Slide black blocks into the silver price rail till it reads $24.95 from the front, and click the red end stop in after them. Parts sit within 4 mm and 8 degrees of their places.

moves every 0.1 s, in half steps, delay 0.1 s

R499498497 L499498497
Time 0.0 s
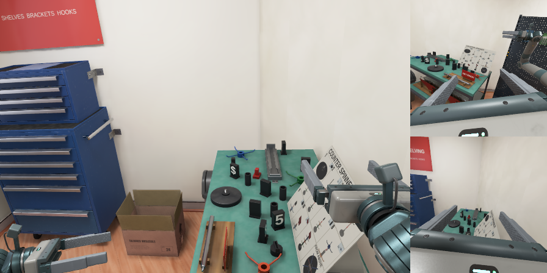C523 R566584390506507600600505494128e611646306 L428637399596507526527466410128e323706367

R499496497 L499496497
R499488497e499492502 L499488497e502490501
R499478497e500480500 L499478497e502480501
R499464497e500468500 L501464498e502468501
R499452497e500456500 L501454498e502456501
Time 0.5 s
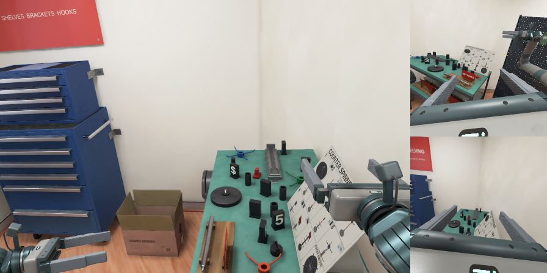C523 R566583390506507600600505494128e611645306 L428636399596507526527466410128e323704368

R499440497e499446504 L501440498e499442504
R499430497e497436507 L499430497e497432507
R499432497e498438506 L499432497e498434506
R499436497e499440504 L499436497e499438502
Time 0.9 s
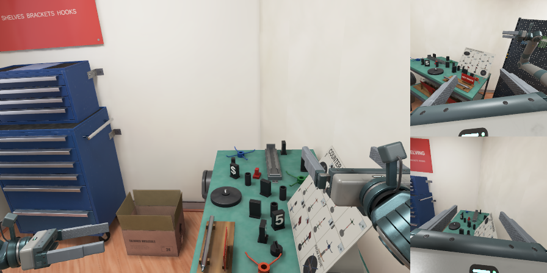C523 R566576390506507600600505494128e611637307 L428629399596507526527466410128e323696368

R501436498e499442502 L499438497e501440503
R501440498e499444502 L499440497e502444501
R501438498e499444502 L499440497e502442501
R499440497e499444502 L499440497e502442501
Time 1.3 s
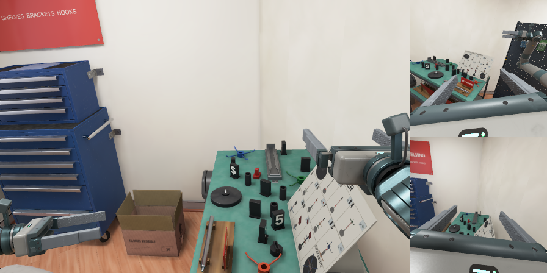C523 R566565390506507600600505494128e611627307 L428618398596507526527466410128e322686369

R499440497e500444500 L501440498e502444501
R499440497e499444502 L501440498e502442501
R499438497e499442502 L501438498e502440501
R499436497e499440502 L499438497e500440500
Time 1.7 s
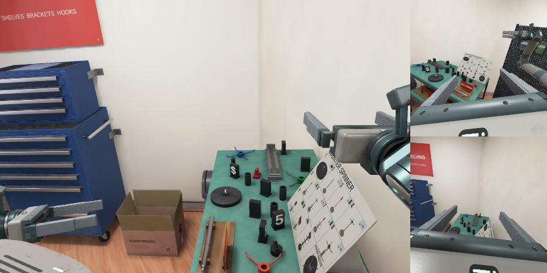C523 R566557390506507600600505494128e611618307 L428610398596507526527466410128e322677369

R499440497e500444500 L499440497e500442500
R499440497e500444500 L499440497e500444500
R500442496e500446500 L499440497e502444501
R499440497e500444500 L499440497e503444499
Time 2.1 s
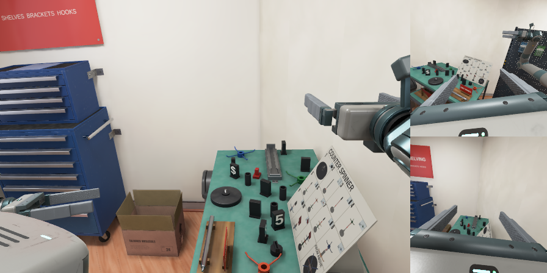C523 R566546390506507600600505494128e611609307 L428600398596507526527466410128e322668369

R500438496e499442502 L499438497e502440501
R499436497e499442502 L499438497e502440501
R499438497e500442500 L499440497e502442501
R499440497e499444502 L499440497e502442501
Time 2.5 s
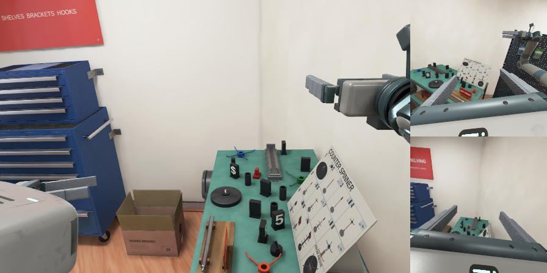C523 R566538390506507600600505494128e611599307 L428592398596507526527466410128e322659369

R499442497e500444500 L499442497e503444499
R499446497e501448498 L499446497e503448497
R499454497e502454494 L501454498e505458493
R499466497e502468494 L501466498e505470493
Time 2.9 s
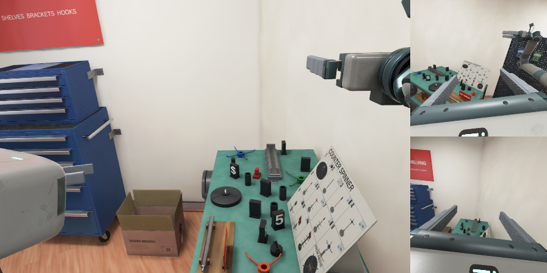C523 R566528390506507600600505494128e611590307 L428582398596507526527466410128e322650368

hold
L499490497
hold
hold
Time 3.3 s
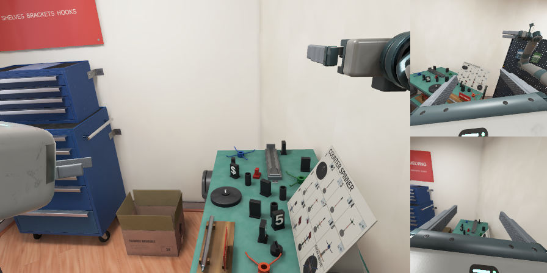C523 R566524390506507600600505494128e611586306 L428578398596507526527466410128e323646367

R500496496
R500496496
hold
hold
B501502498
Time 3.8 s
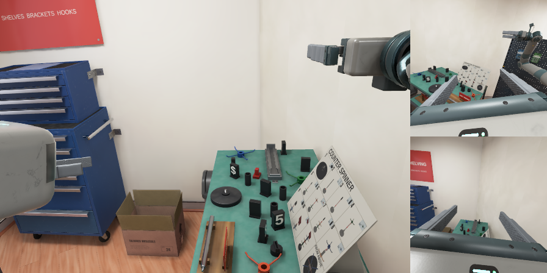C523 R566524390506507600600505494128e611586306 L428578398596507526527466410128e323646367

B502506495
B503511491
B505516487
B507520483
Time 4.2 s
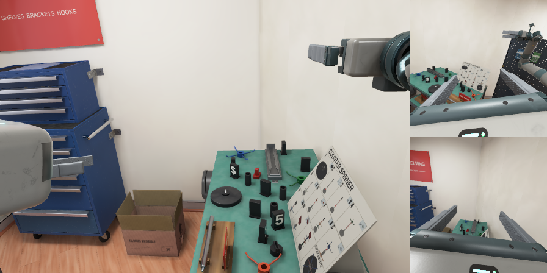C523 R566524389508507599600505492128e610586305 L428577400597507525526467409128e322646370

B508525479
B509529475
B511533470
B513537467
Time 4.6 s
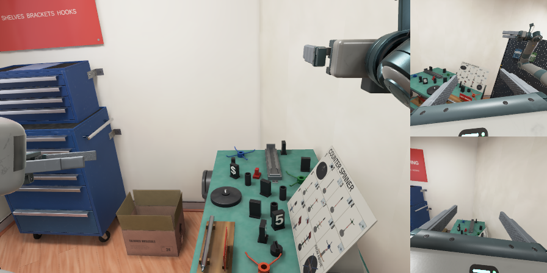C523 R564524388513507599599505487128e602586301 L427577407598507519521466408128e319646383

B514542464
B515546461
B517549457
B519552454
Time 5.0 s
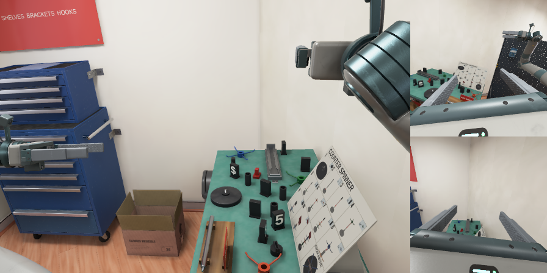C523 R560524386525507597597505475128e590586296 L426577420599507508510466406128e317646406

B520555451
B521558449
B522561446
B523564444
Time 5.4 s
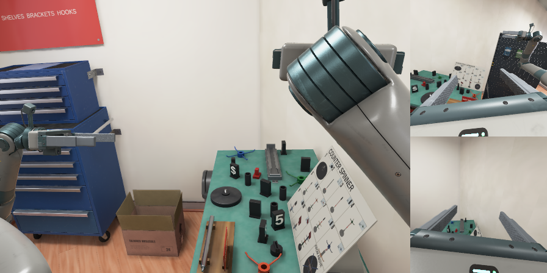C523 R555524383538507592592505461128e572586290 L428577437600507493496466406128e318646438

B523566442
B524568441
B525570439
B526571437
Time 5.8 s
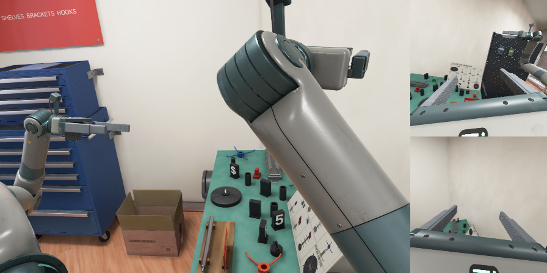C523 R549524382551507585585505448128e550586287 L431577453597507479482466408128e323646475

B527572436
B527573436
B527574436
B527574435
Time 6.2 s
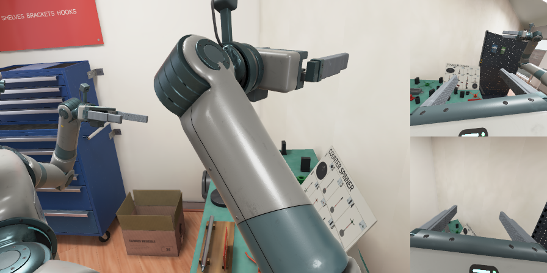C523 R541524381568507573573505432128e526586287 L440577475591507459463466413128e337646514

B528574435
B528573435
B527572436
B526571437
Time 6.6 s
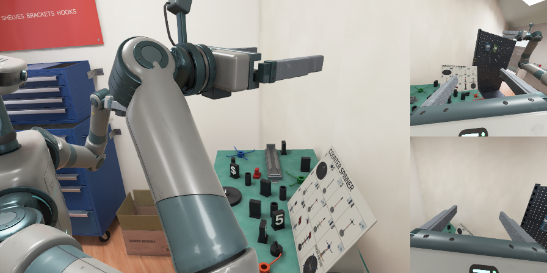C523 R534524382581507559559505419128e501586293 L453577494582507443448466422128e359646551

B526571438
B525569439
B524567441
B524565443
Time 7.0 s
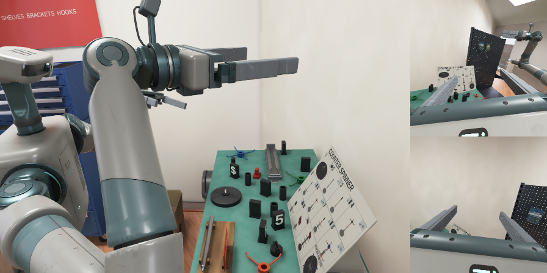C523 R527524384590507543543505410128e479586302 L467577508570507429435466432128e385646581

B523564445
B522561446
B520558449
B519554452
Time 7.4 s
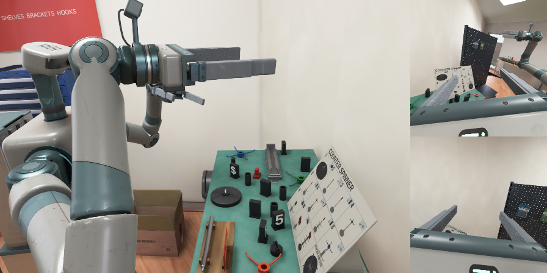C523 R522524386595507530530505405128e460586314 L481578518559507420426466442128e413646605

B518551455
B517548458
B515544462
B513540465
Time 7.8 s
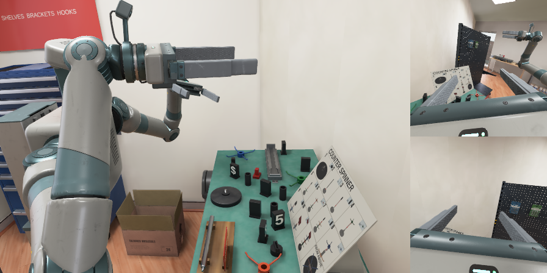C523 R517524389598507516516505401128e447586325 L496578526547507412418466454128e439646620

B512536468
B511532472
B509528476
B507523480
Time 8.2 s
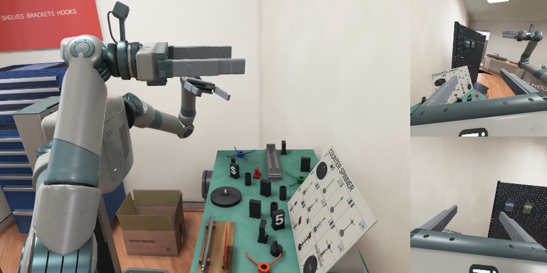C523 R515524392599507507507505400128e438586335 L505577529539507408414466461128e458646629

B506519484
B505514488
B503509492
B501504496
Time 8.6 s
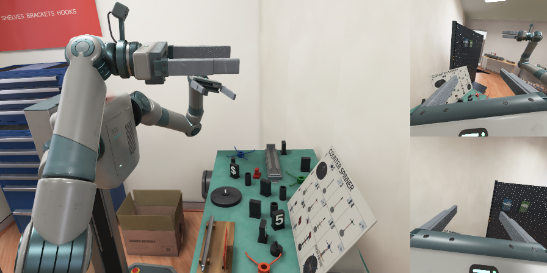C523 R514524393600507503503505400128e434586340 L510577531535507407413466465128e469646633

hold
hold
hold
hold
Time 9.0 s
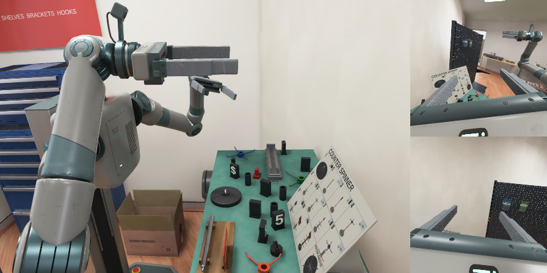C523 R513524392600507503502505400128e434586341 L510577531534507406412466465128e470646633

hold
hold
hold
L506506502500500500460
L519518507502500501460
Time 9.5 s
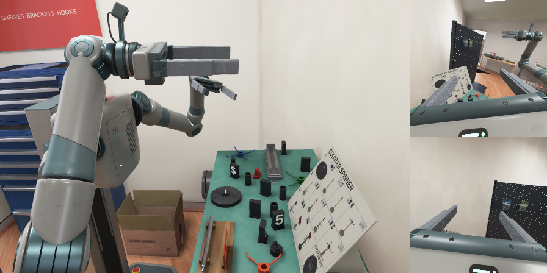C523 R513524393600507503502505400128e434586341 L510577531534507406412466465128e470646633

L544538514504498500460
L566560523511498500460
L587582530518496498464
L599598537526494499500
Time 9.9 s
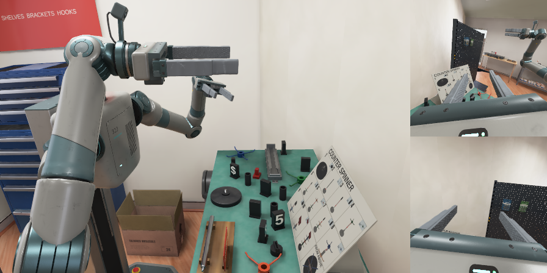C523 R513524393600507503502505400128e434586341 L516582532535509407413467464050e469649632

L602610542530492499500
L600618548532490499500
L591626553534490500500
L578632559535490502540
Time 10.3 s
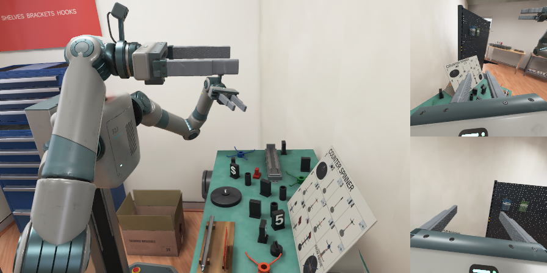C523 R513524393600507503502505400128e434586341 L531598538538521410413474458043e466651632

L559636565535488502540e462506516
L536640571535488502540e448510519
L502638575535486502522e426514526
L471632577535486504500e409512532
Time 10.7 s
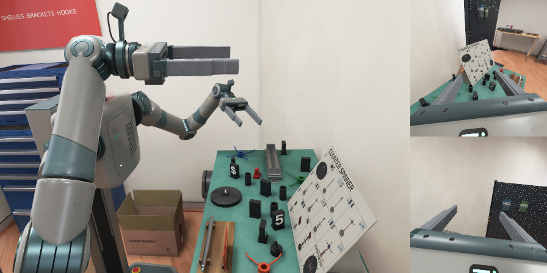C523 R513524393600507503502505400128e434586341 L543619547542537417416482449101e461652634

L440624576534486506500e391510534
L417616574534486506500e382510531
L408614570536486507500e376512524
L406616563535486509500e378518512
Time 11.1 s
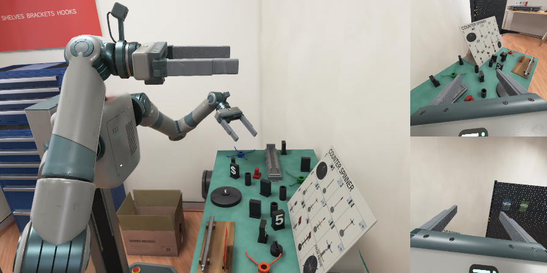C523 R513524393600507503502505400128e434586341 L538637557546550427420489441105e444654639

L418618553531486509500e389522499
L437620536525488507500
L465612515518492504500
L491602497511496504500
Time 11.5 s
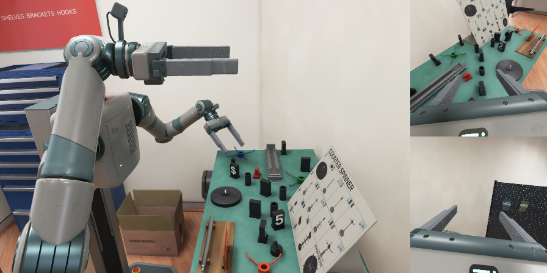C523 R513524393600507503502505400128e434586341 L524658568550565442425498433105e426658640

L511590483
L521580473
L522566474
L519552477
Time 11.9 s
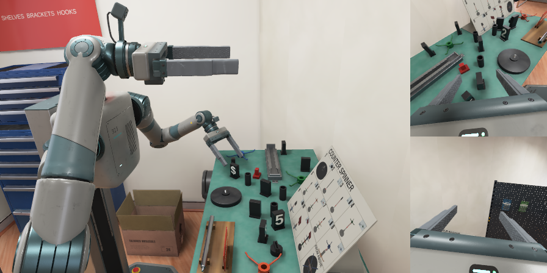C523 R513524393600507503502505400128e434586341 L524673566550568446427500432105e421664636

L514536484
L509524488
hold
L501506498
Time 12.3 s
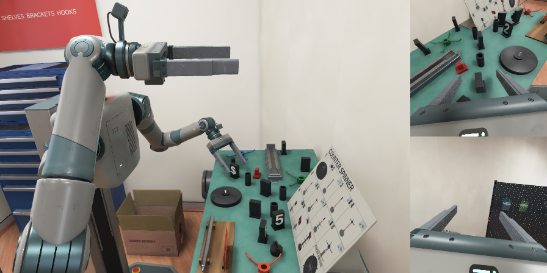C523 R513524393600507503502505400128e434586341 L527680563550568446427500432105e422667632

hold
hold
hold
hold
hold
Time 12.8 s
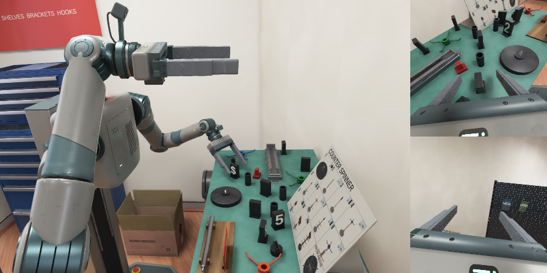C523 R513524393600507503502505400128e434586341 L527681563550568446427500432105e422668632

L497496501
L496496500
hold
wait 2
L499500502500500500460
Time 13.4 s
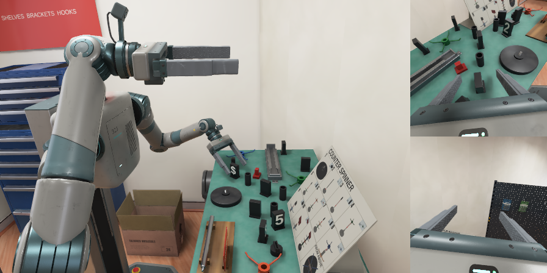C523 R513524393600507503502505400128e434586341 L527681563550568446427500432105e422667632

L499502502500500500460
L499502502500500500460
L498500499500500500460
L498500499500500500460
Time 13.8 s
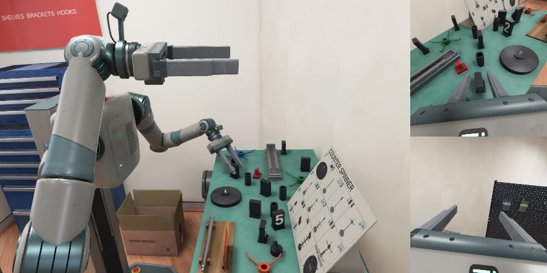C523 R513524393600507503502505400128e434586341 L527681563549568447427500432050e422667632

L498498499500500500475
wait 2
L497488501
L497474501
L500450500501502498500
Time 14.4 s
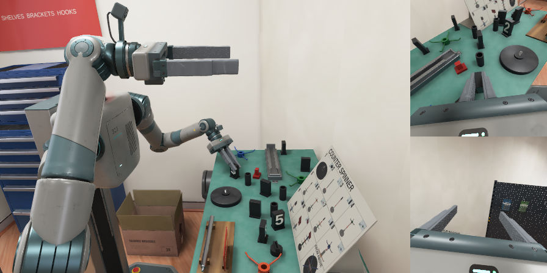C523 R513524393600507503502505400128e434586341 L527681563549569447427500432018e422667632

L507430498500506500500
L518424496500516500500
L531430492498526499500
L548444490498538499500
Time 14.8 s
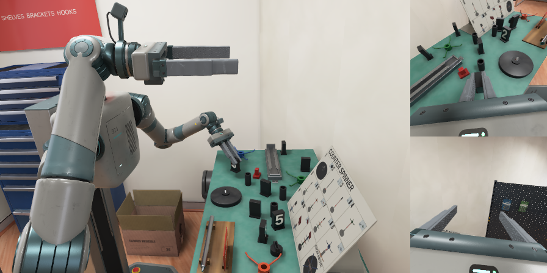C523 R513524393600507503502505400128e434586341 L528671563547569445424500435018e428664635

L562454487498544499500e615452513
L573466487500548500500e626456500
L578474486500548500500e630464484
L582482486501550498500
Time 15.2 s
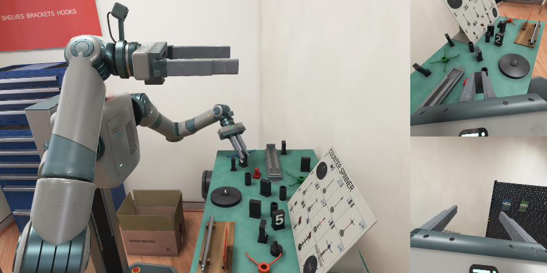C523 R513524393600507503502505400128e434586341 L538665560533568435411499455018e444656638

L581488488501550498500
L583492488501550498500
L583494488501548498500
L581498488501548498500
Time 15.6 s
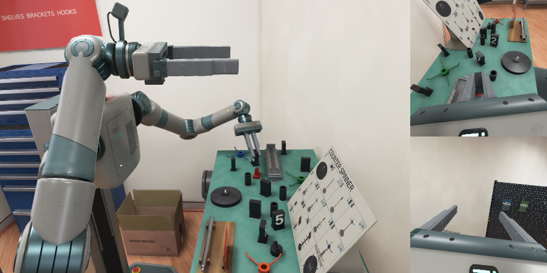C523 R513524393600507503502505400128e434586341 L551664558514568428402500480018e465651632

L579500489501546498500
L573504489501542498500
L566508490501534498500
L550514493501524498500
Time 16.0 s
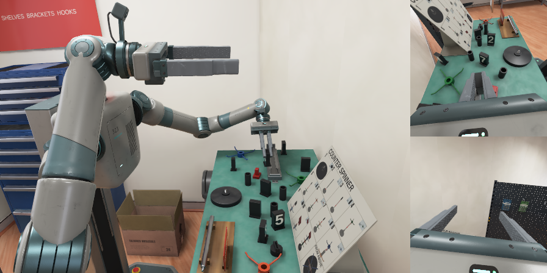C523 R514524393600507503502505400128e434586341 L564664556496568427400500505018e484645621

L534520495
L520520499502506501500
L509516499
L502510501
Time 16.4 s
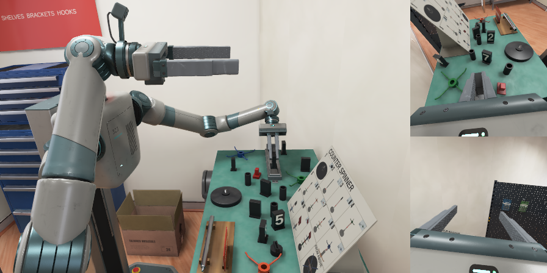C523 R513524393600507503502505400128e434586341 L569667555490568427401500513018e493641614

hold
hold
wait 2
L500500500496500499500
L500500500494500500500
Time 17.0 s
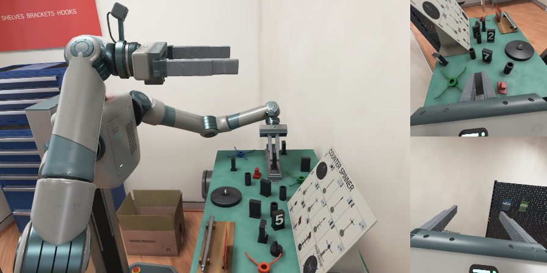C523 R513524393600507503502505400128e434586341 L570668555490568428401499514018e494641613

L500502500489500500500
L500502500489498502500
hold
L498502499493498502500
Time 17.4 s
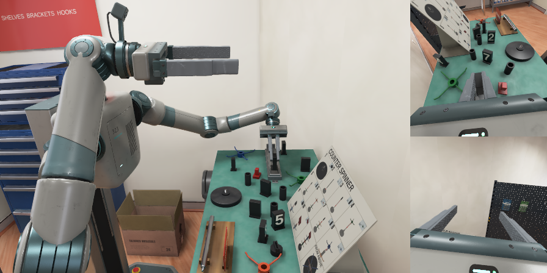C523 R513524393600507503502505400128e434586341 L570669555490565425401500513018e494642613

L498508499496500500500
L497516501
L499522502
L499526502
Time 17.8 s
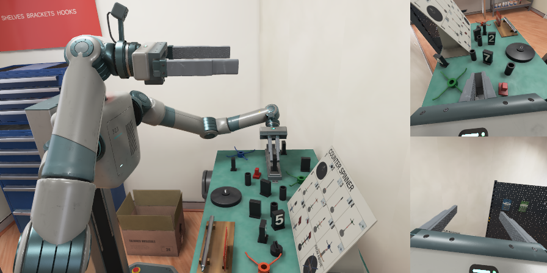C523 R513524393600507503502505400128e434586341 L570670555489563423401499513018e493643612

L498524499
L497520501
L499512508
L499504519e504498495
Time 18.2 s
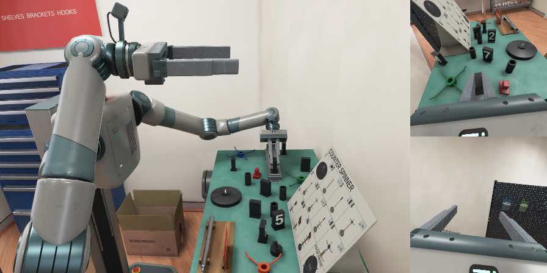C523 R513524393600507503502505400128e434586341 L570674555489563423401499513018e493644612

L502500535e507492498
L503500548
L504500557
L506500560
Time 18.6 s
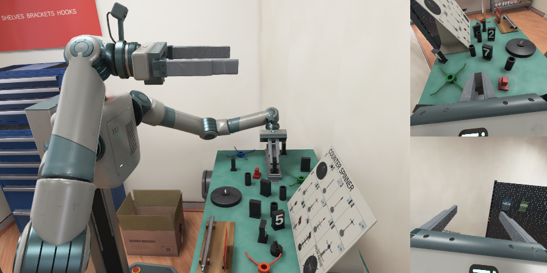C523 R513524392600507503502505400128e434586341 L571675559489562423401500513018e493644612

L506500560
L505500555
L502500546
L501500537
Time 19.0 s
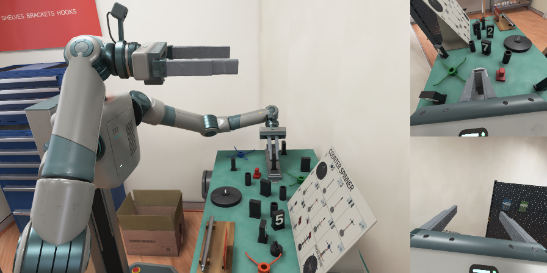C523 R513524392600507503502505400128e434586341 L572675568489562422401500513018e495640614

hold
hold
hold
hold
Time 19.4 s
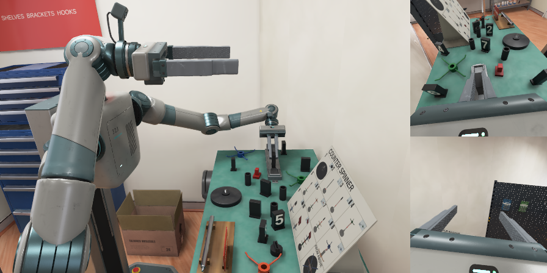C523 R513524393600507503502505400128e434586341 L573675573489562423401500513018e495638614

L498498499
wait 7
L497498501500500500519
hold
hold
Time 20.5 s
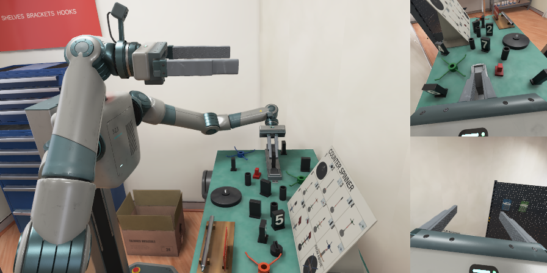C523 R513524393600507503502505400128e434586341 L573675573489563423401499513018e495638615

hold
hold
L498490499
L498480499
L498460499
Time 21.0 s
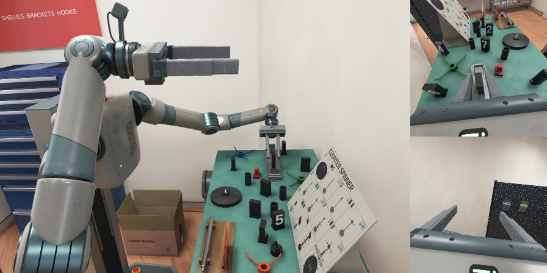C523 R513524393600507503502505400128e434586341 L573674573489563423401499513037e495638615

L497438497e502472518
L490426481e499474521
L479428460503502499500
L467440428504506500500
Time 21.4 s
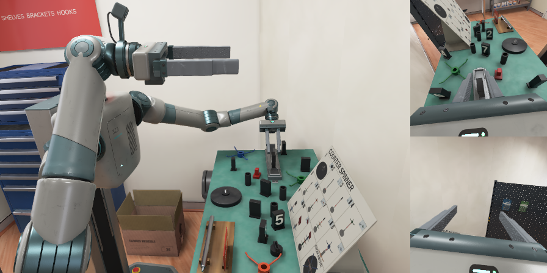C523 R513524393600507503502505400128e434586341 L572666572489563423401499513037e495635617

L454454400504510500520
L447466380507512498500
L442476370507514498500
L439484364507514498500
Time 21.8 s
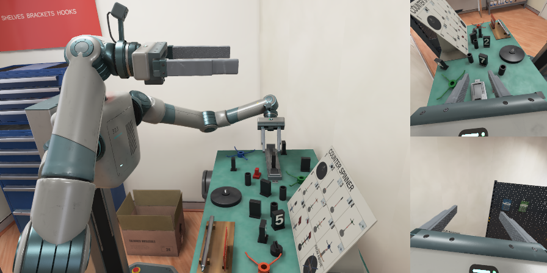C523 R513524393600507503502505400128e434586341 L566659557486566426402500518057e493636618

L438492362507514498500
L438498362507514498500e516534451
L440500363507514498500e522532442
L440504363507514498500e524530436
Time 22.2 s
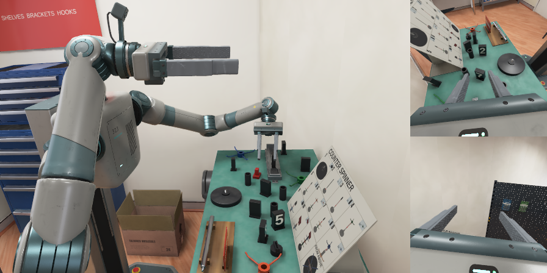C523 R513524393600507503502505400128e434586341 L556658536482569430403500525057e494641613

L440506363508514496500e526528431
L441510365508514496500
L443518368508514496500
L445524377508512496500
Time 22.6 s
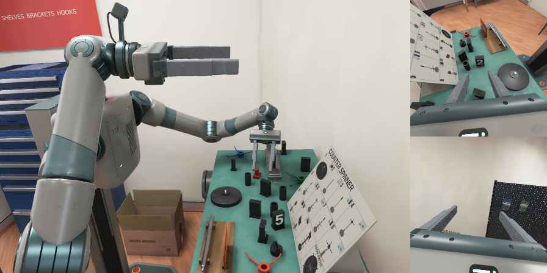C523 R513524392600507503502505400128e434586341 L547659515478573435405500532057e498645603

L452532393505510498500
L461534415
L471536440503504499500
L482530461
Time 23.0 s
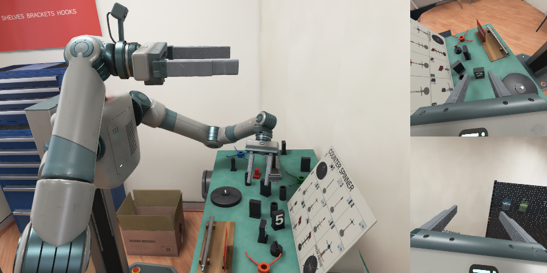C523 R513524392600507503502505400128e434586341 L540664498476575439407500537057e500649593

L489522479
L493514491
hold
hold
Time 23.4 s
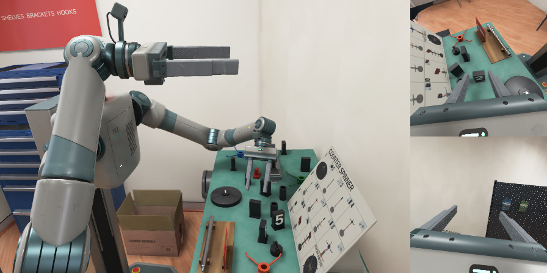C523 R513524392600507503502505400128e434586341 L538668494475576440407500538057e500651590

hold
L500498500
L499506497
L496516492498502499500
L493534485
L491548479
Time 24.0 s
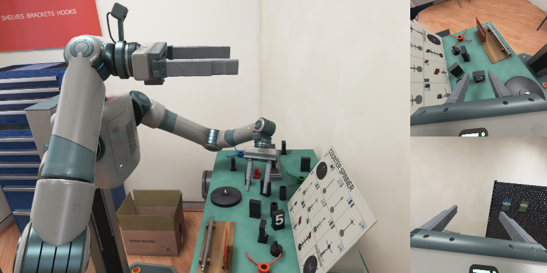C523 R513524392600507503502505400128e434586341 L538669494475576439407500538057e499652590

L490556475e485530477
L488558474e483532477
L489550479
L491542484
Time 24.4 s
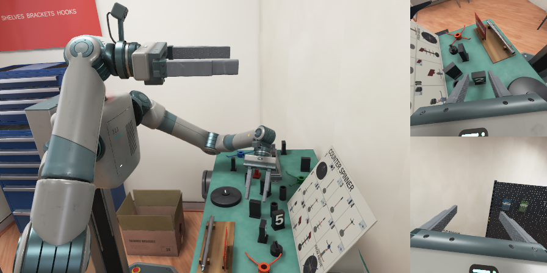C523 R513524392600507503502505400128e434586341 L537677490475575439408500539057e497656587

L493530489
L496518492500500500500
hold
hold
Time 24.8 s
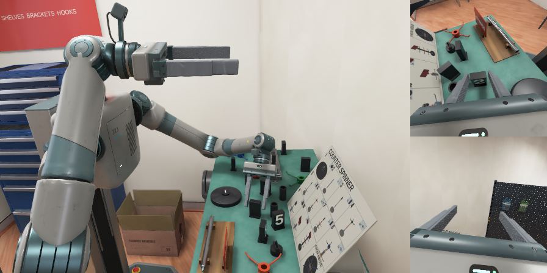C523 R513524392600507503502505400128e434586341 L536683488475575439408500538057e495659586

L497500501
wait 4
L499498504
hold
hold
L499498504500500500460
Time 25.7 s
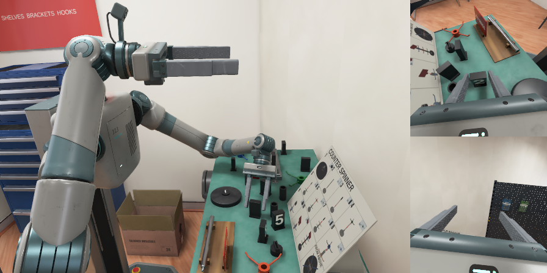C523 R513524392600507503502505400128e434586341 L536684487475575439408500538057e495659586

L499498502500500500460
L499498502500500500460
L497498501500500500490
L497492501500500500490
L497480501500500500490
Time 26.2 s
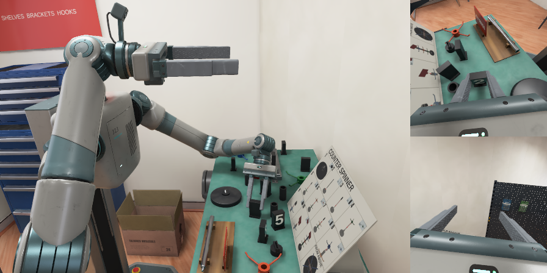C523 R513524392600507503502505400128e434586341 L536684487475575439408500538042e495659586

L499456502500498500500
L500428504500494500500
L505408510498486499500
L511400517498474499500
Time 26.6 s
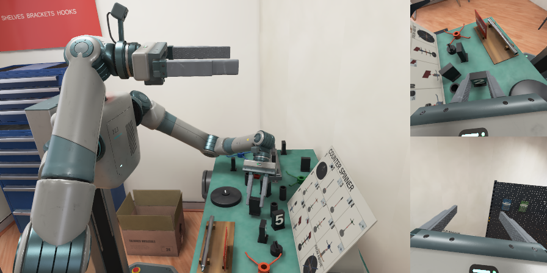C523 R513524392600507503502505400128e434586341 L536679487475576439407500537042e497657586

L516406527498464499500e504480529
L521414536499454502500
L526426546499450502500
L530436556499448502500
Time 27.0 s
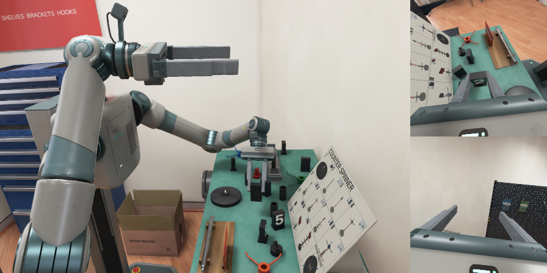C523 R513524392600507503502505400128e434586341 L538664490486576436402500522042e498653591

L534446564500448500500
L537454572498448499500
L538464576500448500500
L539472579500448500500
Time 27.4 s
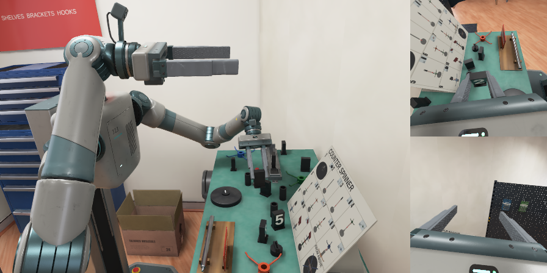C523 R513524392600507503502505400128e434586341 L543656498502576434400500497042e496651599

L540478581500446500500e473498545
L540482583500446500500
L541486586501446498500
L541492586501448498500
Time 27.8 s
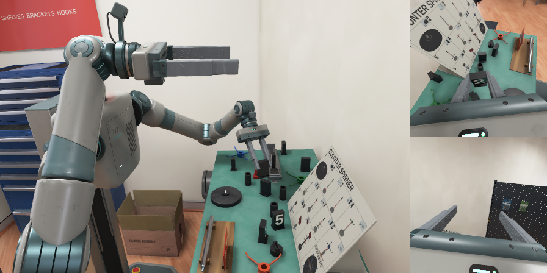C523 R513524392600507503502505400128e434586341 L550652511522575438406499465042e492650607

L540496587501448498500
L540498587500448500500
L539500589500446500500
L537502589500446500500
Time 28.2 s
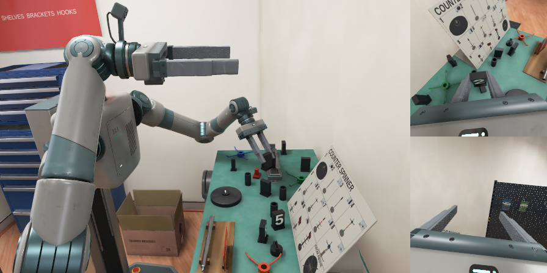C523 R513524392600507503502505400128e434586341 L557651525539575447419500441042e487650614

L537506589500446500500e477510517
L537510589500446500500
L536516588500446500500
L536520588501446498500
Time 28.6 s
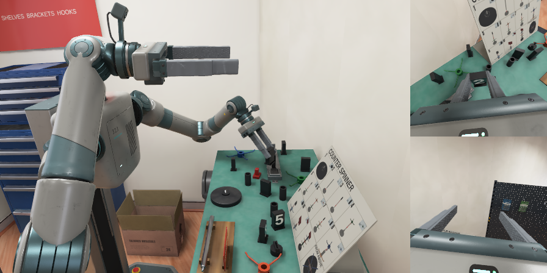C523 R513524392600507503502505400128e434586341 L563652538552576460440499420042e483650618

L533528585501448498500
L531536582503448499500
L528546574500450500500
L521558563500456500500
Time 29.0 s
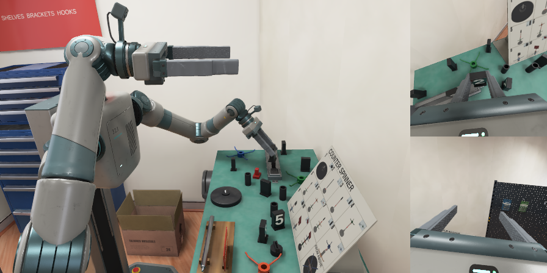C523 R513524392600507503502505400128e434586341 L569655550560575474461499408042e480652619

L517564547500466500500
L508562531
L504550517501488498500
L499534508
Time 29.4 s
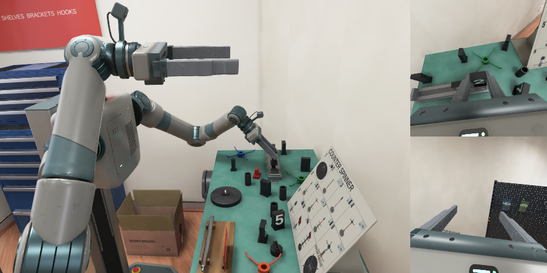C523 R513524392600507503502505400128e434586341 L573665559565576489484499401042e476657618

L499520502
hold
hold
hold
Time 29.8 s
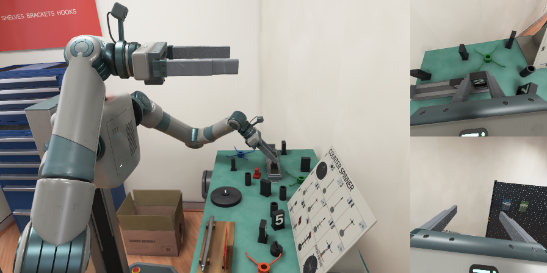C523 R513524393600507503502505400128e434586341 L573670560565575491487500401042e474659618

L497498501
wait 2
L500502500501500503500
L500510500
L500518500
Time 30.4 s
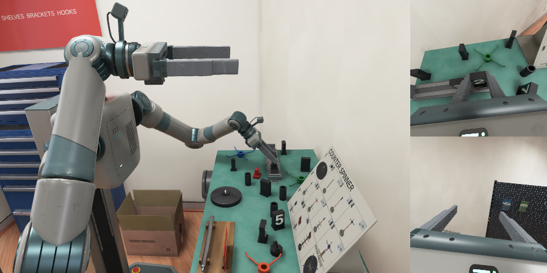C523 R513524393600507503502505400128e434586341 L573671560565576491486500401042e474659618

L500526500
L497530501
L497532501
L497528501
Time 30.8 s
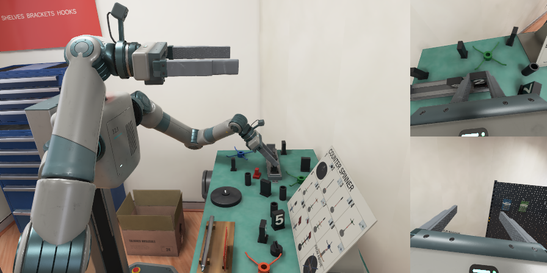C523 R513524392600507503502505400128e434586341 L573674560564576491486500401042e473660617

L499522502
L499514508
L501504520
L502500535
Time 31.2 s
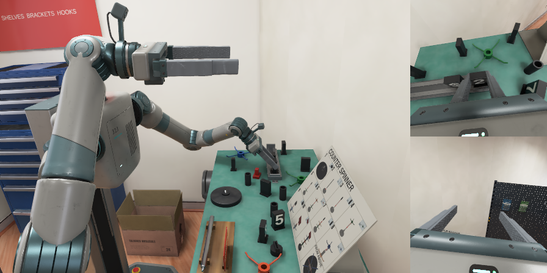C523 R513524392600507503502505400128e434586341 L573678561564576491486500401042e471661617

L503498548
L504498557
L505498562
L505498562
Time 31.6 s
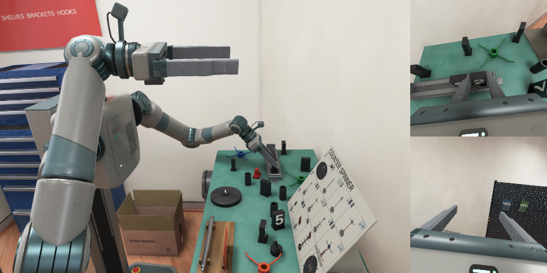C523 R513524392600507503502505400128e434586341 L574678567564576491486500401042e469659621

L504498557
L503498548
L502498535
L501498522
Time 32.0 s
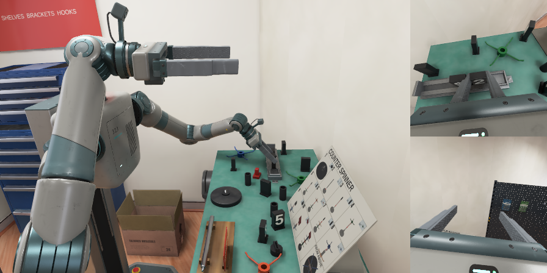C523 R513524393600507503502505400128e434586341 L576678576564576491486500401042e466656627

hold
hold
hold
hold
L497498501500500500514
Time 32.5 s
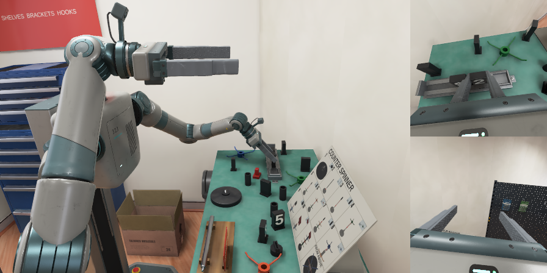C523 R513524393600507503502505400128e434586341 L576678578564576491486500401042e466656628

hold
hold
hold
L498496499
L496488500
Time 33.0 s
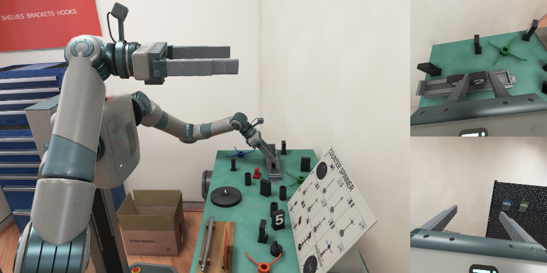C523 R513524393600507503502505400128e434586341 L576678578564576491486500401056e465655628

L491474501e504498500
L485450501
L479426499500502500500
L479404492500504500500
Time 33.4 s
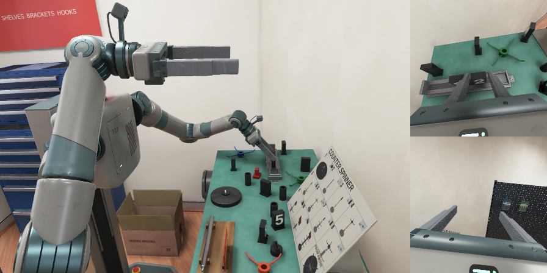C523 R513524393600507503502505400128e434586341 L574674578564576491486500401056e466655628

L484390479500510500500
L501392451500516500500
L520402422500522500488
L539426395500526500500
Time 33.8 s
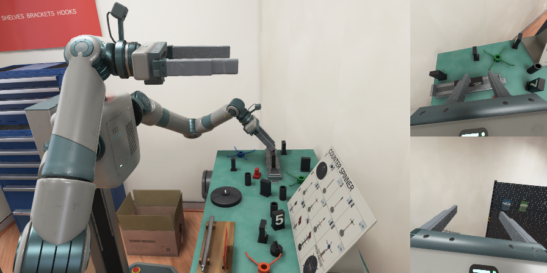C523 R513524393600507503502505400128e434586341 L573660575564576489483500402056e471649630

L555448380500528500540
L565468371500528500540
L570482368498530499540
L572494369499530497522
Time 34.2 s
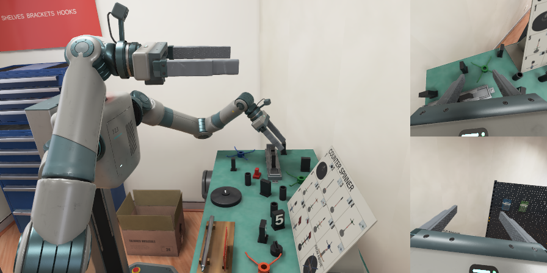C523 R514524392600507502502505400128e434586341 L581651556561576479467500406087e486646619

L576504370499530497500
L577518373499530497500e566500397
L578530377499528497500
L575548385499528497500
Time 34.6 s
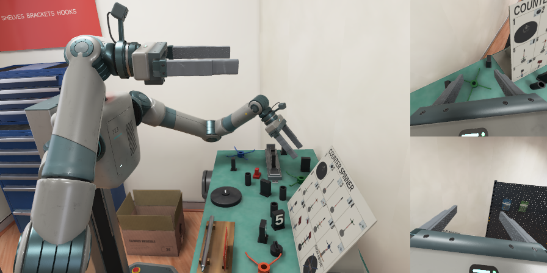C523 R513524392600507503502505400128e434586341 L592651538558576470454500411093e497645604

L571562396499526497500
L562576414499522497500
L552582434499516497500
L543586454501510498500
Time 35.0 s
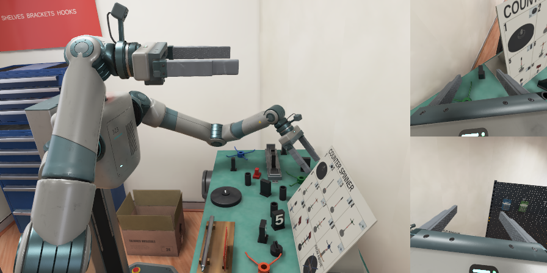C523 R513524392600507503502505400128e434586341 L604661519552576461441500420105e504645590

L535584468
L530580477500502500500
L526574482
L523564485
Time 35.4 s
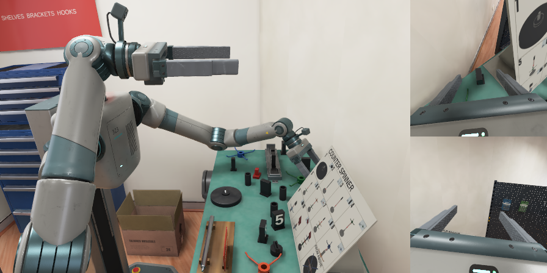C523 R513524392600507503502505400128e434586341 L610674513551576460438500422105e505647583

L518552487
L512536492
L507522494
L503512499
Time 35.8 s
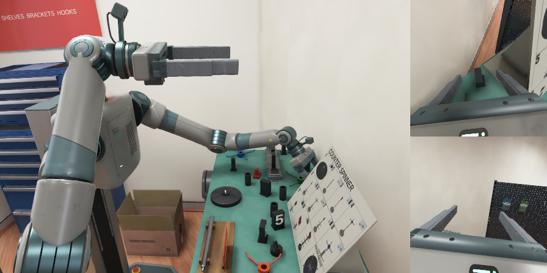C523 R513524392600507503502505400128e434586341 L613682511551576459438500422105e505649579

hold
hold
hold
hold
L498498499498500499460
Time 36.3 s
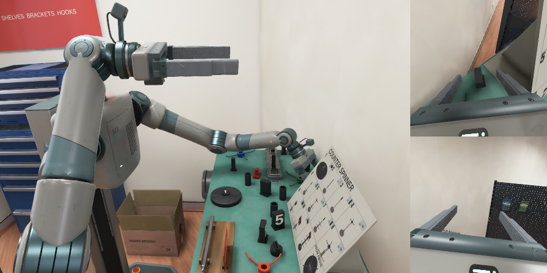C523 R513524392600507503502505400128e434586341 L613683510551576459438500422105e505649578

L498498499498498499460
L498498499498498499460
L498498499500498500460
L497498501500500500460
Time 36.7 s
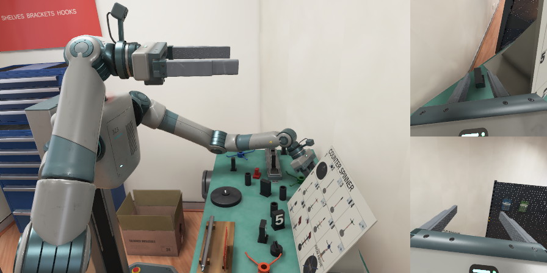C523 R513524392600507503502505400128e434586341 L613684510552575459438500421052e505649578

L497498501500500500475
hold
L499496502
L499486502
L499472504
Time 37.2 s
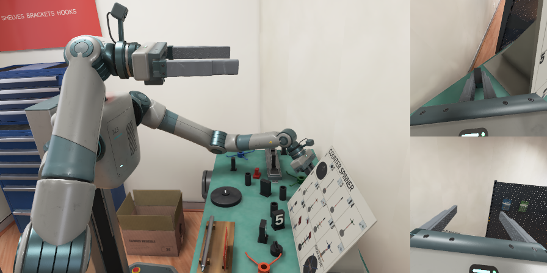C523 R513524392600507503502505400128e434586341 L613684510552575459439500421019e505650578

L496450505501496498500e508488496
L493434508501492498500e509486499
L487432517500482500500
L485440524500470500500
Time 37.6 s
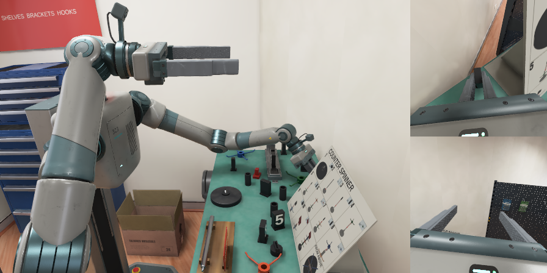C523 R513524392600507503502505400128e434586341 L613678511553575460440500420019e506648578

L479454533500460500500
L477464538500452500500
L474472542500450500500
L473476543500448500500e493510502
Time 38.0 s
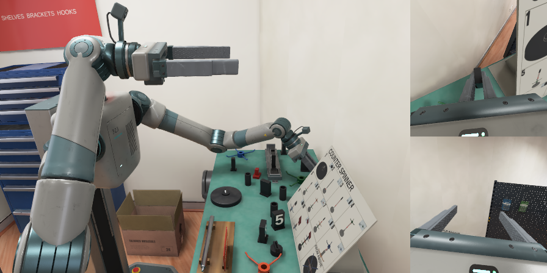C523 R513524392600507503502505400128e434586341 L610670515559575471455500411019e505649580

L471480545500448500500e500496513
L468484546500446500500e505480525
L467486548500448500500e512468532
L465488547500448500500e516460532
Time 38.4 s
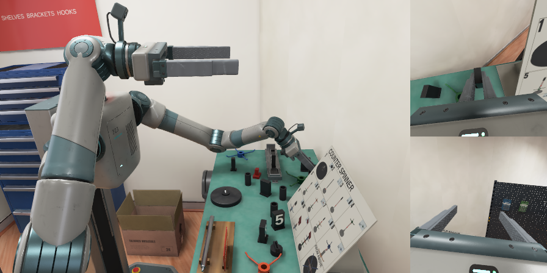C523 R513524392600507503502505400128e434586341 L606667522565575491485500401019e504649582

L465490547500448500500e520456527
L465492549500448500500e521452523
L463494548500448500500e522452517
L463494548500446500500e523450513
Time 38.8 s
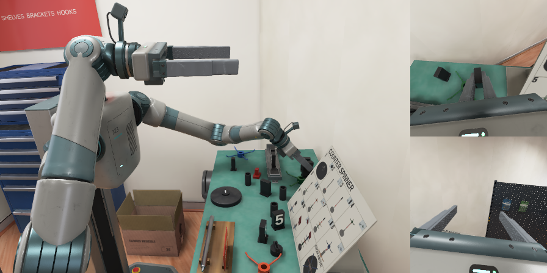C523 R513524392600507503502505400128e434586341 L601666529565575509513500401019e507643587

L461496547499446502500e525448507
L461496547500446500500e526446505
L461496547500448500500e525446503
L459498547500448500500e524446498
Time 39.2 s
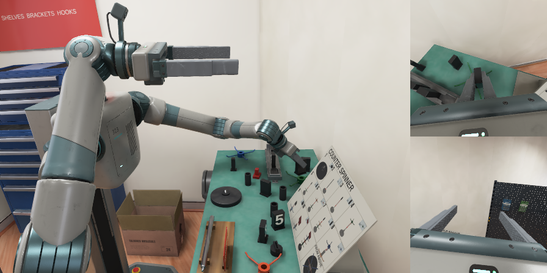C523 R513524392600507503502505400128e434586341 L595665537560575527541500409019e510635589

L459496547499448502500e523448496
L459498547499448502500e522448493
L459498547499446502500e522446491
L457498546500446500500e521448491
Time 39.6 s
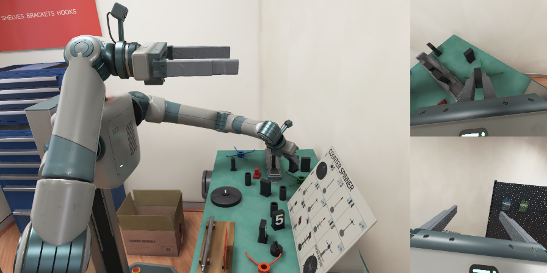C523 R513524392600507503502505400128e434586341 L589665543550575542564500423019e514627589

L457498546500446500500e519452490
L456498543500448500500e516456491
L456500543500448500500e518444492
L456500543500448500500e520432492
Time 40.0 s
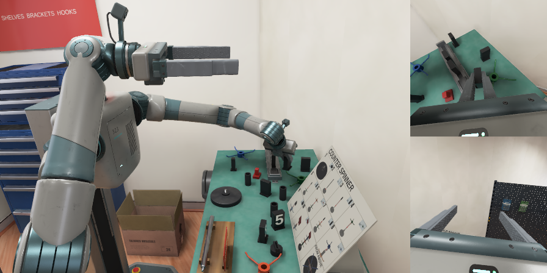C523 R513524392600507503502505400128e434586341 L583665550537575555583500444019e516619588

L456500543500448500500e519426494
L457500542500448500500e515432495
L455502541498452499500e512446496
L458506540498458499500e505460504
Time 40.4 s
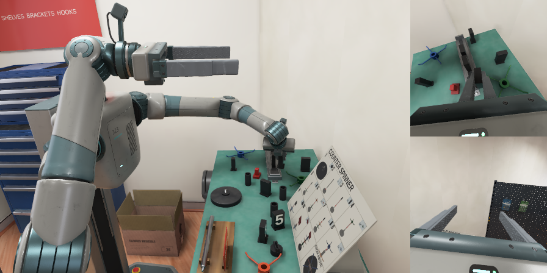C523 R513524392600507503502505400128e434586341 L577666557520575563595500469019e519609588

L461514535499470502500e502470507
L471520527499480502500e499476508
L480520518e502480501
L490516509e504482495
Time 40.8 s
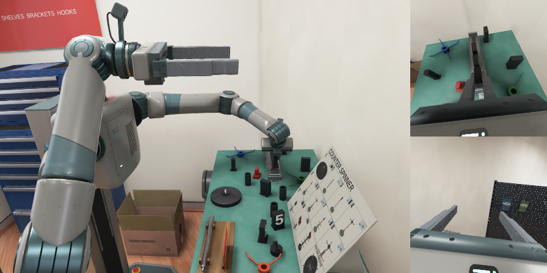C523 R513524392600507503502505400128e434586341 L571668562510575565599500485019e519603589

hold
hold
L497500501
hold
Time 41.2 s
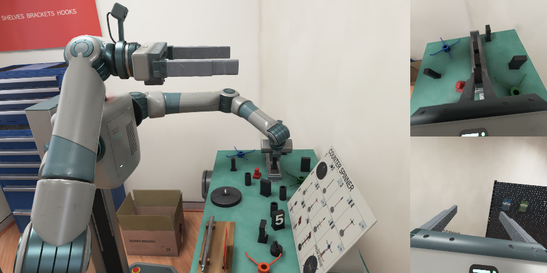C523 R513524392600507503502505400128e434586341 L571670563509575565599500487019e520601589

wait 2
L499504502
L501510503501500498500e503496491
L501518503e505494487
L499526502e506492485
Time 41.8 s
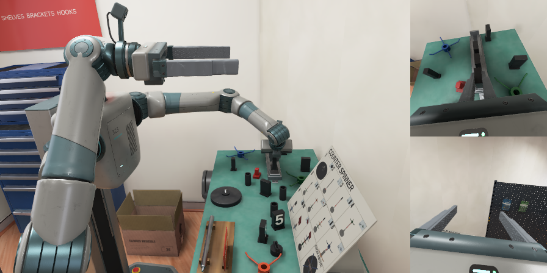C523 R513524392600507503502505400128e434586341 L571671563509575565599500486019e520601589

L497530501e506498485
L497532501e502502488
L499526502e502500490
L499520504e505496487
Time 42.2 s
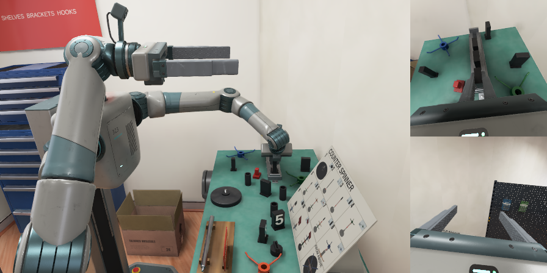C523 R513524392600507503502505400128e434586341 L571675563509575565599500486019e520600587

L498514510
L501506522
L502500535
L505500551
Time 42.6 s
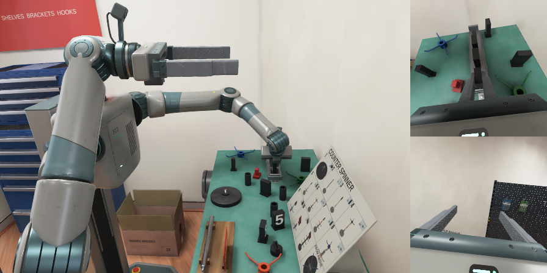C523 R513524392600507503502505400128e434586341 L571678564509575565599500486019e521599587

L506500560
L505500562
L505500562
L504500557
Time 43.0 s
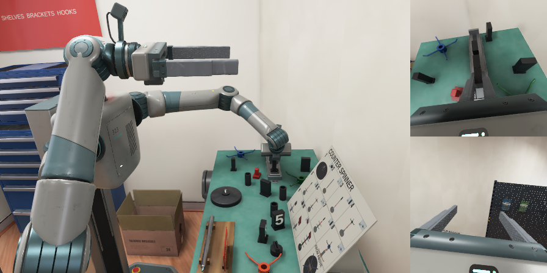C523 R513524392600507503502505400128e434586341 L572678571509575565599500487019e519598593

L503500548
L503500537
L502500524
hold
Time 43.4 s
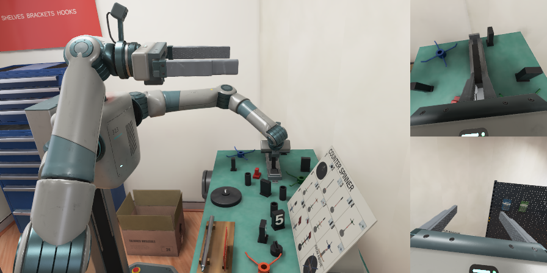C523 R513524392600507503502505400128e434586341 L573678579509575565599500486019e517598598

hold
hold
L499500504500500500519
hold
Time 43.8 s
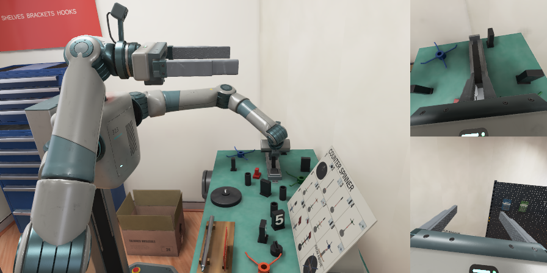C523 R513524392600507503502505400128e434586341 L574678580509575565599500487019e517598599

hold
hold
L498496499
L497486497
L496472492
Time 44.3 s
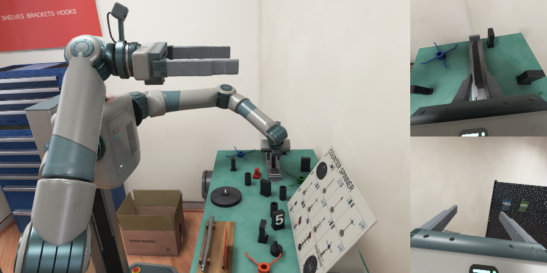C523 R513524392600507503502505400128e434586341 L574678581509575565599500487038e517598599

L495446485
L491424479498500499500e503454497
Re502502501 L474412478494502500500e497432509
L448412479489502502500e489414524
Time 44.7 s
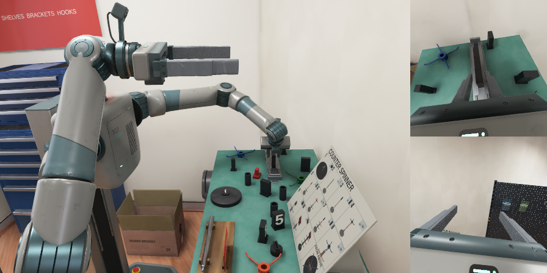C523 R513524392600507503502505400128e434586341 L573672579509575565599500486038e517595599

L411428486482502504500e472416552
L379448493475502504540e452434583
L357472500471500504540e440462599
L347488505470500506540
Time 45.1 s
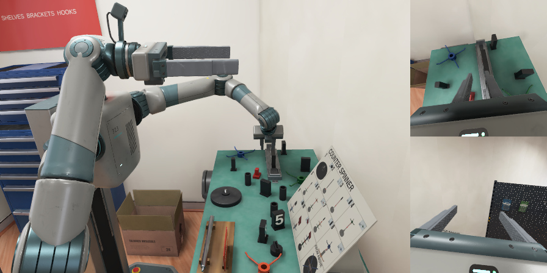C523 R513524392600507503502505400128e433586340 L565661576510579560599499485038e513582606

L343502510469500508538
L344516512469502508500
L358530514472502507500
L377546514475502505500e426528584
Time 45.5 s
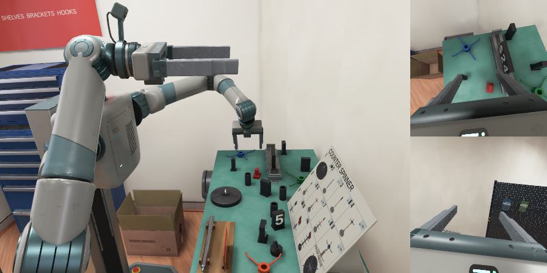C523 R513524393600507503502505400128e434586341 L540659577508589545599499484106e502581623

L413562517482500504500e447532557
L446576518488500504500e465532538
L474582518
L489582517
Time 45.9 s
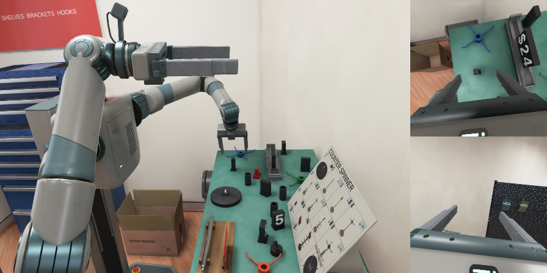C523 R513524393600507503502505400128e434586341 L525666580507593536598499483106e492585634

L495572513
L498558512
L498542510
L500526506
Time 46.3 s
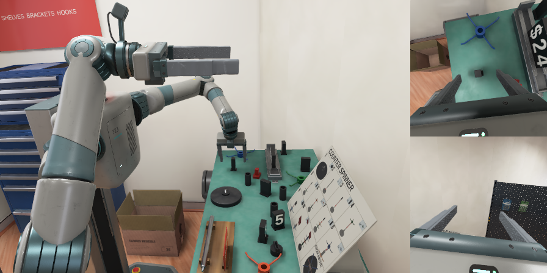C523 R514524393600507503502505400128e434586341 L523679582506594534599500483106e492590635

L499514504
hold
hold
hold
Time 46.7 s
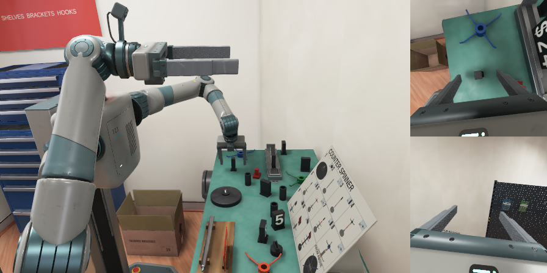C523 R513524393600507503502505400128e434586341 L523683583506594534599500483106e491592636

hold
hold
L498498499
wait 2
L499498497500502500460
L499500497500506500460
L499500497498506499460
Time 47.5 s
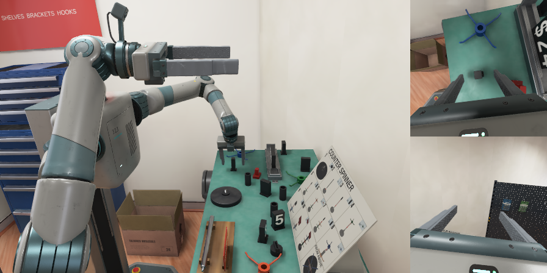C523 R513524393600507503502505400128e434586341 L523683583506594534598500482076e492592635

L499500497498504499460
L498498499500502500460
L498498499500500500474
hold
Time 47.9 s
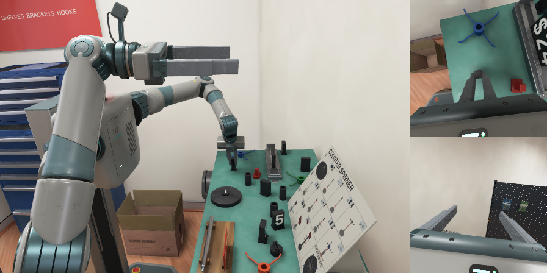C523 R513524393600507503502505400128e434586341 L523684582507594533598500480018e491592636

L497496501
L497488501
L497474501
L503448499
L510426495e501466498
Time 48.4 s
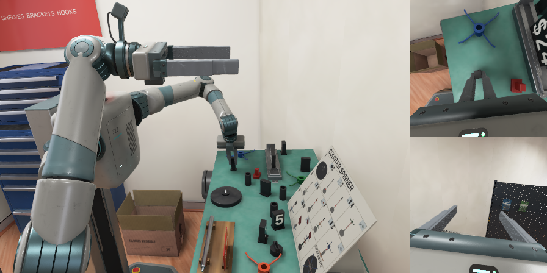C523 R513524393600507503502505400128e434586341 L523682582507594533598500480018e491592636

L533418485500498500500e517458483
L560420471
L591436457502496501500
L611454447502496501500
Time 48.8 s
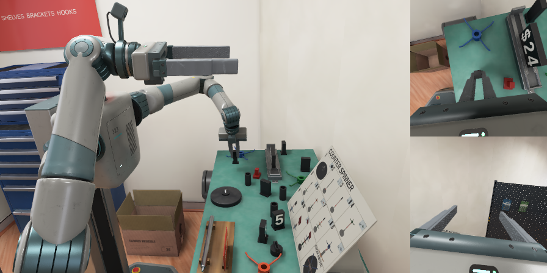C523 R513524393600507503502505400128e434586341 L527671581507594533598500481018e492586635

L625472440501494498500
L629482439e576490405
L629492439499496497500e574492399
L627498440499496497500
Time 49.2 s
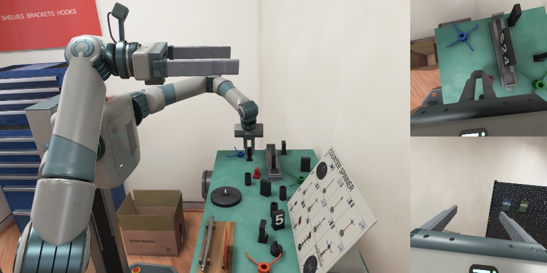C523 R514524392600507503502505400128e434586341 L545666572505594534599501484018e503584622

L615504444
L598510453501498498500
L574518468
L550524480
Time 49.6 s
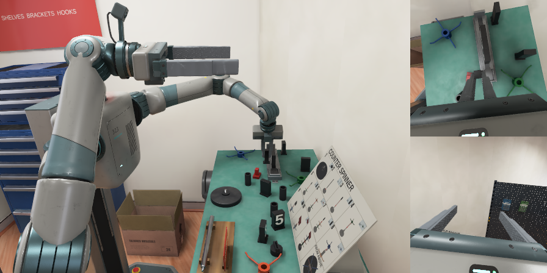C523 R513524392600507503502505400128e434586341 L564666562504594534599501486018e512584607

L525524490
L512518496499500497500
L503510499
hold
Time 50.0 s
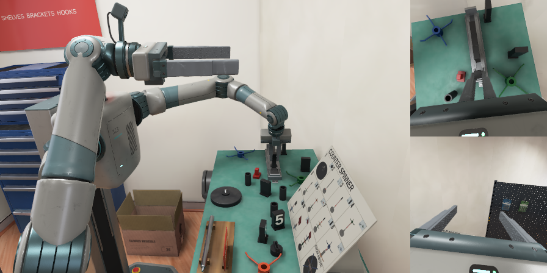C523 R513524392600507503502505400128e434586341 L570669560504594534599500486018e515586602

hold
hold
hold
L499504502
L499510502
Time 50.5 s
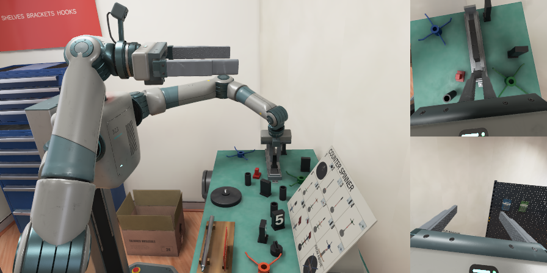C523 R513524392600507503502505400128e434586341 L571670559505594534599500486018e515586602

L499520502
L499528502
L499532502
L499532502
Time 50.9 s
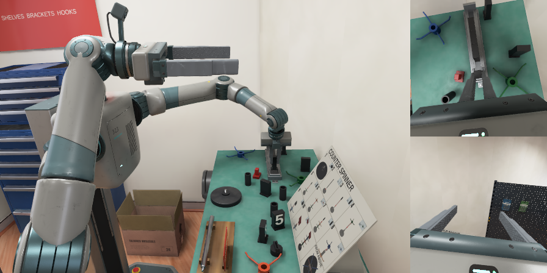C523 R513524392600507503502505400128e434586341 L571674560505594534599500486018e516588601

L499526502
L499520504
L500512513
L500504523
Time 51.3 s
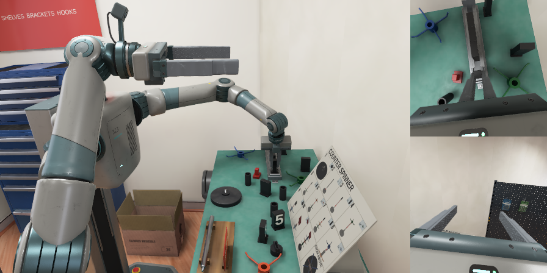C523 R513524392600507503502505400128e434586341 L571678560505594534599500486018e516590601

L502500539
L504500553
L507500562
L505500566
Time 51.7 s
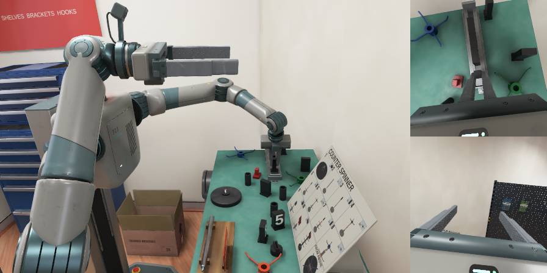C523 R513524392600507503502505400128e434586341 L572678565505594534599500486018e515591604

L505500555
L503500544
L501500526
hold
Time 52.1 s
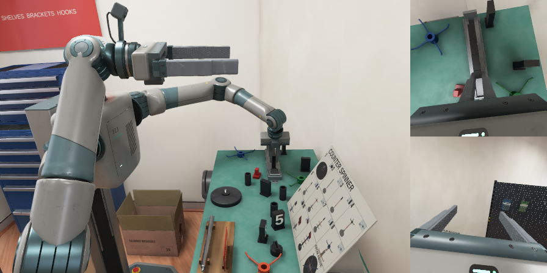C523 R513524392600507503502505400128e434586341 L573678573505594534599500486018e512591609

hold
hold
hold
L499500502500498500519
hold
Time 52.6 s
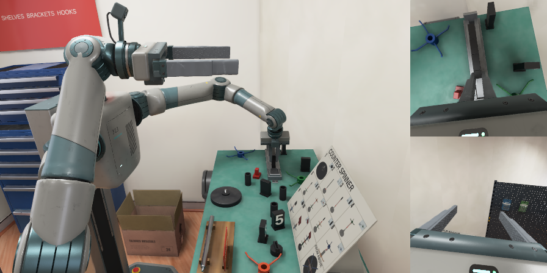C523 R513524392600507503502505400128e434586341 L573678574505594534599500486018e511591610

hold
hold
L498490499
L496480499e503488497
L497460497e501476496
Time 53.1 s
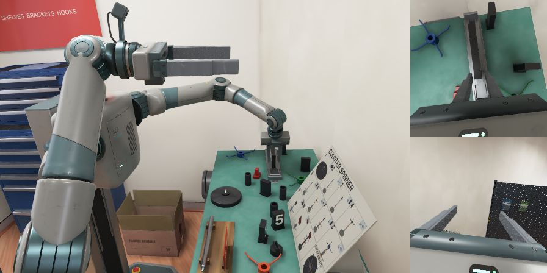C523 R513524393600507503502505400128e434586341 L573678575504594534599500487037e511591610

L498436495
L502422501504500500500
L510418514509500499500
L524426543516502497500
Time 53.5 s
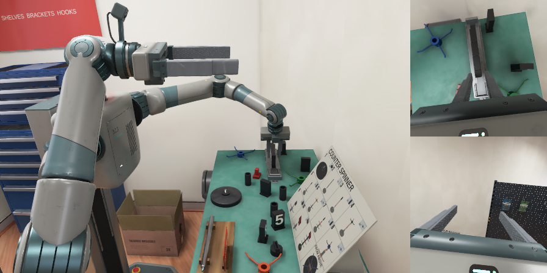C523 R513524393600507503502505400128e434586341 L573671574505594534599500487037e511586610

L544438578525502496500
L558456609533500497506
L568470628537500497500
L571488635540500496500e519506466
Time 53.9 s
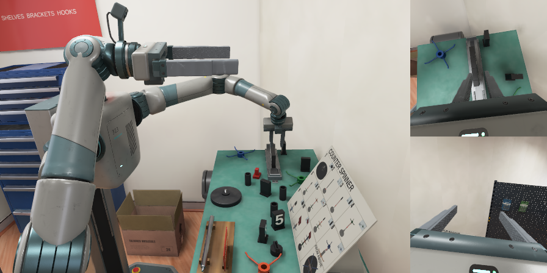C523 R513524392600507503502505400128e434586341 L579661583506590544599500486043e512582609

L570500639541500494500e522514463
L565516635541502494500
L557532628539502493500
L542548610532502495500
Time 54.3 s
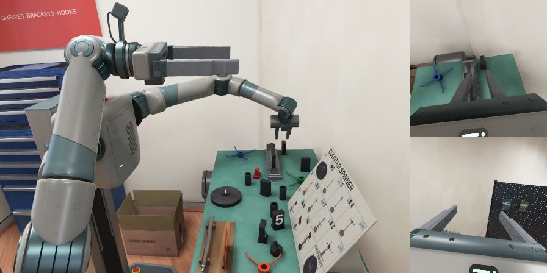C523 R513524392600507503502505400128e434586341 L589660601507580559599501487043e514583604

L529560588523502496500
L516564566
L509558546
L503544533
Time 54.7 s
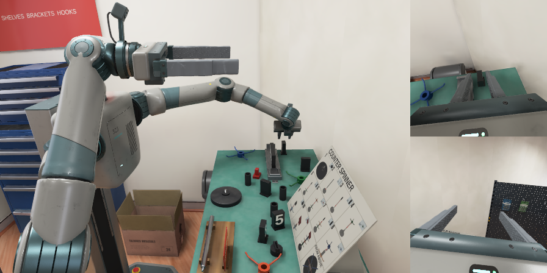C523 R513524393600507503502505400128e434586341 L596668618510569572599501486043e516591601

L501530520
L498518512
hold
hold
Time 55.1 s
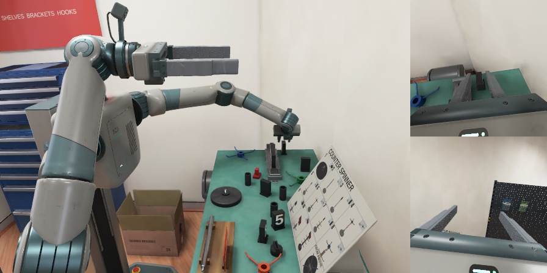C523 R513524393600507503502505400128e434586341 L597674623510568572599500486043e516595601

hold
hold
L500508506
L500518511501500498500
L502528518
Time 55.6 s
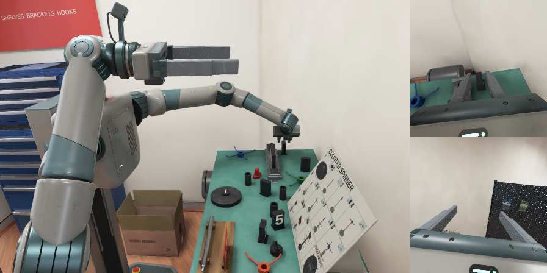C523 R513524393600507503502505400128e434586341 L597675623510568572599500486043e516595601

L501532520
L500526517
L500518513
hold
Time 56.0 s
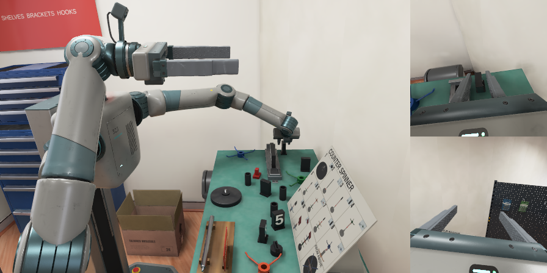C523 R513524393600507503502505400128e434586341 L598680626511568572599500486043e516599600

L497504503
hold
hold
hold
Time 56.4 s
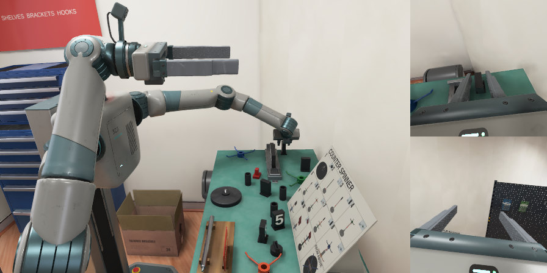C523 R513524393600507503502505400128e434586341 L598681626511568572599499486043e516600600

L497498501500500500460
L497498501500500500460
L497498501500500500462
hold
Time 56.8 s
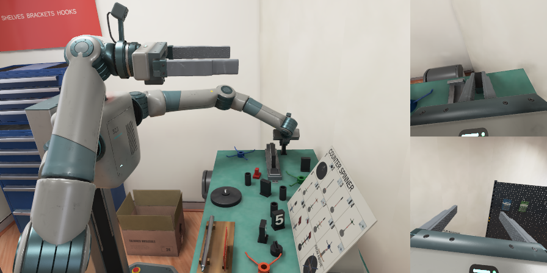C523 R513524393600507503502505400128e434586341 L598681627511568572599499486019e516600600

L498496499
L498486499
L498470499
L497444501
L497422501
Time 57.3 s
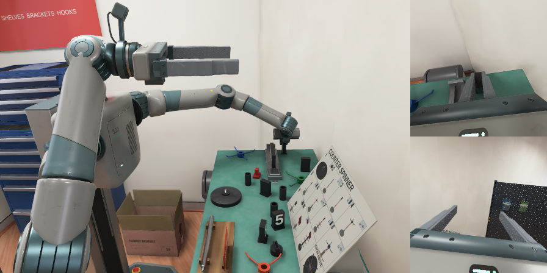C523 R514524393600507503502505400128e434586341 L598679626511568572599499485019e516599600

L497404501
L496396499
L498398495500510500500
L497408490500522500500e480436537
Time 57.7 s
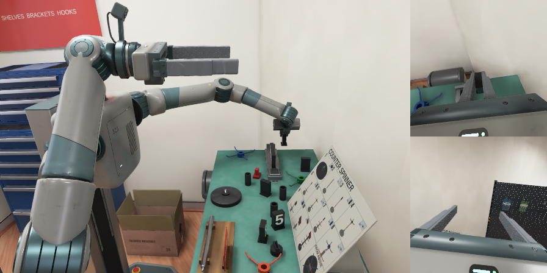C523 R513524393600507503502505400128e434586341 L598665626511568572599499485019e514591604

L498422482500534500500
L498438478502544501500
L495450473500550500500
L495460468500552500500
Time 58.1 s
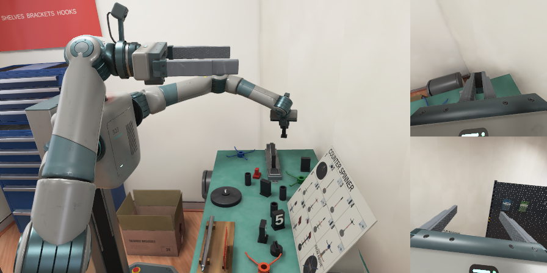C523 R513524393600507503502505400128e434586341 L598653624524568569595499468019e510581612

L494466464500554500500
L493470461500554500500
L492474459500554500500
L493476457500554500500
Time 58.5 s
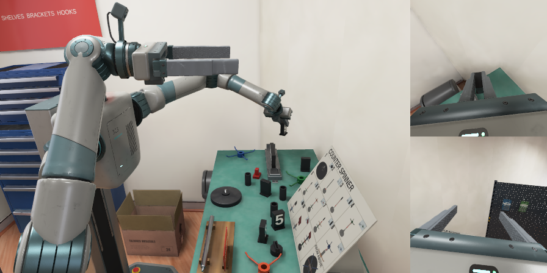C523 R513524393600507503502505400128e434586341 L597648618543568560581500442019e502577623

L490478453500554500500
L490480452500554500500e452494548
L489484449500554500500e454494545
L487486448500554500500
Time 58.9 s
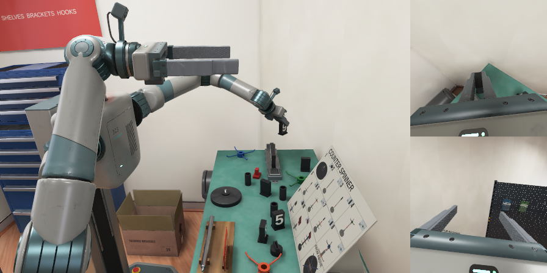C523 R513524393600507503502505400128e434586341 L596645611558568545561500421019e494576631

L485488448500554500500
L485490449500554500500
L483490447500554500500
L483494447498554499500
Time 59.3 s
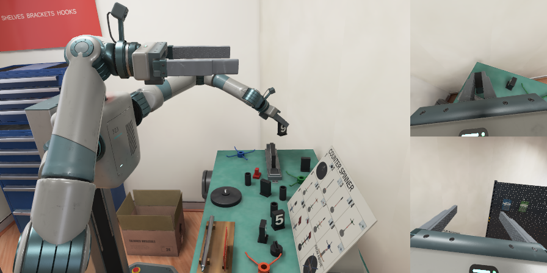C523 R513524393600507503502505400128e434586341 L594644603569568527536500407019e487576639

L482494446498554499500
L482494446498554499500
L482494446500554500500
L480496444500556500500
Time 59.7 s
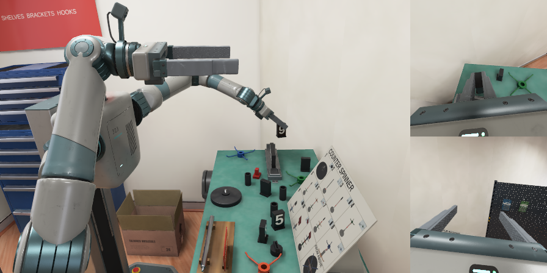C523 R513524393600507503502505400128e434586341 L592643595573568506508500400019e480578644

L480496446500556500500
L480498446500554500500
L477498447500554500500
L477500447500554500500
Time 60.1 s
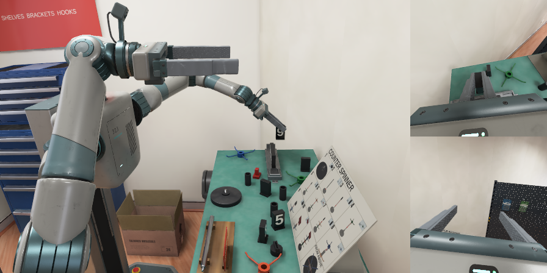C523 R513524393600507503502505400128e434586341 L589643587572568485479500402019e475579648

L475502446500554500500
L475502448498554499500e497512503
L475502448498554499500e502516501
L475504448498556499500
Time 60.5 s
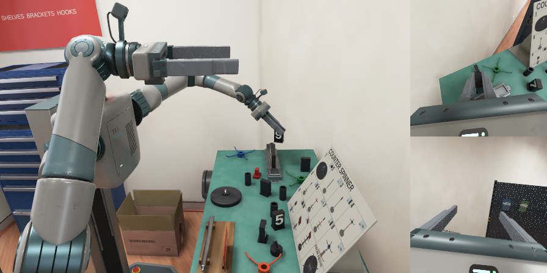C523 R513524393600507503502505400128e434586341 L585644578564568465452500412019e473580649

L474506450501556498500
L475508448501556498500
L474510450501554498500
L471514451498554499500
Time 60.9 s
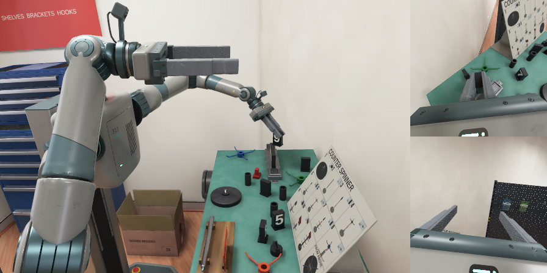C523 R513524393600507503502505400128e434586341 L581646571551568448429500430019e474582649

L471516453498554499500
L472518455498556499500
L473520458500556500500
L472524460500556500500
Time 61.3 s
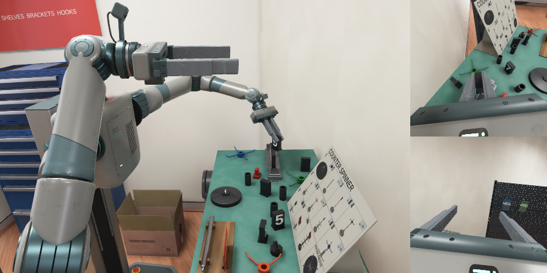C523 R513524393600507503502505400128e434586341 L578648565536568437413500450019e479586646

L473528464501556498500
L473532469501554498500
L476536474501554498500
L477540476500552500500
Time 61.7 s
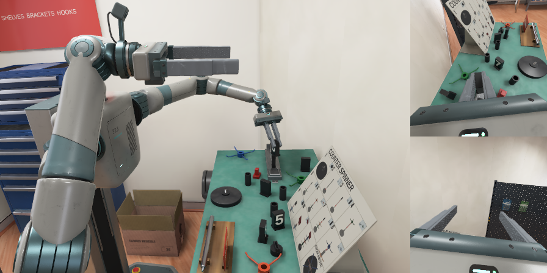C523 R513524393600507503502505400128e434586341 L573654559514568428402500481019e486590640

L480546480500548500500e562524442
L482550485500542500500
L487552489500532500500
L489550494500522500500
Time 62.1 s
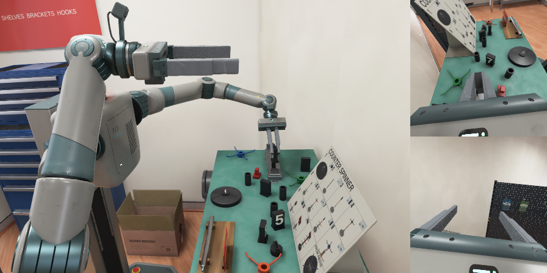C523 R514524393600507503502505400128e433585340 L571661556495568427400500507019e494594633

L494538498
L496526499
L498512499
hold
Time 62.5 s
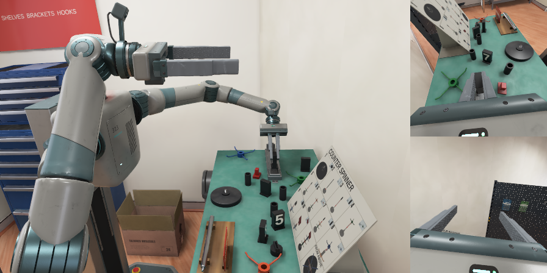C523 R513524393600507503502505400128e433585340 L570667555490568428401500514019e498598628

hold
hold
L497504501
L497510501498498499500
L497520501
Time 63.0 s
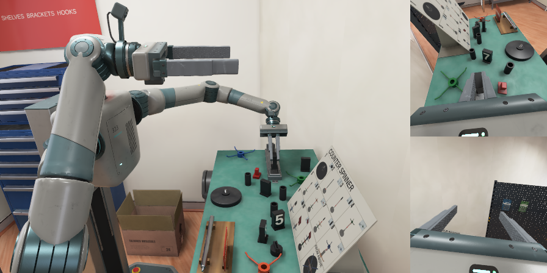C523 R513524393600507503502505400128e433585340 L570668555490568428401500514019e498598628

L497526501
L500530500
L498530499500500500500
L498526499
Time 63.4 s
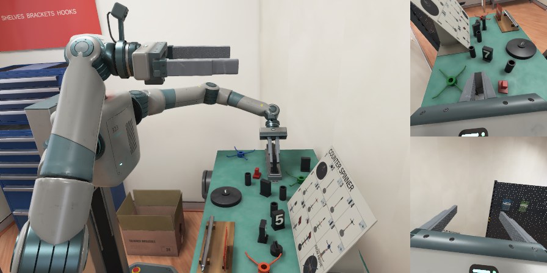C523 R513524393600507503502505400128e433585340 L570672555490568427401500513019e498600628

L497520501
L500512511
L501504522
L502500539
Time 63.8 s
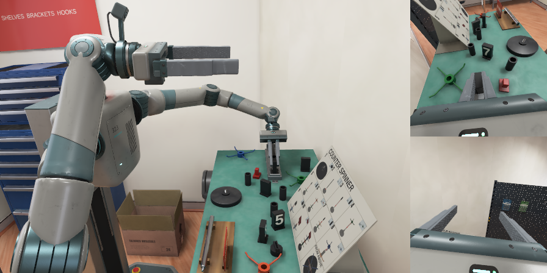C523 R513524393600507503502505400128e433585340 L570676556490568427401500513019e499602627

L504500553
L505498562
L505498562
L504500553
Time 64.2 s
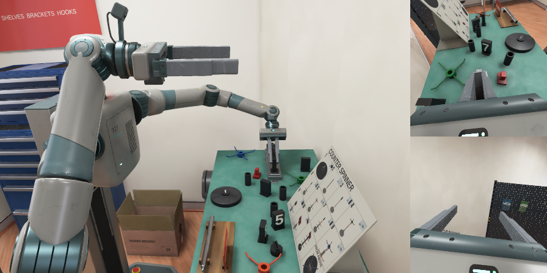C523 R513524393600507503502505400128e433585340 L571676563490567427401500513019e498603627

L502500539
L502500524
hold
hold
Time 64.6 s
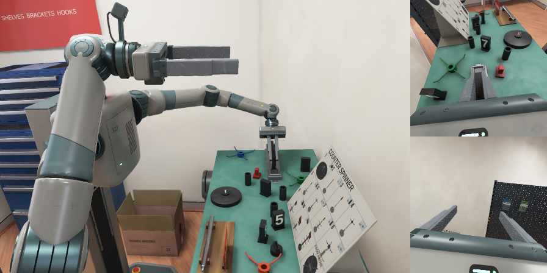C523 R513524393600507503502505400128e433585340 L572676569490567427401500513019e498604628

hold
hold
L497500501500500500519
hold
hold
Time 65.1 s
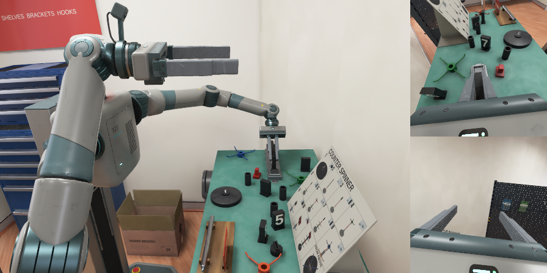C523 R513524392600507503502505400128e433585340 L572676570490568427401500513033e498604627

hold
L496490499
L498478499
L498456499
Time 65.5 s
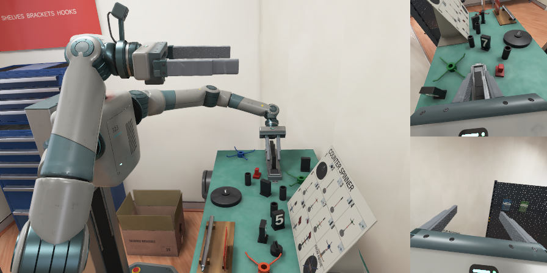C523 R513524393600507503502505400128e433585340 L572676570490567427401500513038e498604627

L498432499e495460509
L500404496501496498500e486448520
L500380489500488500500
L500366477500478500500
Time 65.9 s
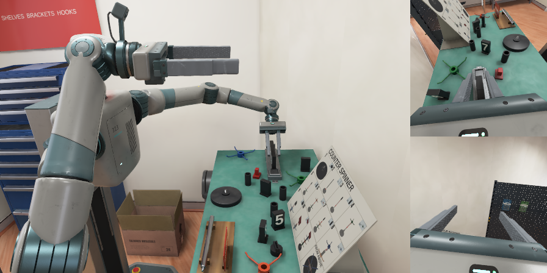C523 R514524393600507503502505400128e433585340 L572668570491568427401500513038e497599630

L501362462500466500500
L503370441500458500506
L503386422500452500500
L502406403498448499500e467450526
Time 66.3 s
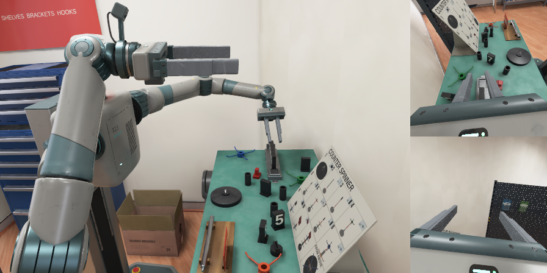C523 R513524393600507503502505400128e433585340 L573650566499568427400500501038e490590637

L501428389498448499500e483448511
L500448379498448499500e499452497
L501466372498448499500e518446479
L497480375498450499500e526434469
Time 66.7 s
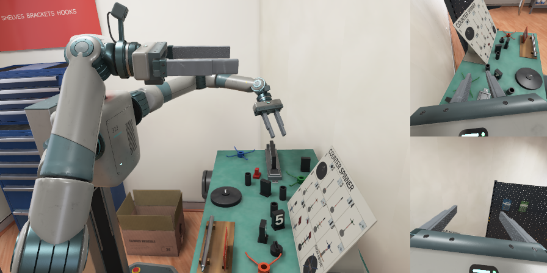C523 R513524393600507503502505400128e433585340 L573636552519569430404500474044e486582640

L493488386498454499500e535428458
L490492400496460499500e537428452
L487494410497464501500e541442447
L483496415497466501500e545470448
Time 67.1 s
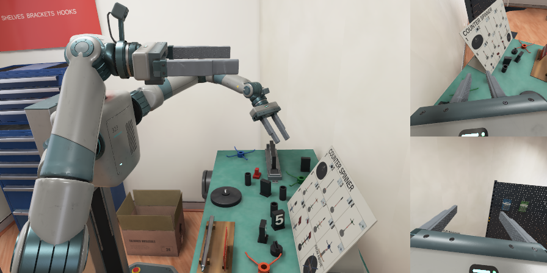C523 R513524393600507503502505400128e433585340 L573634533537569438414501449044e490571635

L482498416497466501500e548502452
L477498413498464499500e556530446
L472496402499458497500e570536428
L463494392499452497500e583530403
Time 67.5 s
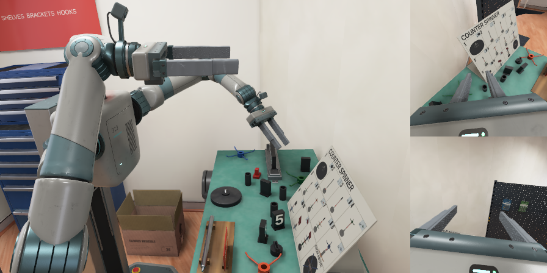C523 R513524393600507503502505400128e433585340 L570634518549569446426500433044e497569627

L456492388499446497500e592514374
L446492386496446499500e592502351
L438494392496446499500e588494328
L430496395498446499500e580488312
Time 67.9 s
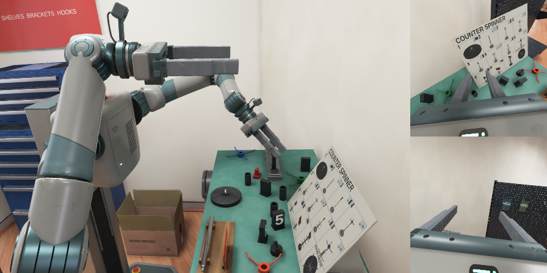C523 R513524392600507502502505400128e433585340 L564634501561569461446501416044e510572610

L424498401499446497500e570488300
L420508404500446500500e555484284
L422518407501446498500e541494281
L435536412500448500500e526512288
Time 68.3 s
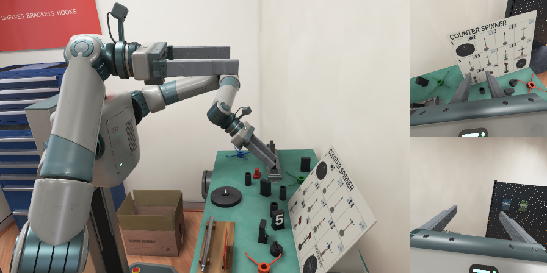C523 R513524392600507502502505400128e433585340 L553634485570568479472500404044e521570581

L451562424501450498500e514540307
L475586442500450500500
L499608461500450500500e498576361
L520618480500454500500e494564391
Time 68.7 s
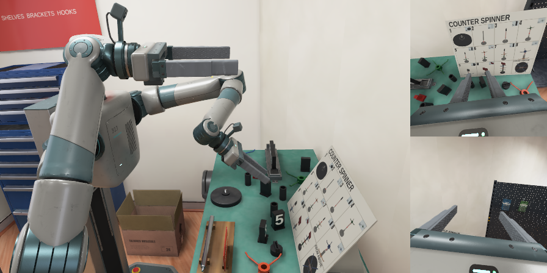C523 R513524392600507502502505400128e433585340 L544642472573568500499500400044e524573549

L536620496499462497500e492564418
L545614506499472497500
L546602513498482499500
L544584514
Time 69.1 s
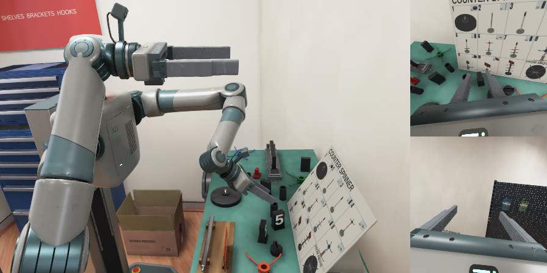C523 R513524392600507503502505400128e433585340 L549660469571568516522500402044e522584535

L536566513
L526548510
L516530508
L509518505
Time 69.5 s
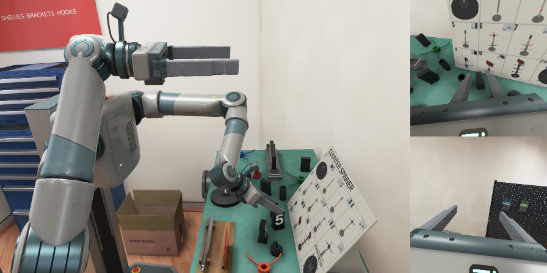C523 R513524392600507503502505400128e433585340 L555672471571568519526500403044e522592535

hold
L501502503
hold
hold
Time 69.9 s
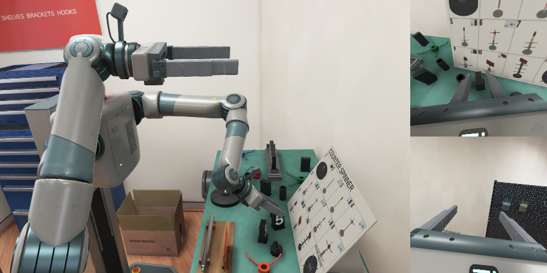C523 R513524392600507503502505400128e433585340 L556675471571568519526500403044e523594535

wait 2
L503506503
L511516506
L516528508
L518532509
L514528507
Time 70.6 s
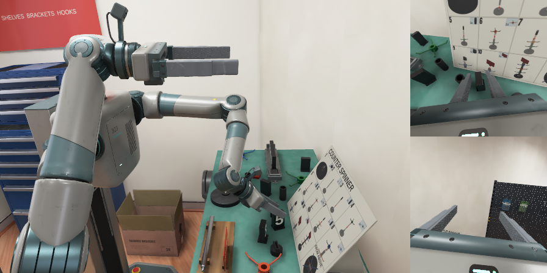C523 R513524392600507503502505400128e433585340 L558677472571568519526500403044e523595535

L511518506
L505510504
hold
hold
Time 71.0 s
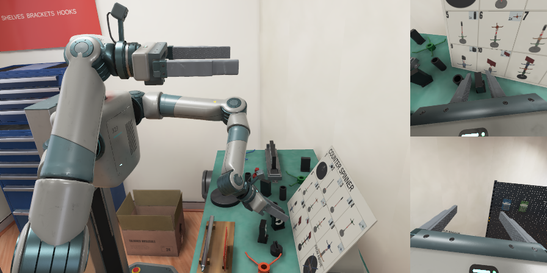C523 R513524392600507503502505400128e433585340 L560681472571568519526500403044e522598536

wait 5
L499496504
hold
hold
hold
L497498501500500500460
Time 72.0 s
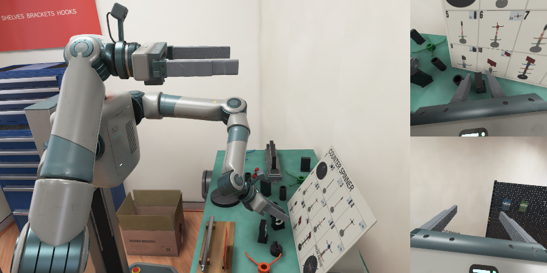C523 R513524392600507503502505400128e433585340 L560681473571568519525500403044e522598536

L497498501500500500460
L497498501500500500471
hold
L499496502
L499486502e501488498
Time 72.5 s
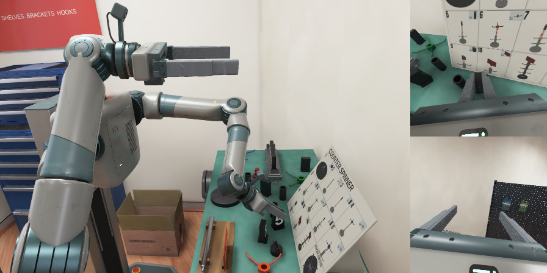C523 R513524392600507503502505400128e433585340 L560681473571568519525500403019e522598536

L499470502e502476501
L499440504e504456508
L499410504500504500500e506440513
L499380502500510500500e505416527
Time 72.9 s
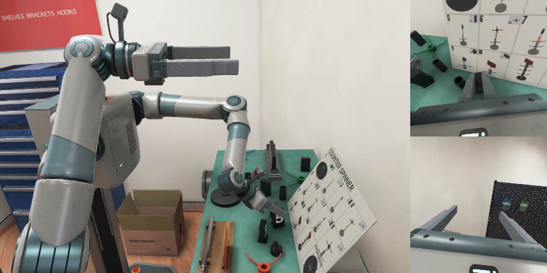C523 R513524392600507503502505400128e433585340 L560678473571568518525500403019e523595536

L501360503500520500500
L505346504500532500500
L506342507500542500500
L511342511500548500500e490388603
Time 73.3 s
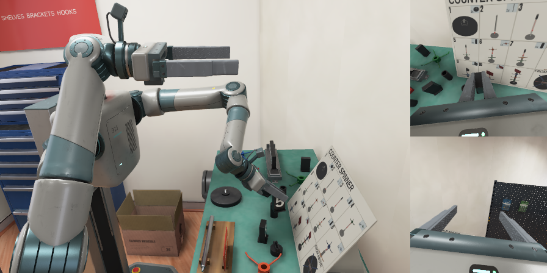C523 R513524392600507503502505400128e433585340 L560658472572568512517500401019e524580543

L513344516500552500500e482392617
L519346524500554500500e473402629
L524350534500554500500e467416641
L534364551500554500500e460436654
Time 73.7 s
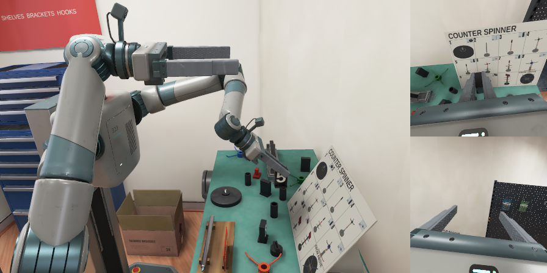C523 R513524392600507503502505400128e433585340 L563634474573568493490500400019e522563560

L543382567498552499500e455458662
L555414587498552499500e451486667
L564444603499552497500e448510664
L565470618499554497500e442528662
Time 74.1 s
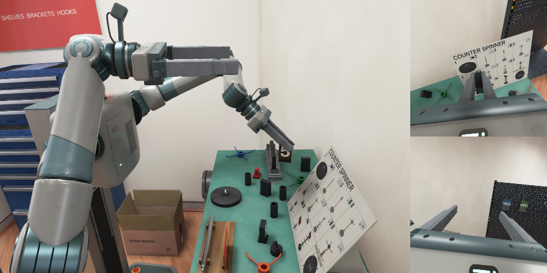C523 R513524392600507503502505400128e433585340 L569616483567569473463500407019e516554585

L559484629499554497500
L545492632499552497500
L532494631499550497500
L514494633499548497500
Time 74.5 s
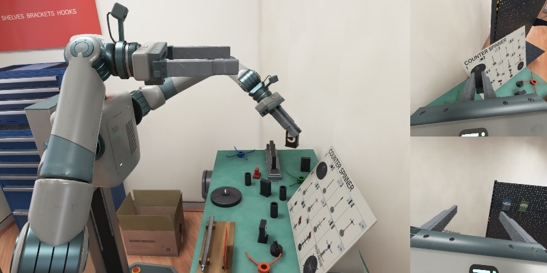C523 R513524392600507503502505400128e433585340 L579612501557569455438500421019e507559610

L503494636498550499500e442570600
L486498640500552500500e439582595
L470504643500554500500e441580583
L459520638501554498500e444574571
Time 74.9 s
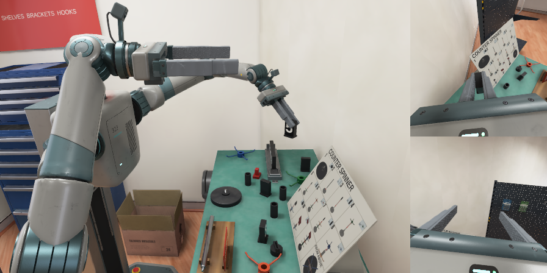C523 R513524392600507503502505400128e433585340 L581612522543569442420500440019e497569627

L456544629499554497500e455564553
L457574610499554497500
L462602590500554500500
L468624569500554500500
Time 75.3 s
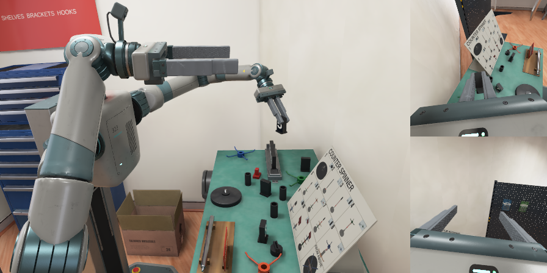C523 R513524393600507503502505400128e433585340 L577616541528568433408500461019e489580637

L472638552500556500500
L475648538500554500500
L479650527501550498500e544564457
L483644517501540498500e542558456
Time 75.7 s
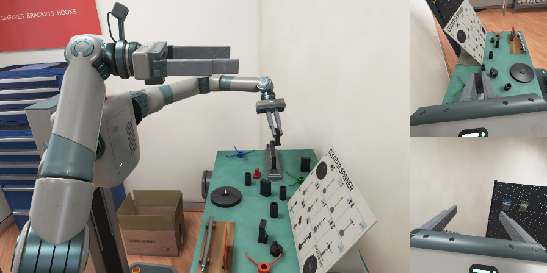C523 R513524393600507503502505400128e433585340 L572638553505568427400499493019e491590636

L488630510501528498500
L491608507501518498500
L494582504
L497556503
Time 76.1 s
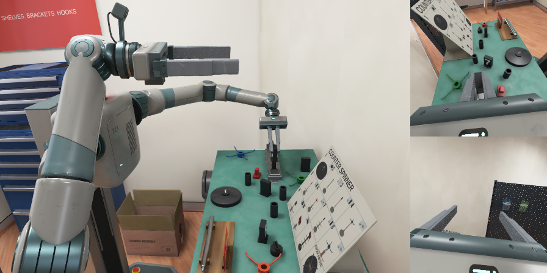C523 R513524393600507503502505400128e433585340 L570660555491568427401500512019e496599631

L497536501
L498520499
hold
hold
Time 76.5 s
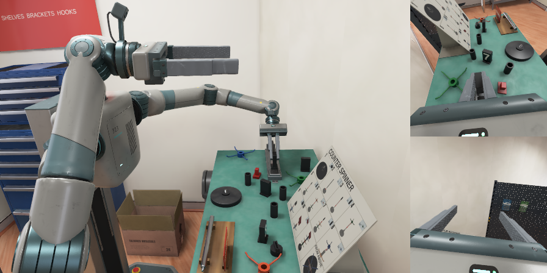C523 R513524393600507503502505400128e433585340 L570667556490568427401500514019e497603629

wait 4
L496496499
hold
hold
hold
L499504497
L499510497501500503500
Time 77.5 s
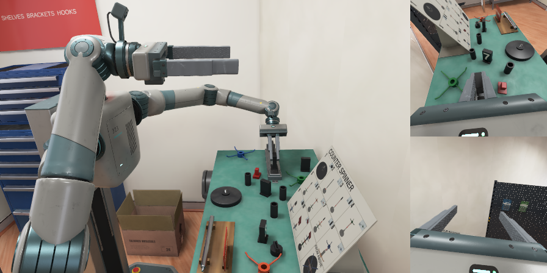C523 R513524393600507503502505400128e433585340 L570668555490568427401500514019e497603629

L499518497
L498524499
L497528501
L497530501
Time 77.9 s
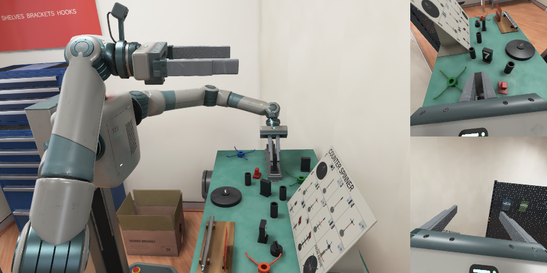C523 R513524393600507503502505400128e433585340 L570670555490568428401499514019e497604628

L498526499
L497520501
L498512510
L501506522
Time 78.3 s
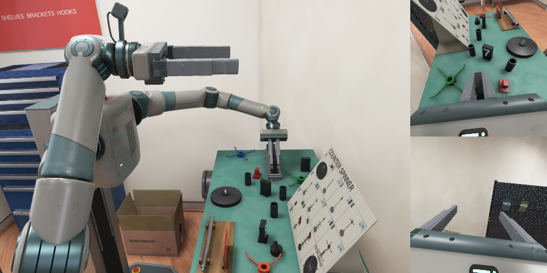C523 R513524393600507503502505400128e433585340 L570675555490568428401500514019e498606627

L501500539
L503498550
L503498555
L503498550
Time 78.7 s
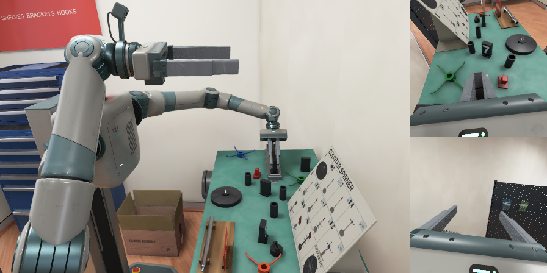C523 R513524393600507503502505400128e433585340 L571676559490568428401499514019e497607627

L502498539
L500498530
hold
L498498510
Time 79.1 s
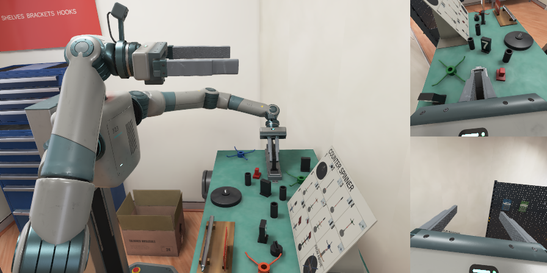C523 R513524393600507503502505400128e433585340 L572676566490568428401499514019e497607628

hold
hold
hold
hold
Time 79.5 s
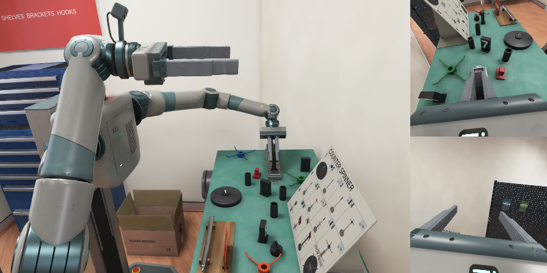C523 R513524392600507503502505400128e433585340 L572676567490568427401499514019e497607628

L497498501500500500500
hold
hold
hold
L497498501500500500519
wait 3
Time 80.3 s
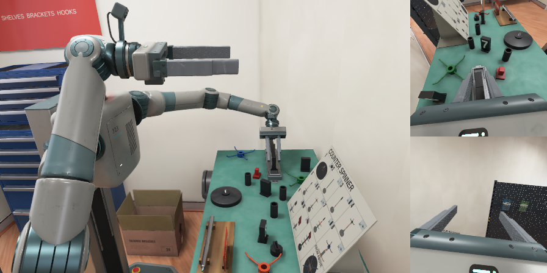C523 R513524393600507503502505400128e433585340 L572676567490568427401500514038e497607628

L498494499
L497482501
L497464501502500501500
L497440503503500499500
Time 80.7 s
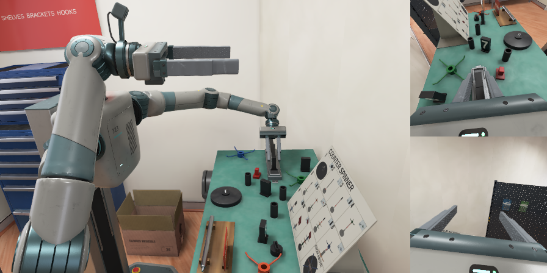C523 R513524393600507503502505400128e433585340 L572675567490568427401499514038e497607628

L496426500507502498500
L487426500516506497500
L474438495527510495500
L459452491536514494500
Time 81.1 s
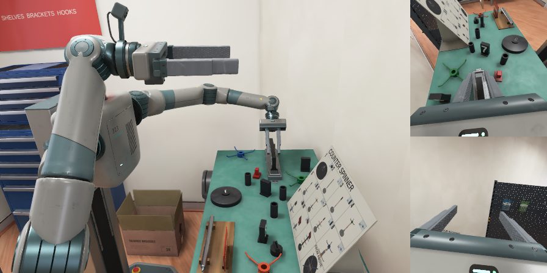C523 R513524393600507503502505400128e433585340 L571665567489572431401500515038e496602630

L445466488543516493503
L435480486546516491500
L431494485547518490500
L431510485547518488500e495462507
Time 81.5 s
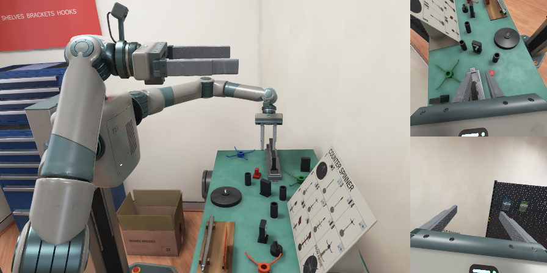C523 R513524393600507503502505400128e433585340 L563660566488586450403500523041e494594633

L437526487545518487500e504470495
L447540489545518487500
L458550493544516486500
L472554496540516485500
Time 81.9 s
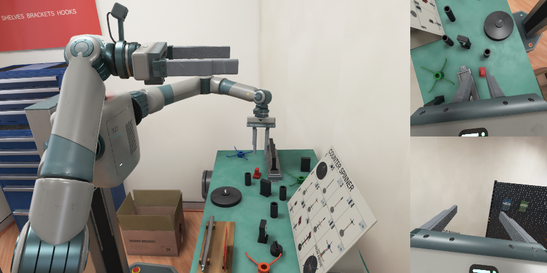C523 R513524393600507503502505400128e433586340 L554664564491596474405500532041e493588634

L481558499535514487500
L489564502528510489500
L493566502518508492500
L496564500510504495500
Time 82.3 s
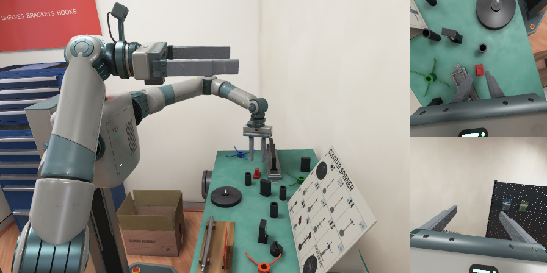C523 R513524393600507503502505400128e433585340 L551674564497600492408500539041e496588631

L496552500
L496536499
L496522500
hold
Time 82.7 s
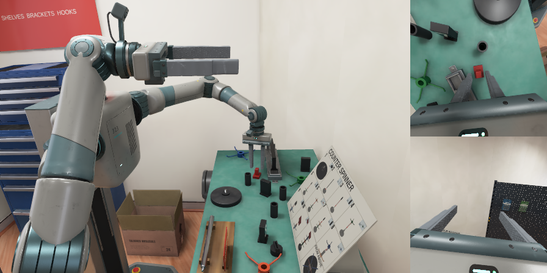C523 R513524393600507503502505400128e433585340 L550682564498600495408500540041e498592629

hold
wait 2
L498508499
L498520499
L498532499
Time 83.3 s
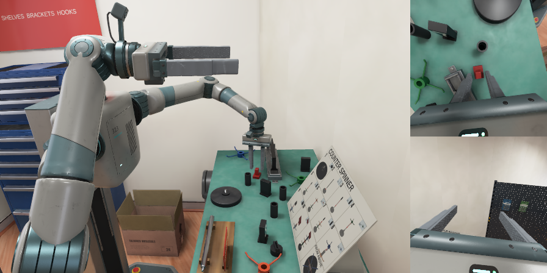C523 R513524393600507503502505400128e433585340 L550683564498600495408500540041e498593629

L498536499e511510487
L498530499e511508487
L498520499
L498510499
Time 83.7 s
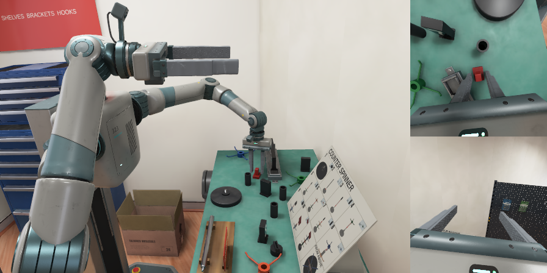C523 R513524393600507503502505400128e433585340 L550688564498600495408500540041e498594628

hold
hold
hold
L497500501500498500460
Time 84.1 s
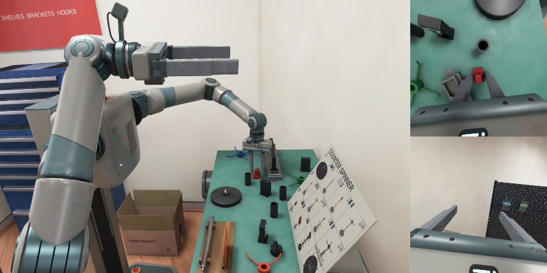C523 R513524393600507503502505400128e433585340 L550690564498600495408500540041e499595628

hold
hold
hold
L497496501
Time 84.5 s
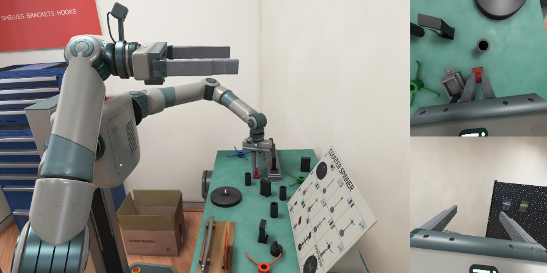C523 R513524393600507503502505400128e433585340 L550690564498600495408500539016e499595628

L498488499
L500474500
L500446500
L499420497500498500500
L501396485500492500500
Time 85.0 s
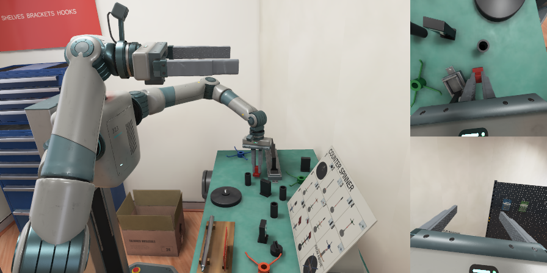C523 R513524393600507503502505400128e433585340 L550687564498600495408500539016e498594628

L507386470502486501500
L514400445502484501500
L521424427500482500500e543462448
L530454419500484500500e548476439
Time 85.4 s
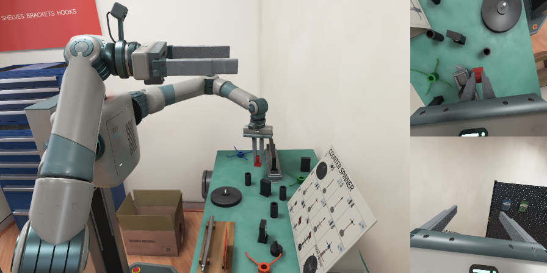C523 R513524393600507503502505400128e433585340 L552669559498600495406500533016e499587628

L538476427500484500500
L548488458500486500500
L556496493498486499500
L562504534498486499500
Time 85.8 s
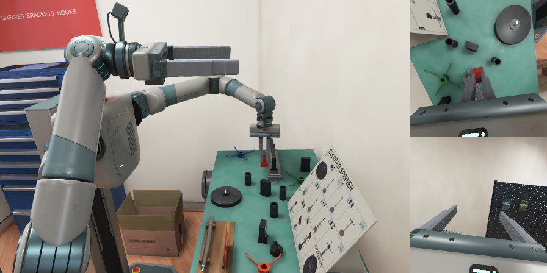C523 R513524392600507503502505400128e434586341 L557665548498600496403500526016e506584618

L563512560498484499500
L555528565501486498500
L543542557501488498500
L527550538501492498500
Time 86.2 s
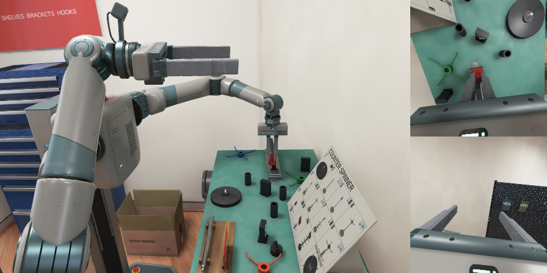C523 R513524393600507503502505400128e434586341 L568668556499600494401500517016e507586617

L514548520501494498500
L505536510
L500524504
hold
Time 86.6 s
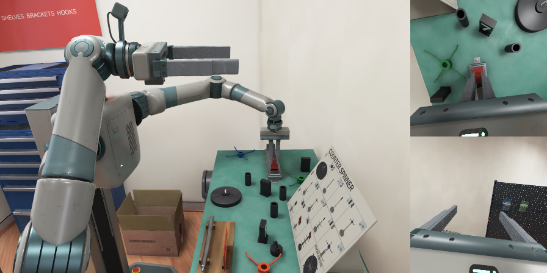C523 R513524393600507503502505400128e434586341 L570675559499600495401500514016e507590617

hold
hold
hold
L500504504
L502510507
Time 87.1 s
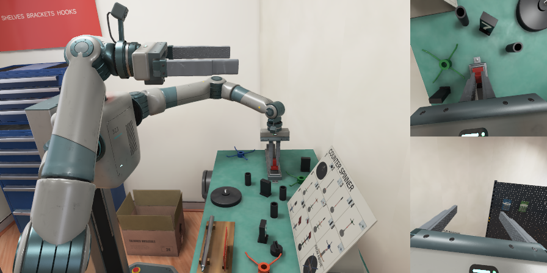C523 R513524393600507503502505400128e434586341 L571676559500600495401500514016e507591617

L502518507
L500526506
L499530504e505510491
L497530501
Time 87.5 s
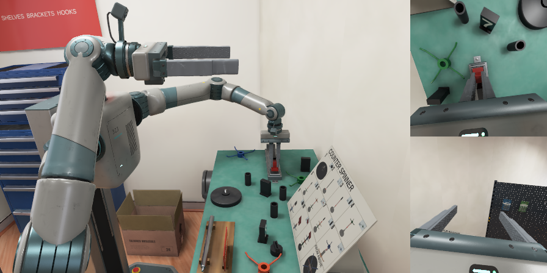C523 R513524393600507503502505400128e434586341 L571679560499600495401500514016e507592617

L498530499500500500500
L497532501
L497534501
L500532500
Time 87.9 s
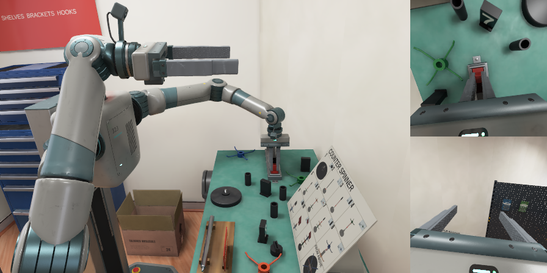C523 R513524393600507503502505400128e433585340 L571684561499600495401500514016e508594616

L498538499
L497544501
L497546501
hold
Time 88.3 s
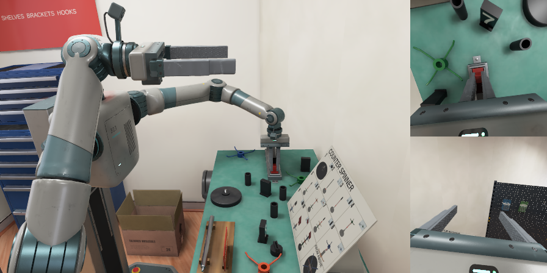C523 R512524392600507503502505400128e433586340 L571684561500600495401500513016e508594615

hold
hold
L497536501
L497528501
L498518499
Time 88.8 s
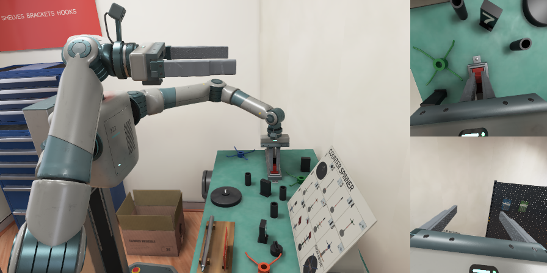C523 R512524392600507503502505400128e433586340 L571684561500600495401500513016e508595615

L498508499
L498500499
L498496499
L498494499
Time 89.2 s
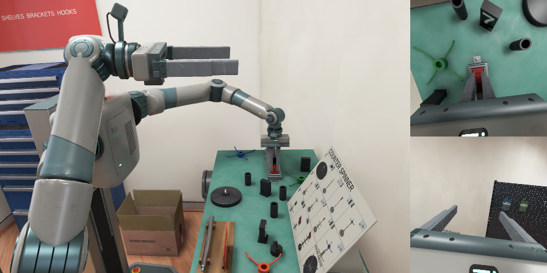C523 R513524392600507503502505400128e433586340 L571684561499600495401500513016e508594616

hold
hold
hold
L499492497
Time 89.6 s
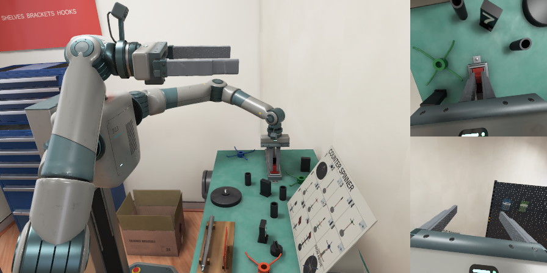C523 R513524393600507503502505400128e433585340 L571684561499600495401500513016e507594616

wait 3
L498494499
L498496499500500500524
hold
L497500501
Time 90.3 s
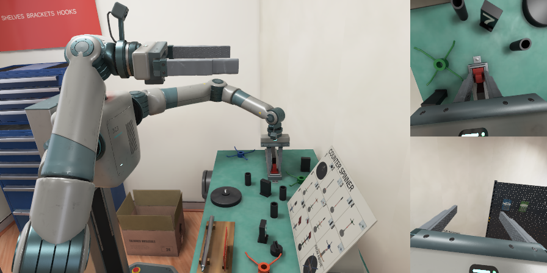C523 R513524393600507503502505400128e433585340 L571684560499600495401500513040e507594616

hold
L499500502
L497490501
L497476501
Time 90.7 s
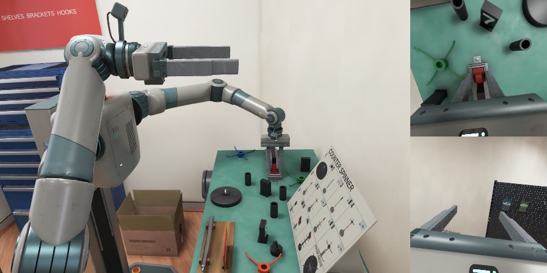C523 R513524392600507503502505400128e433585340 L571684560499600495401500513040e508594616

L497448501
L497424501
L497396497
L496378492e497442501
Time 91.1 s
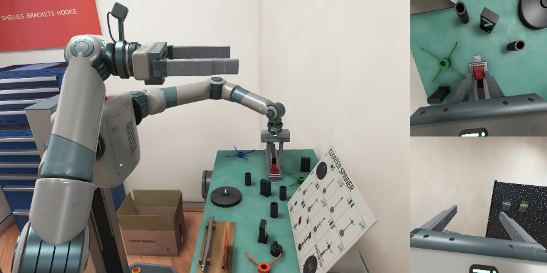C523 R513524393600507503502505400128e433585340 L571676560499600495401500513040e507591617

L496370488
L496374488
L496392488
L495410490500500500525
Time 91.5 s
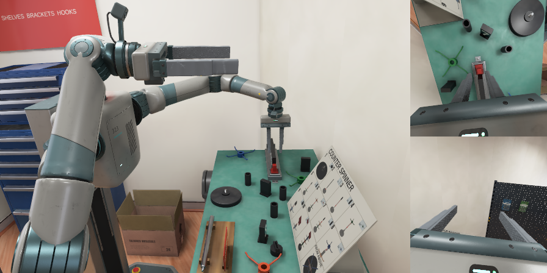C523 R513524393600507503502505400128e433585340 L571659559500600495401500513040e506583618

L496436492
L497454497
hold
L498486499
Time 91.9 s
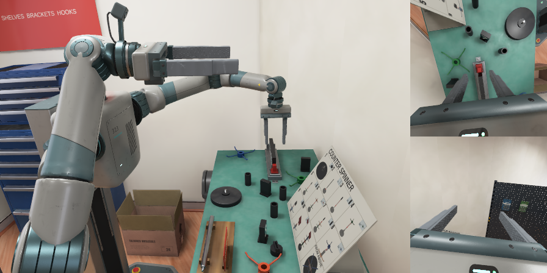C523 R513524392600507503502505400128e433585340 L571647558500600495401500513065e506578617

hold
hold
hold
hold
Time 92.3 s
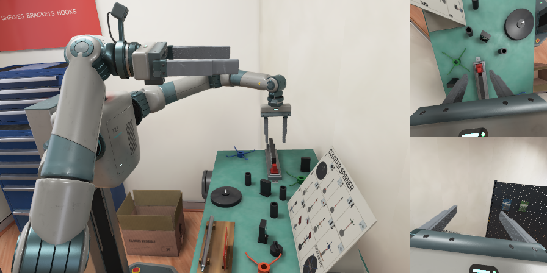C523 R513524393600507503502505400128e433585340 L571646557499600495401500513065e506577617

hold
hold
hold
hold
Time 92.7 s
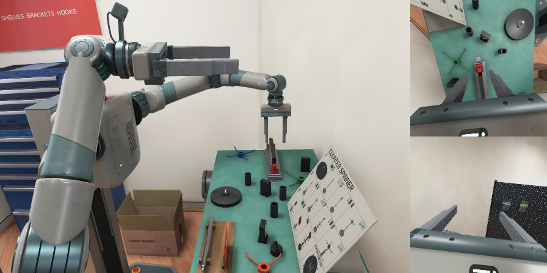C523 R513524393600507503502505400128e433585340 L571646557499600495401500513065e506577617

hold
hold
hold
hold
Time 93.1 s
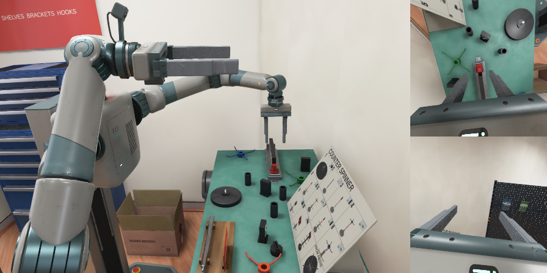C523 R513524393600507503502505400128e433585340 L571646557499600495401500513065e506577617

done
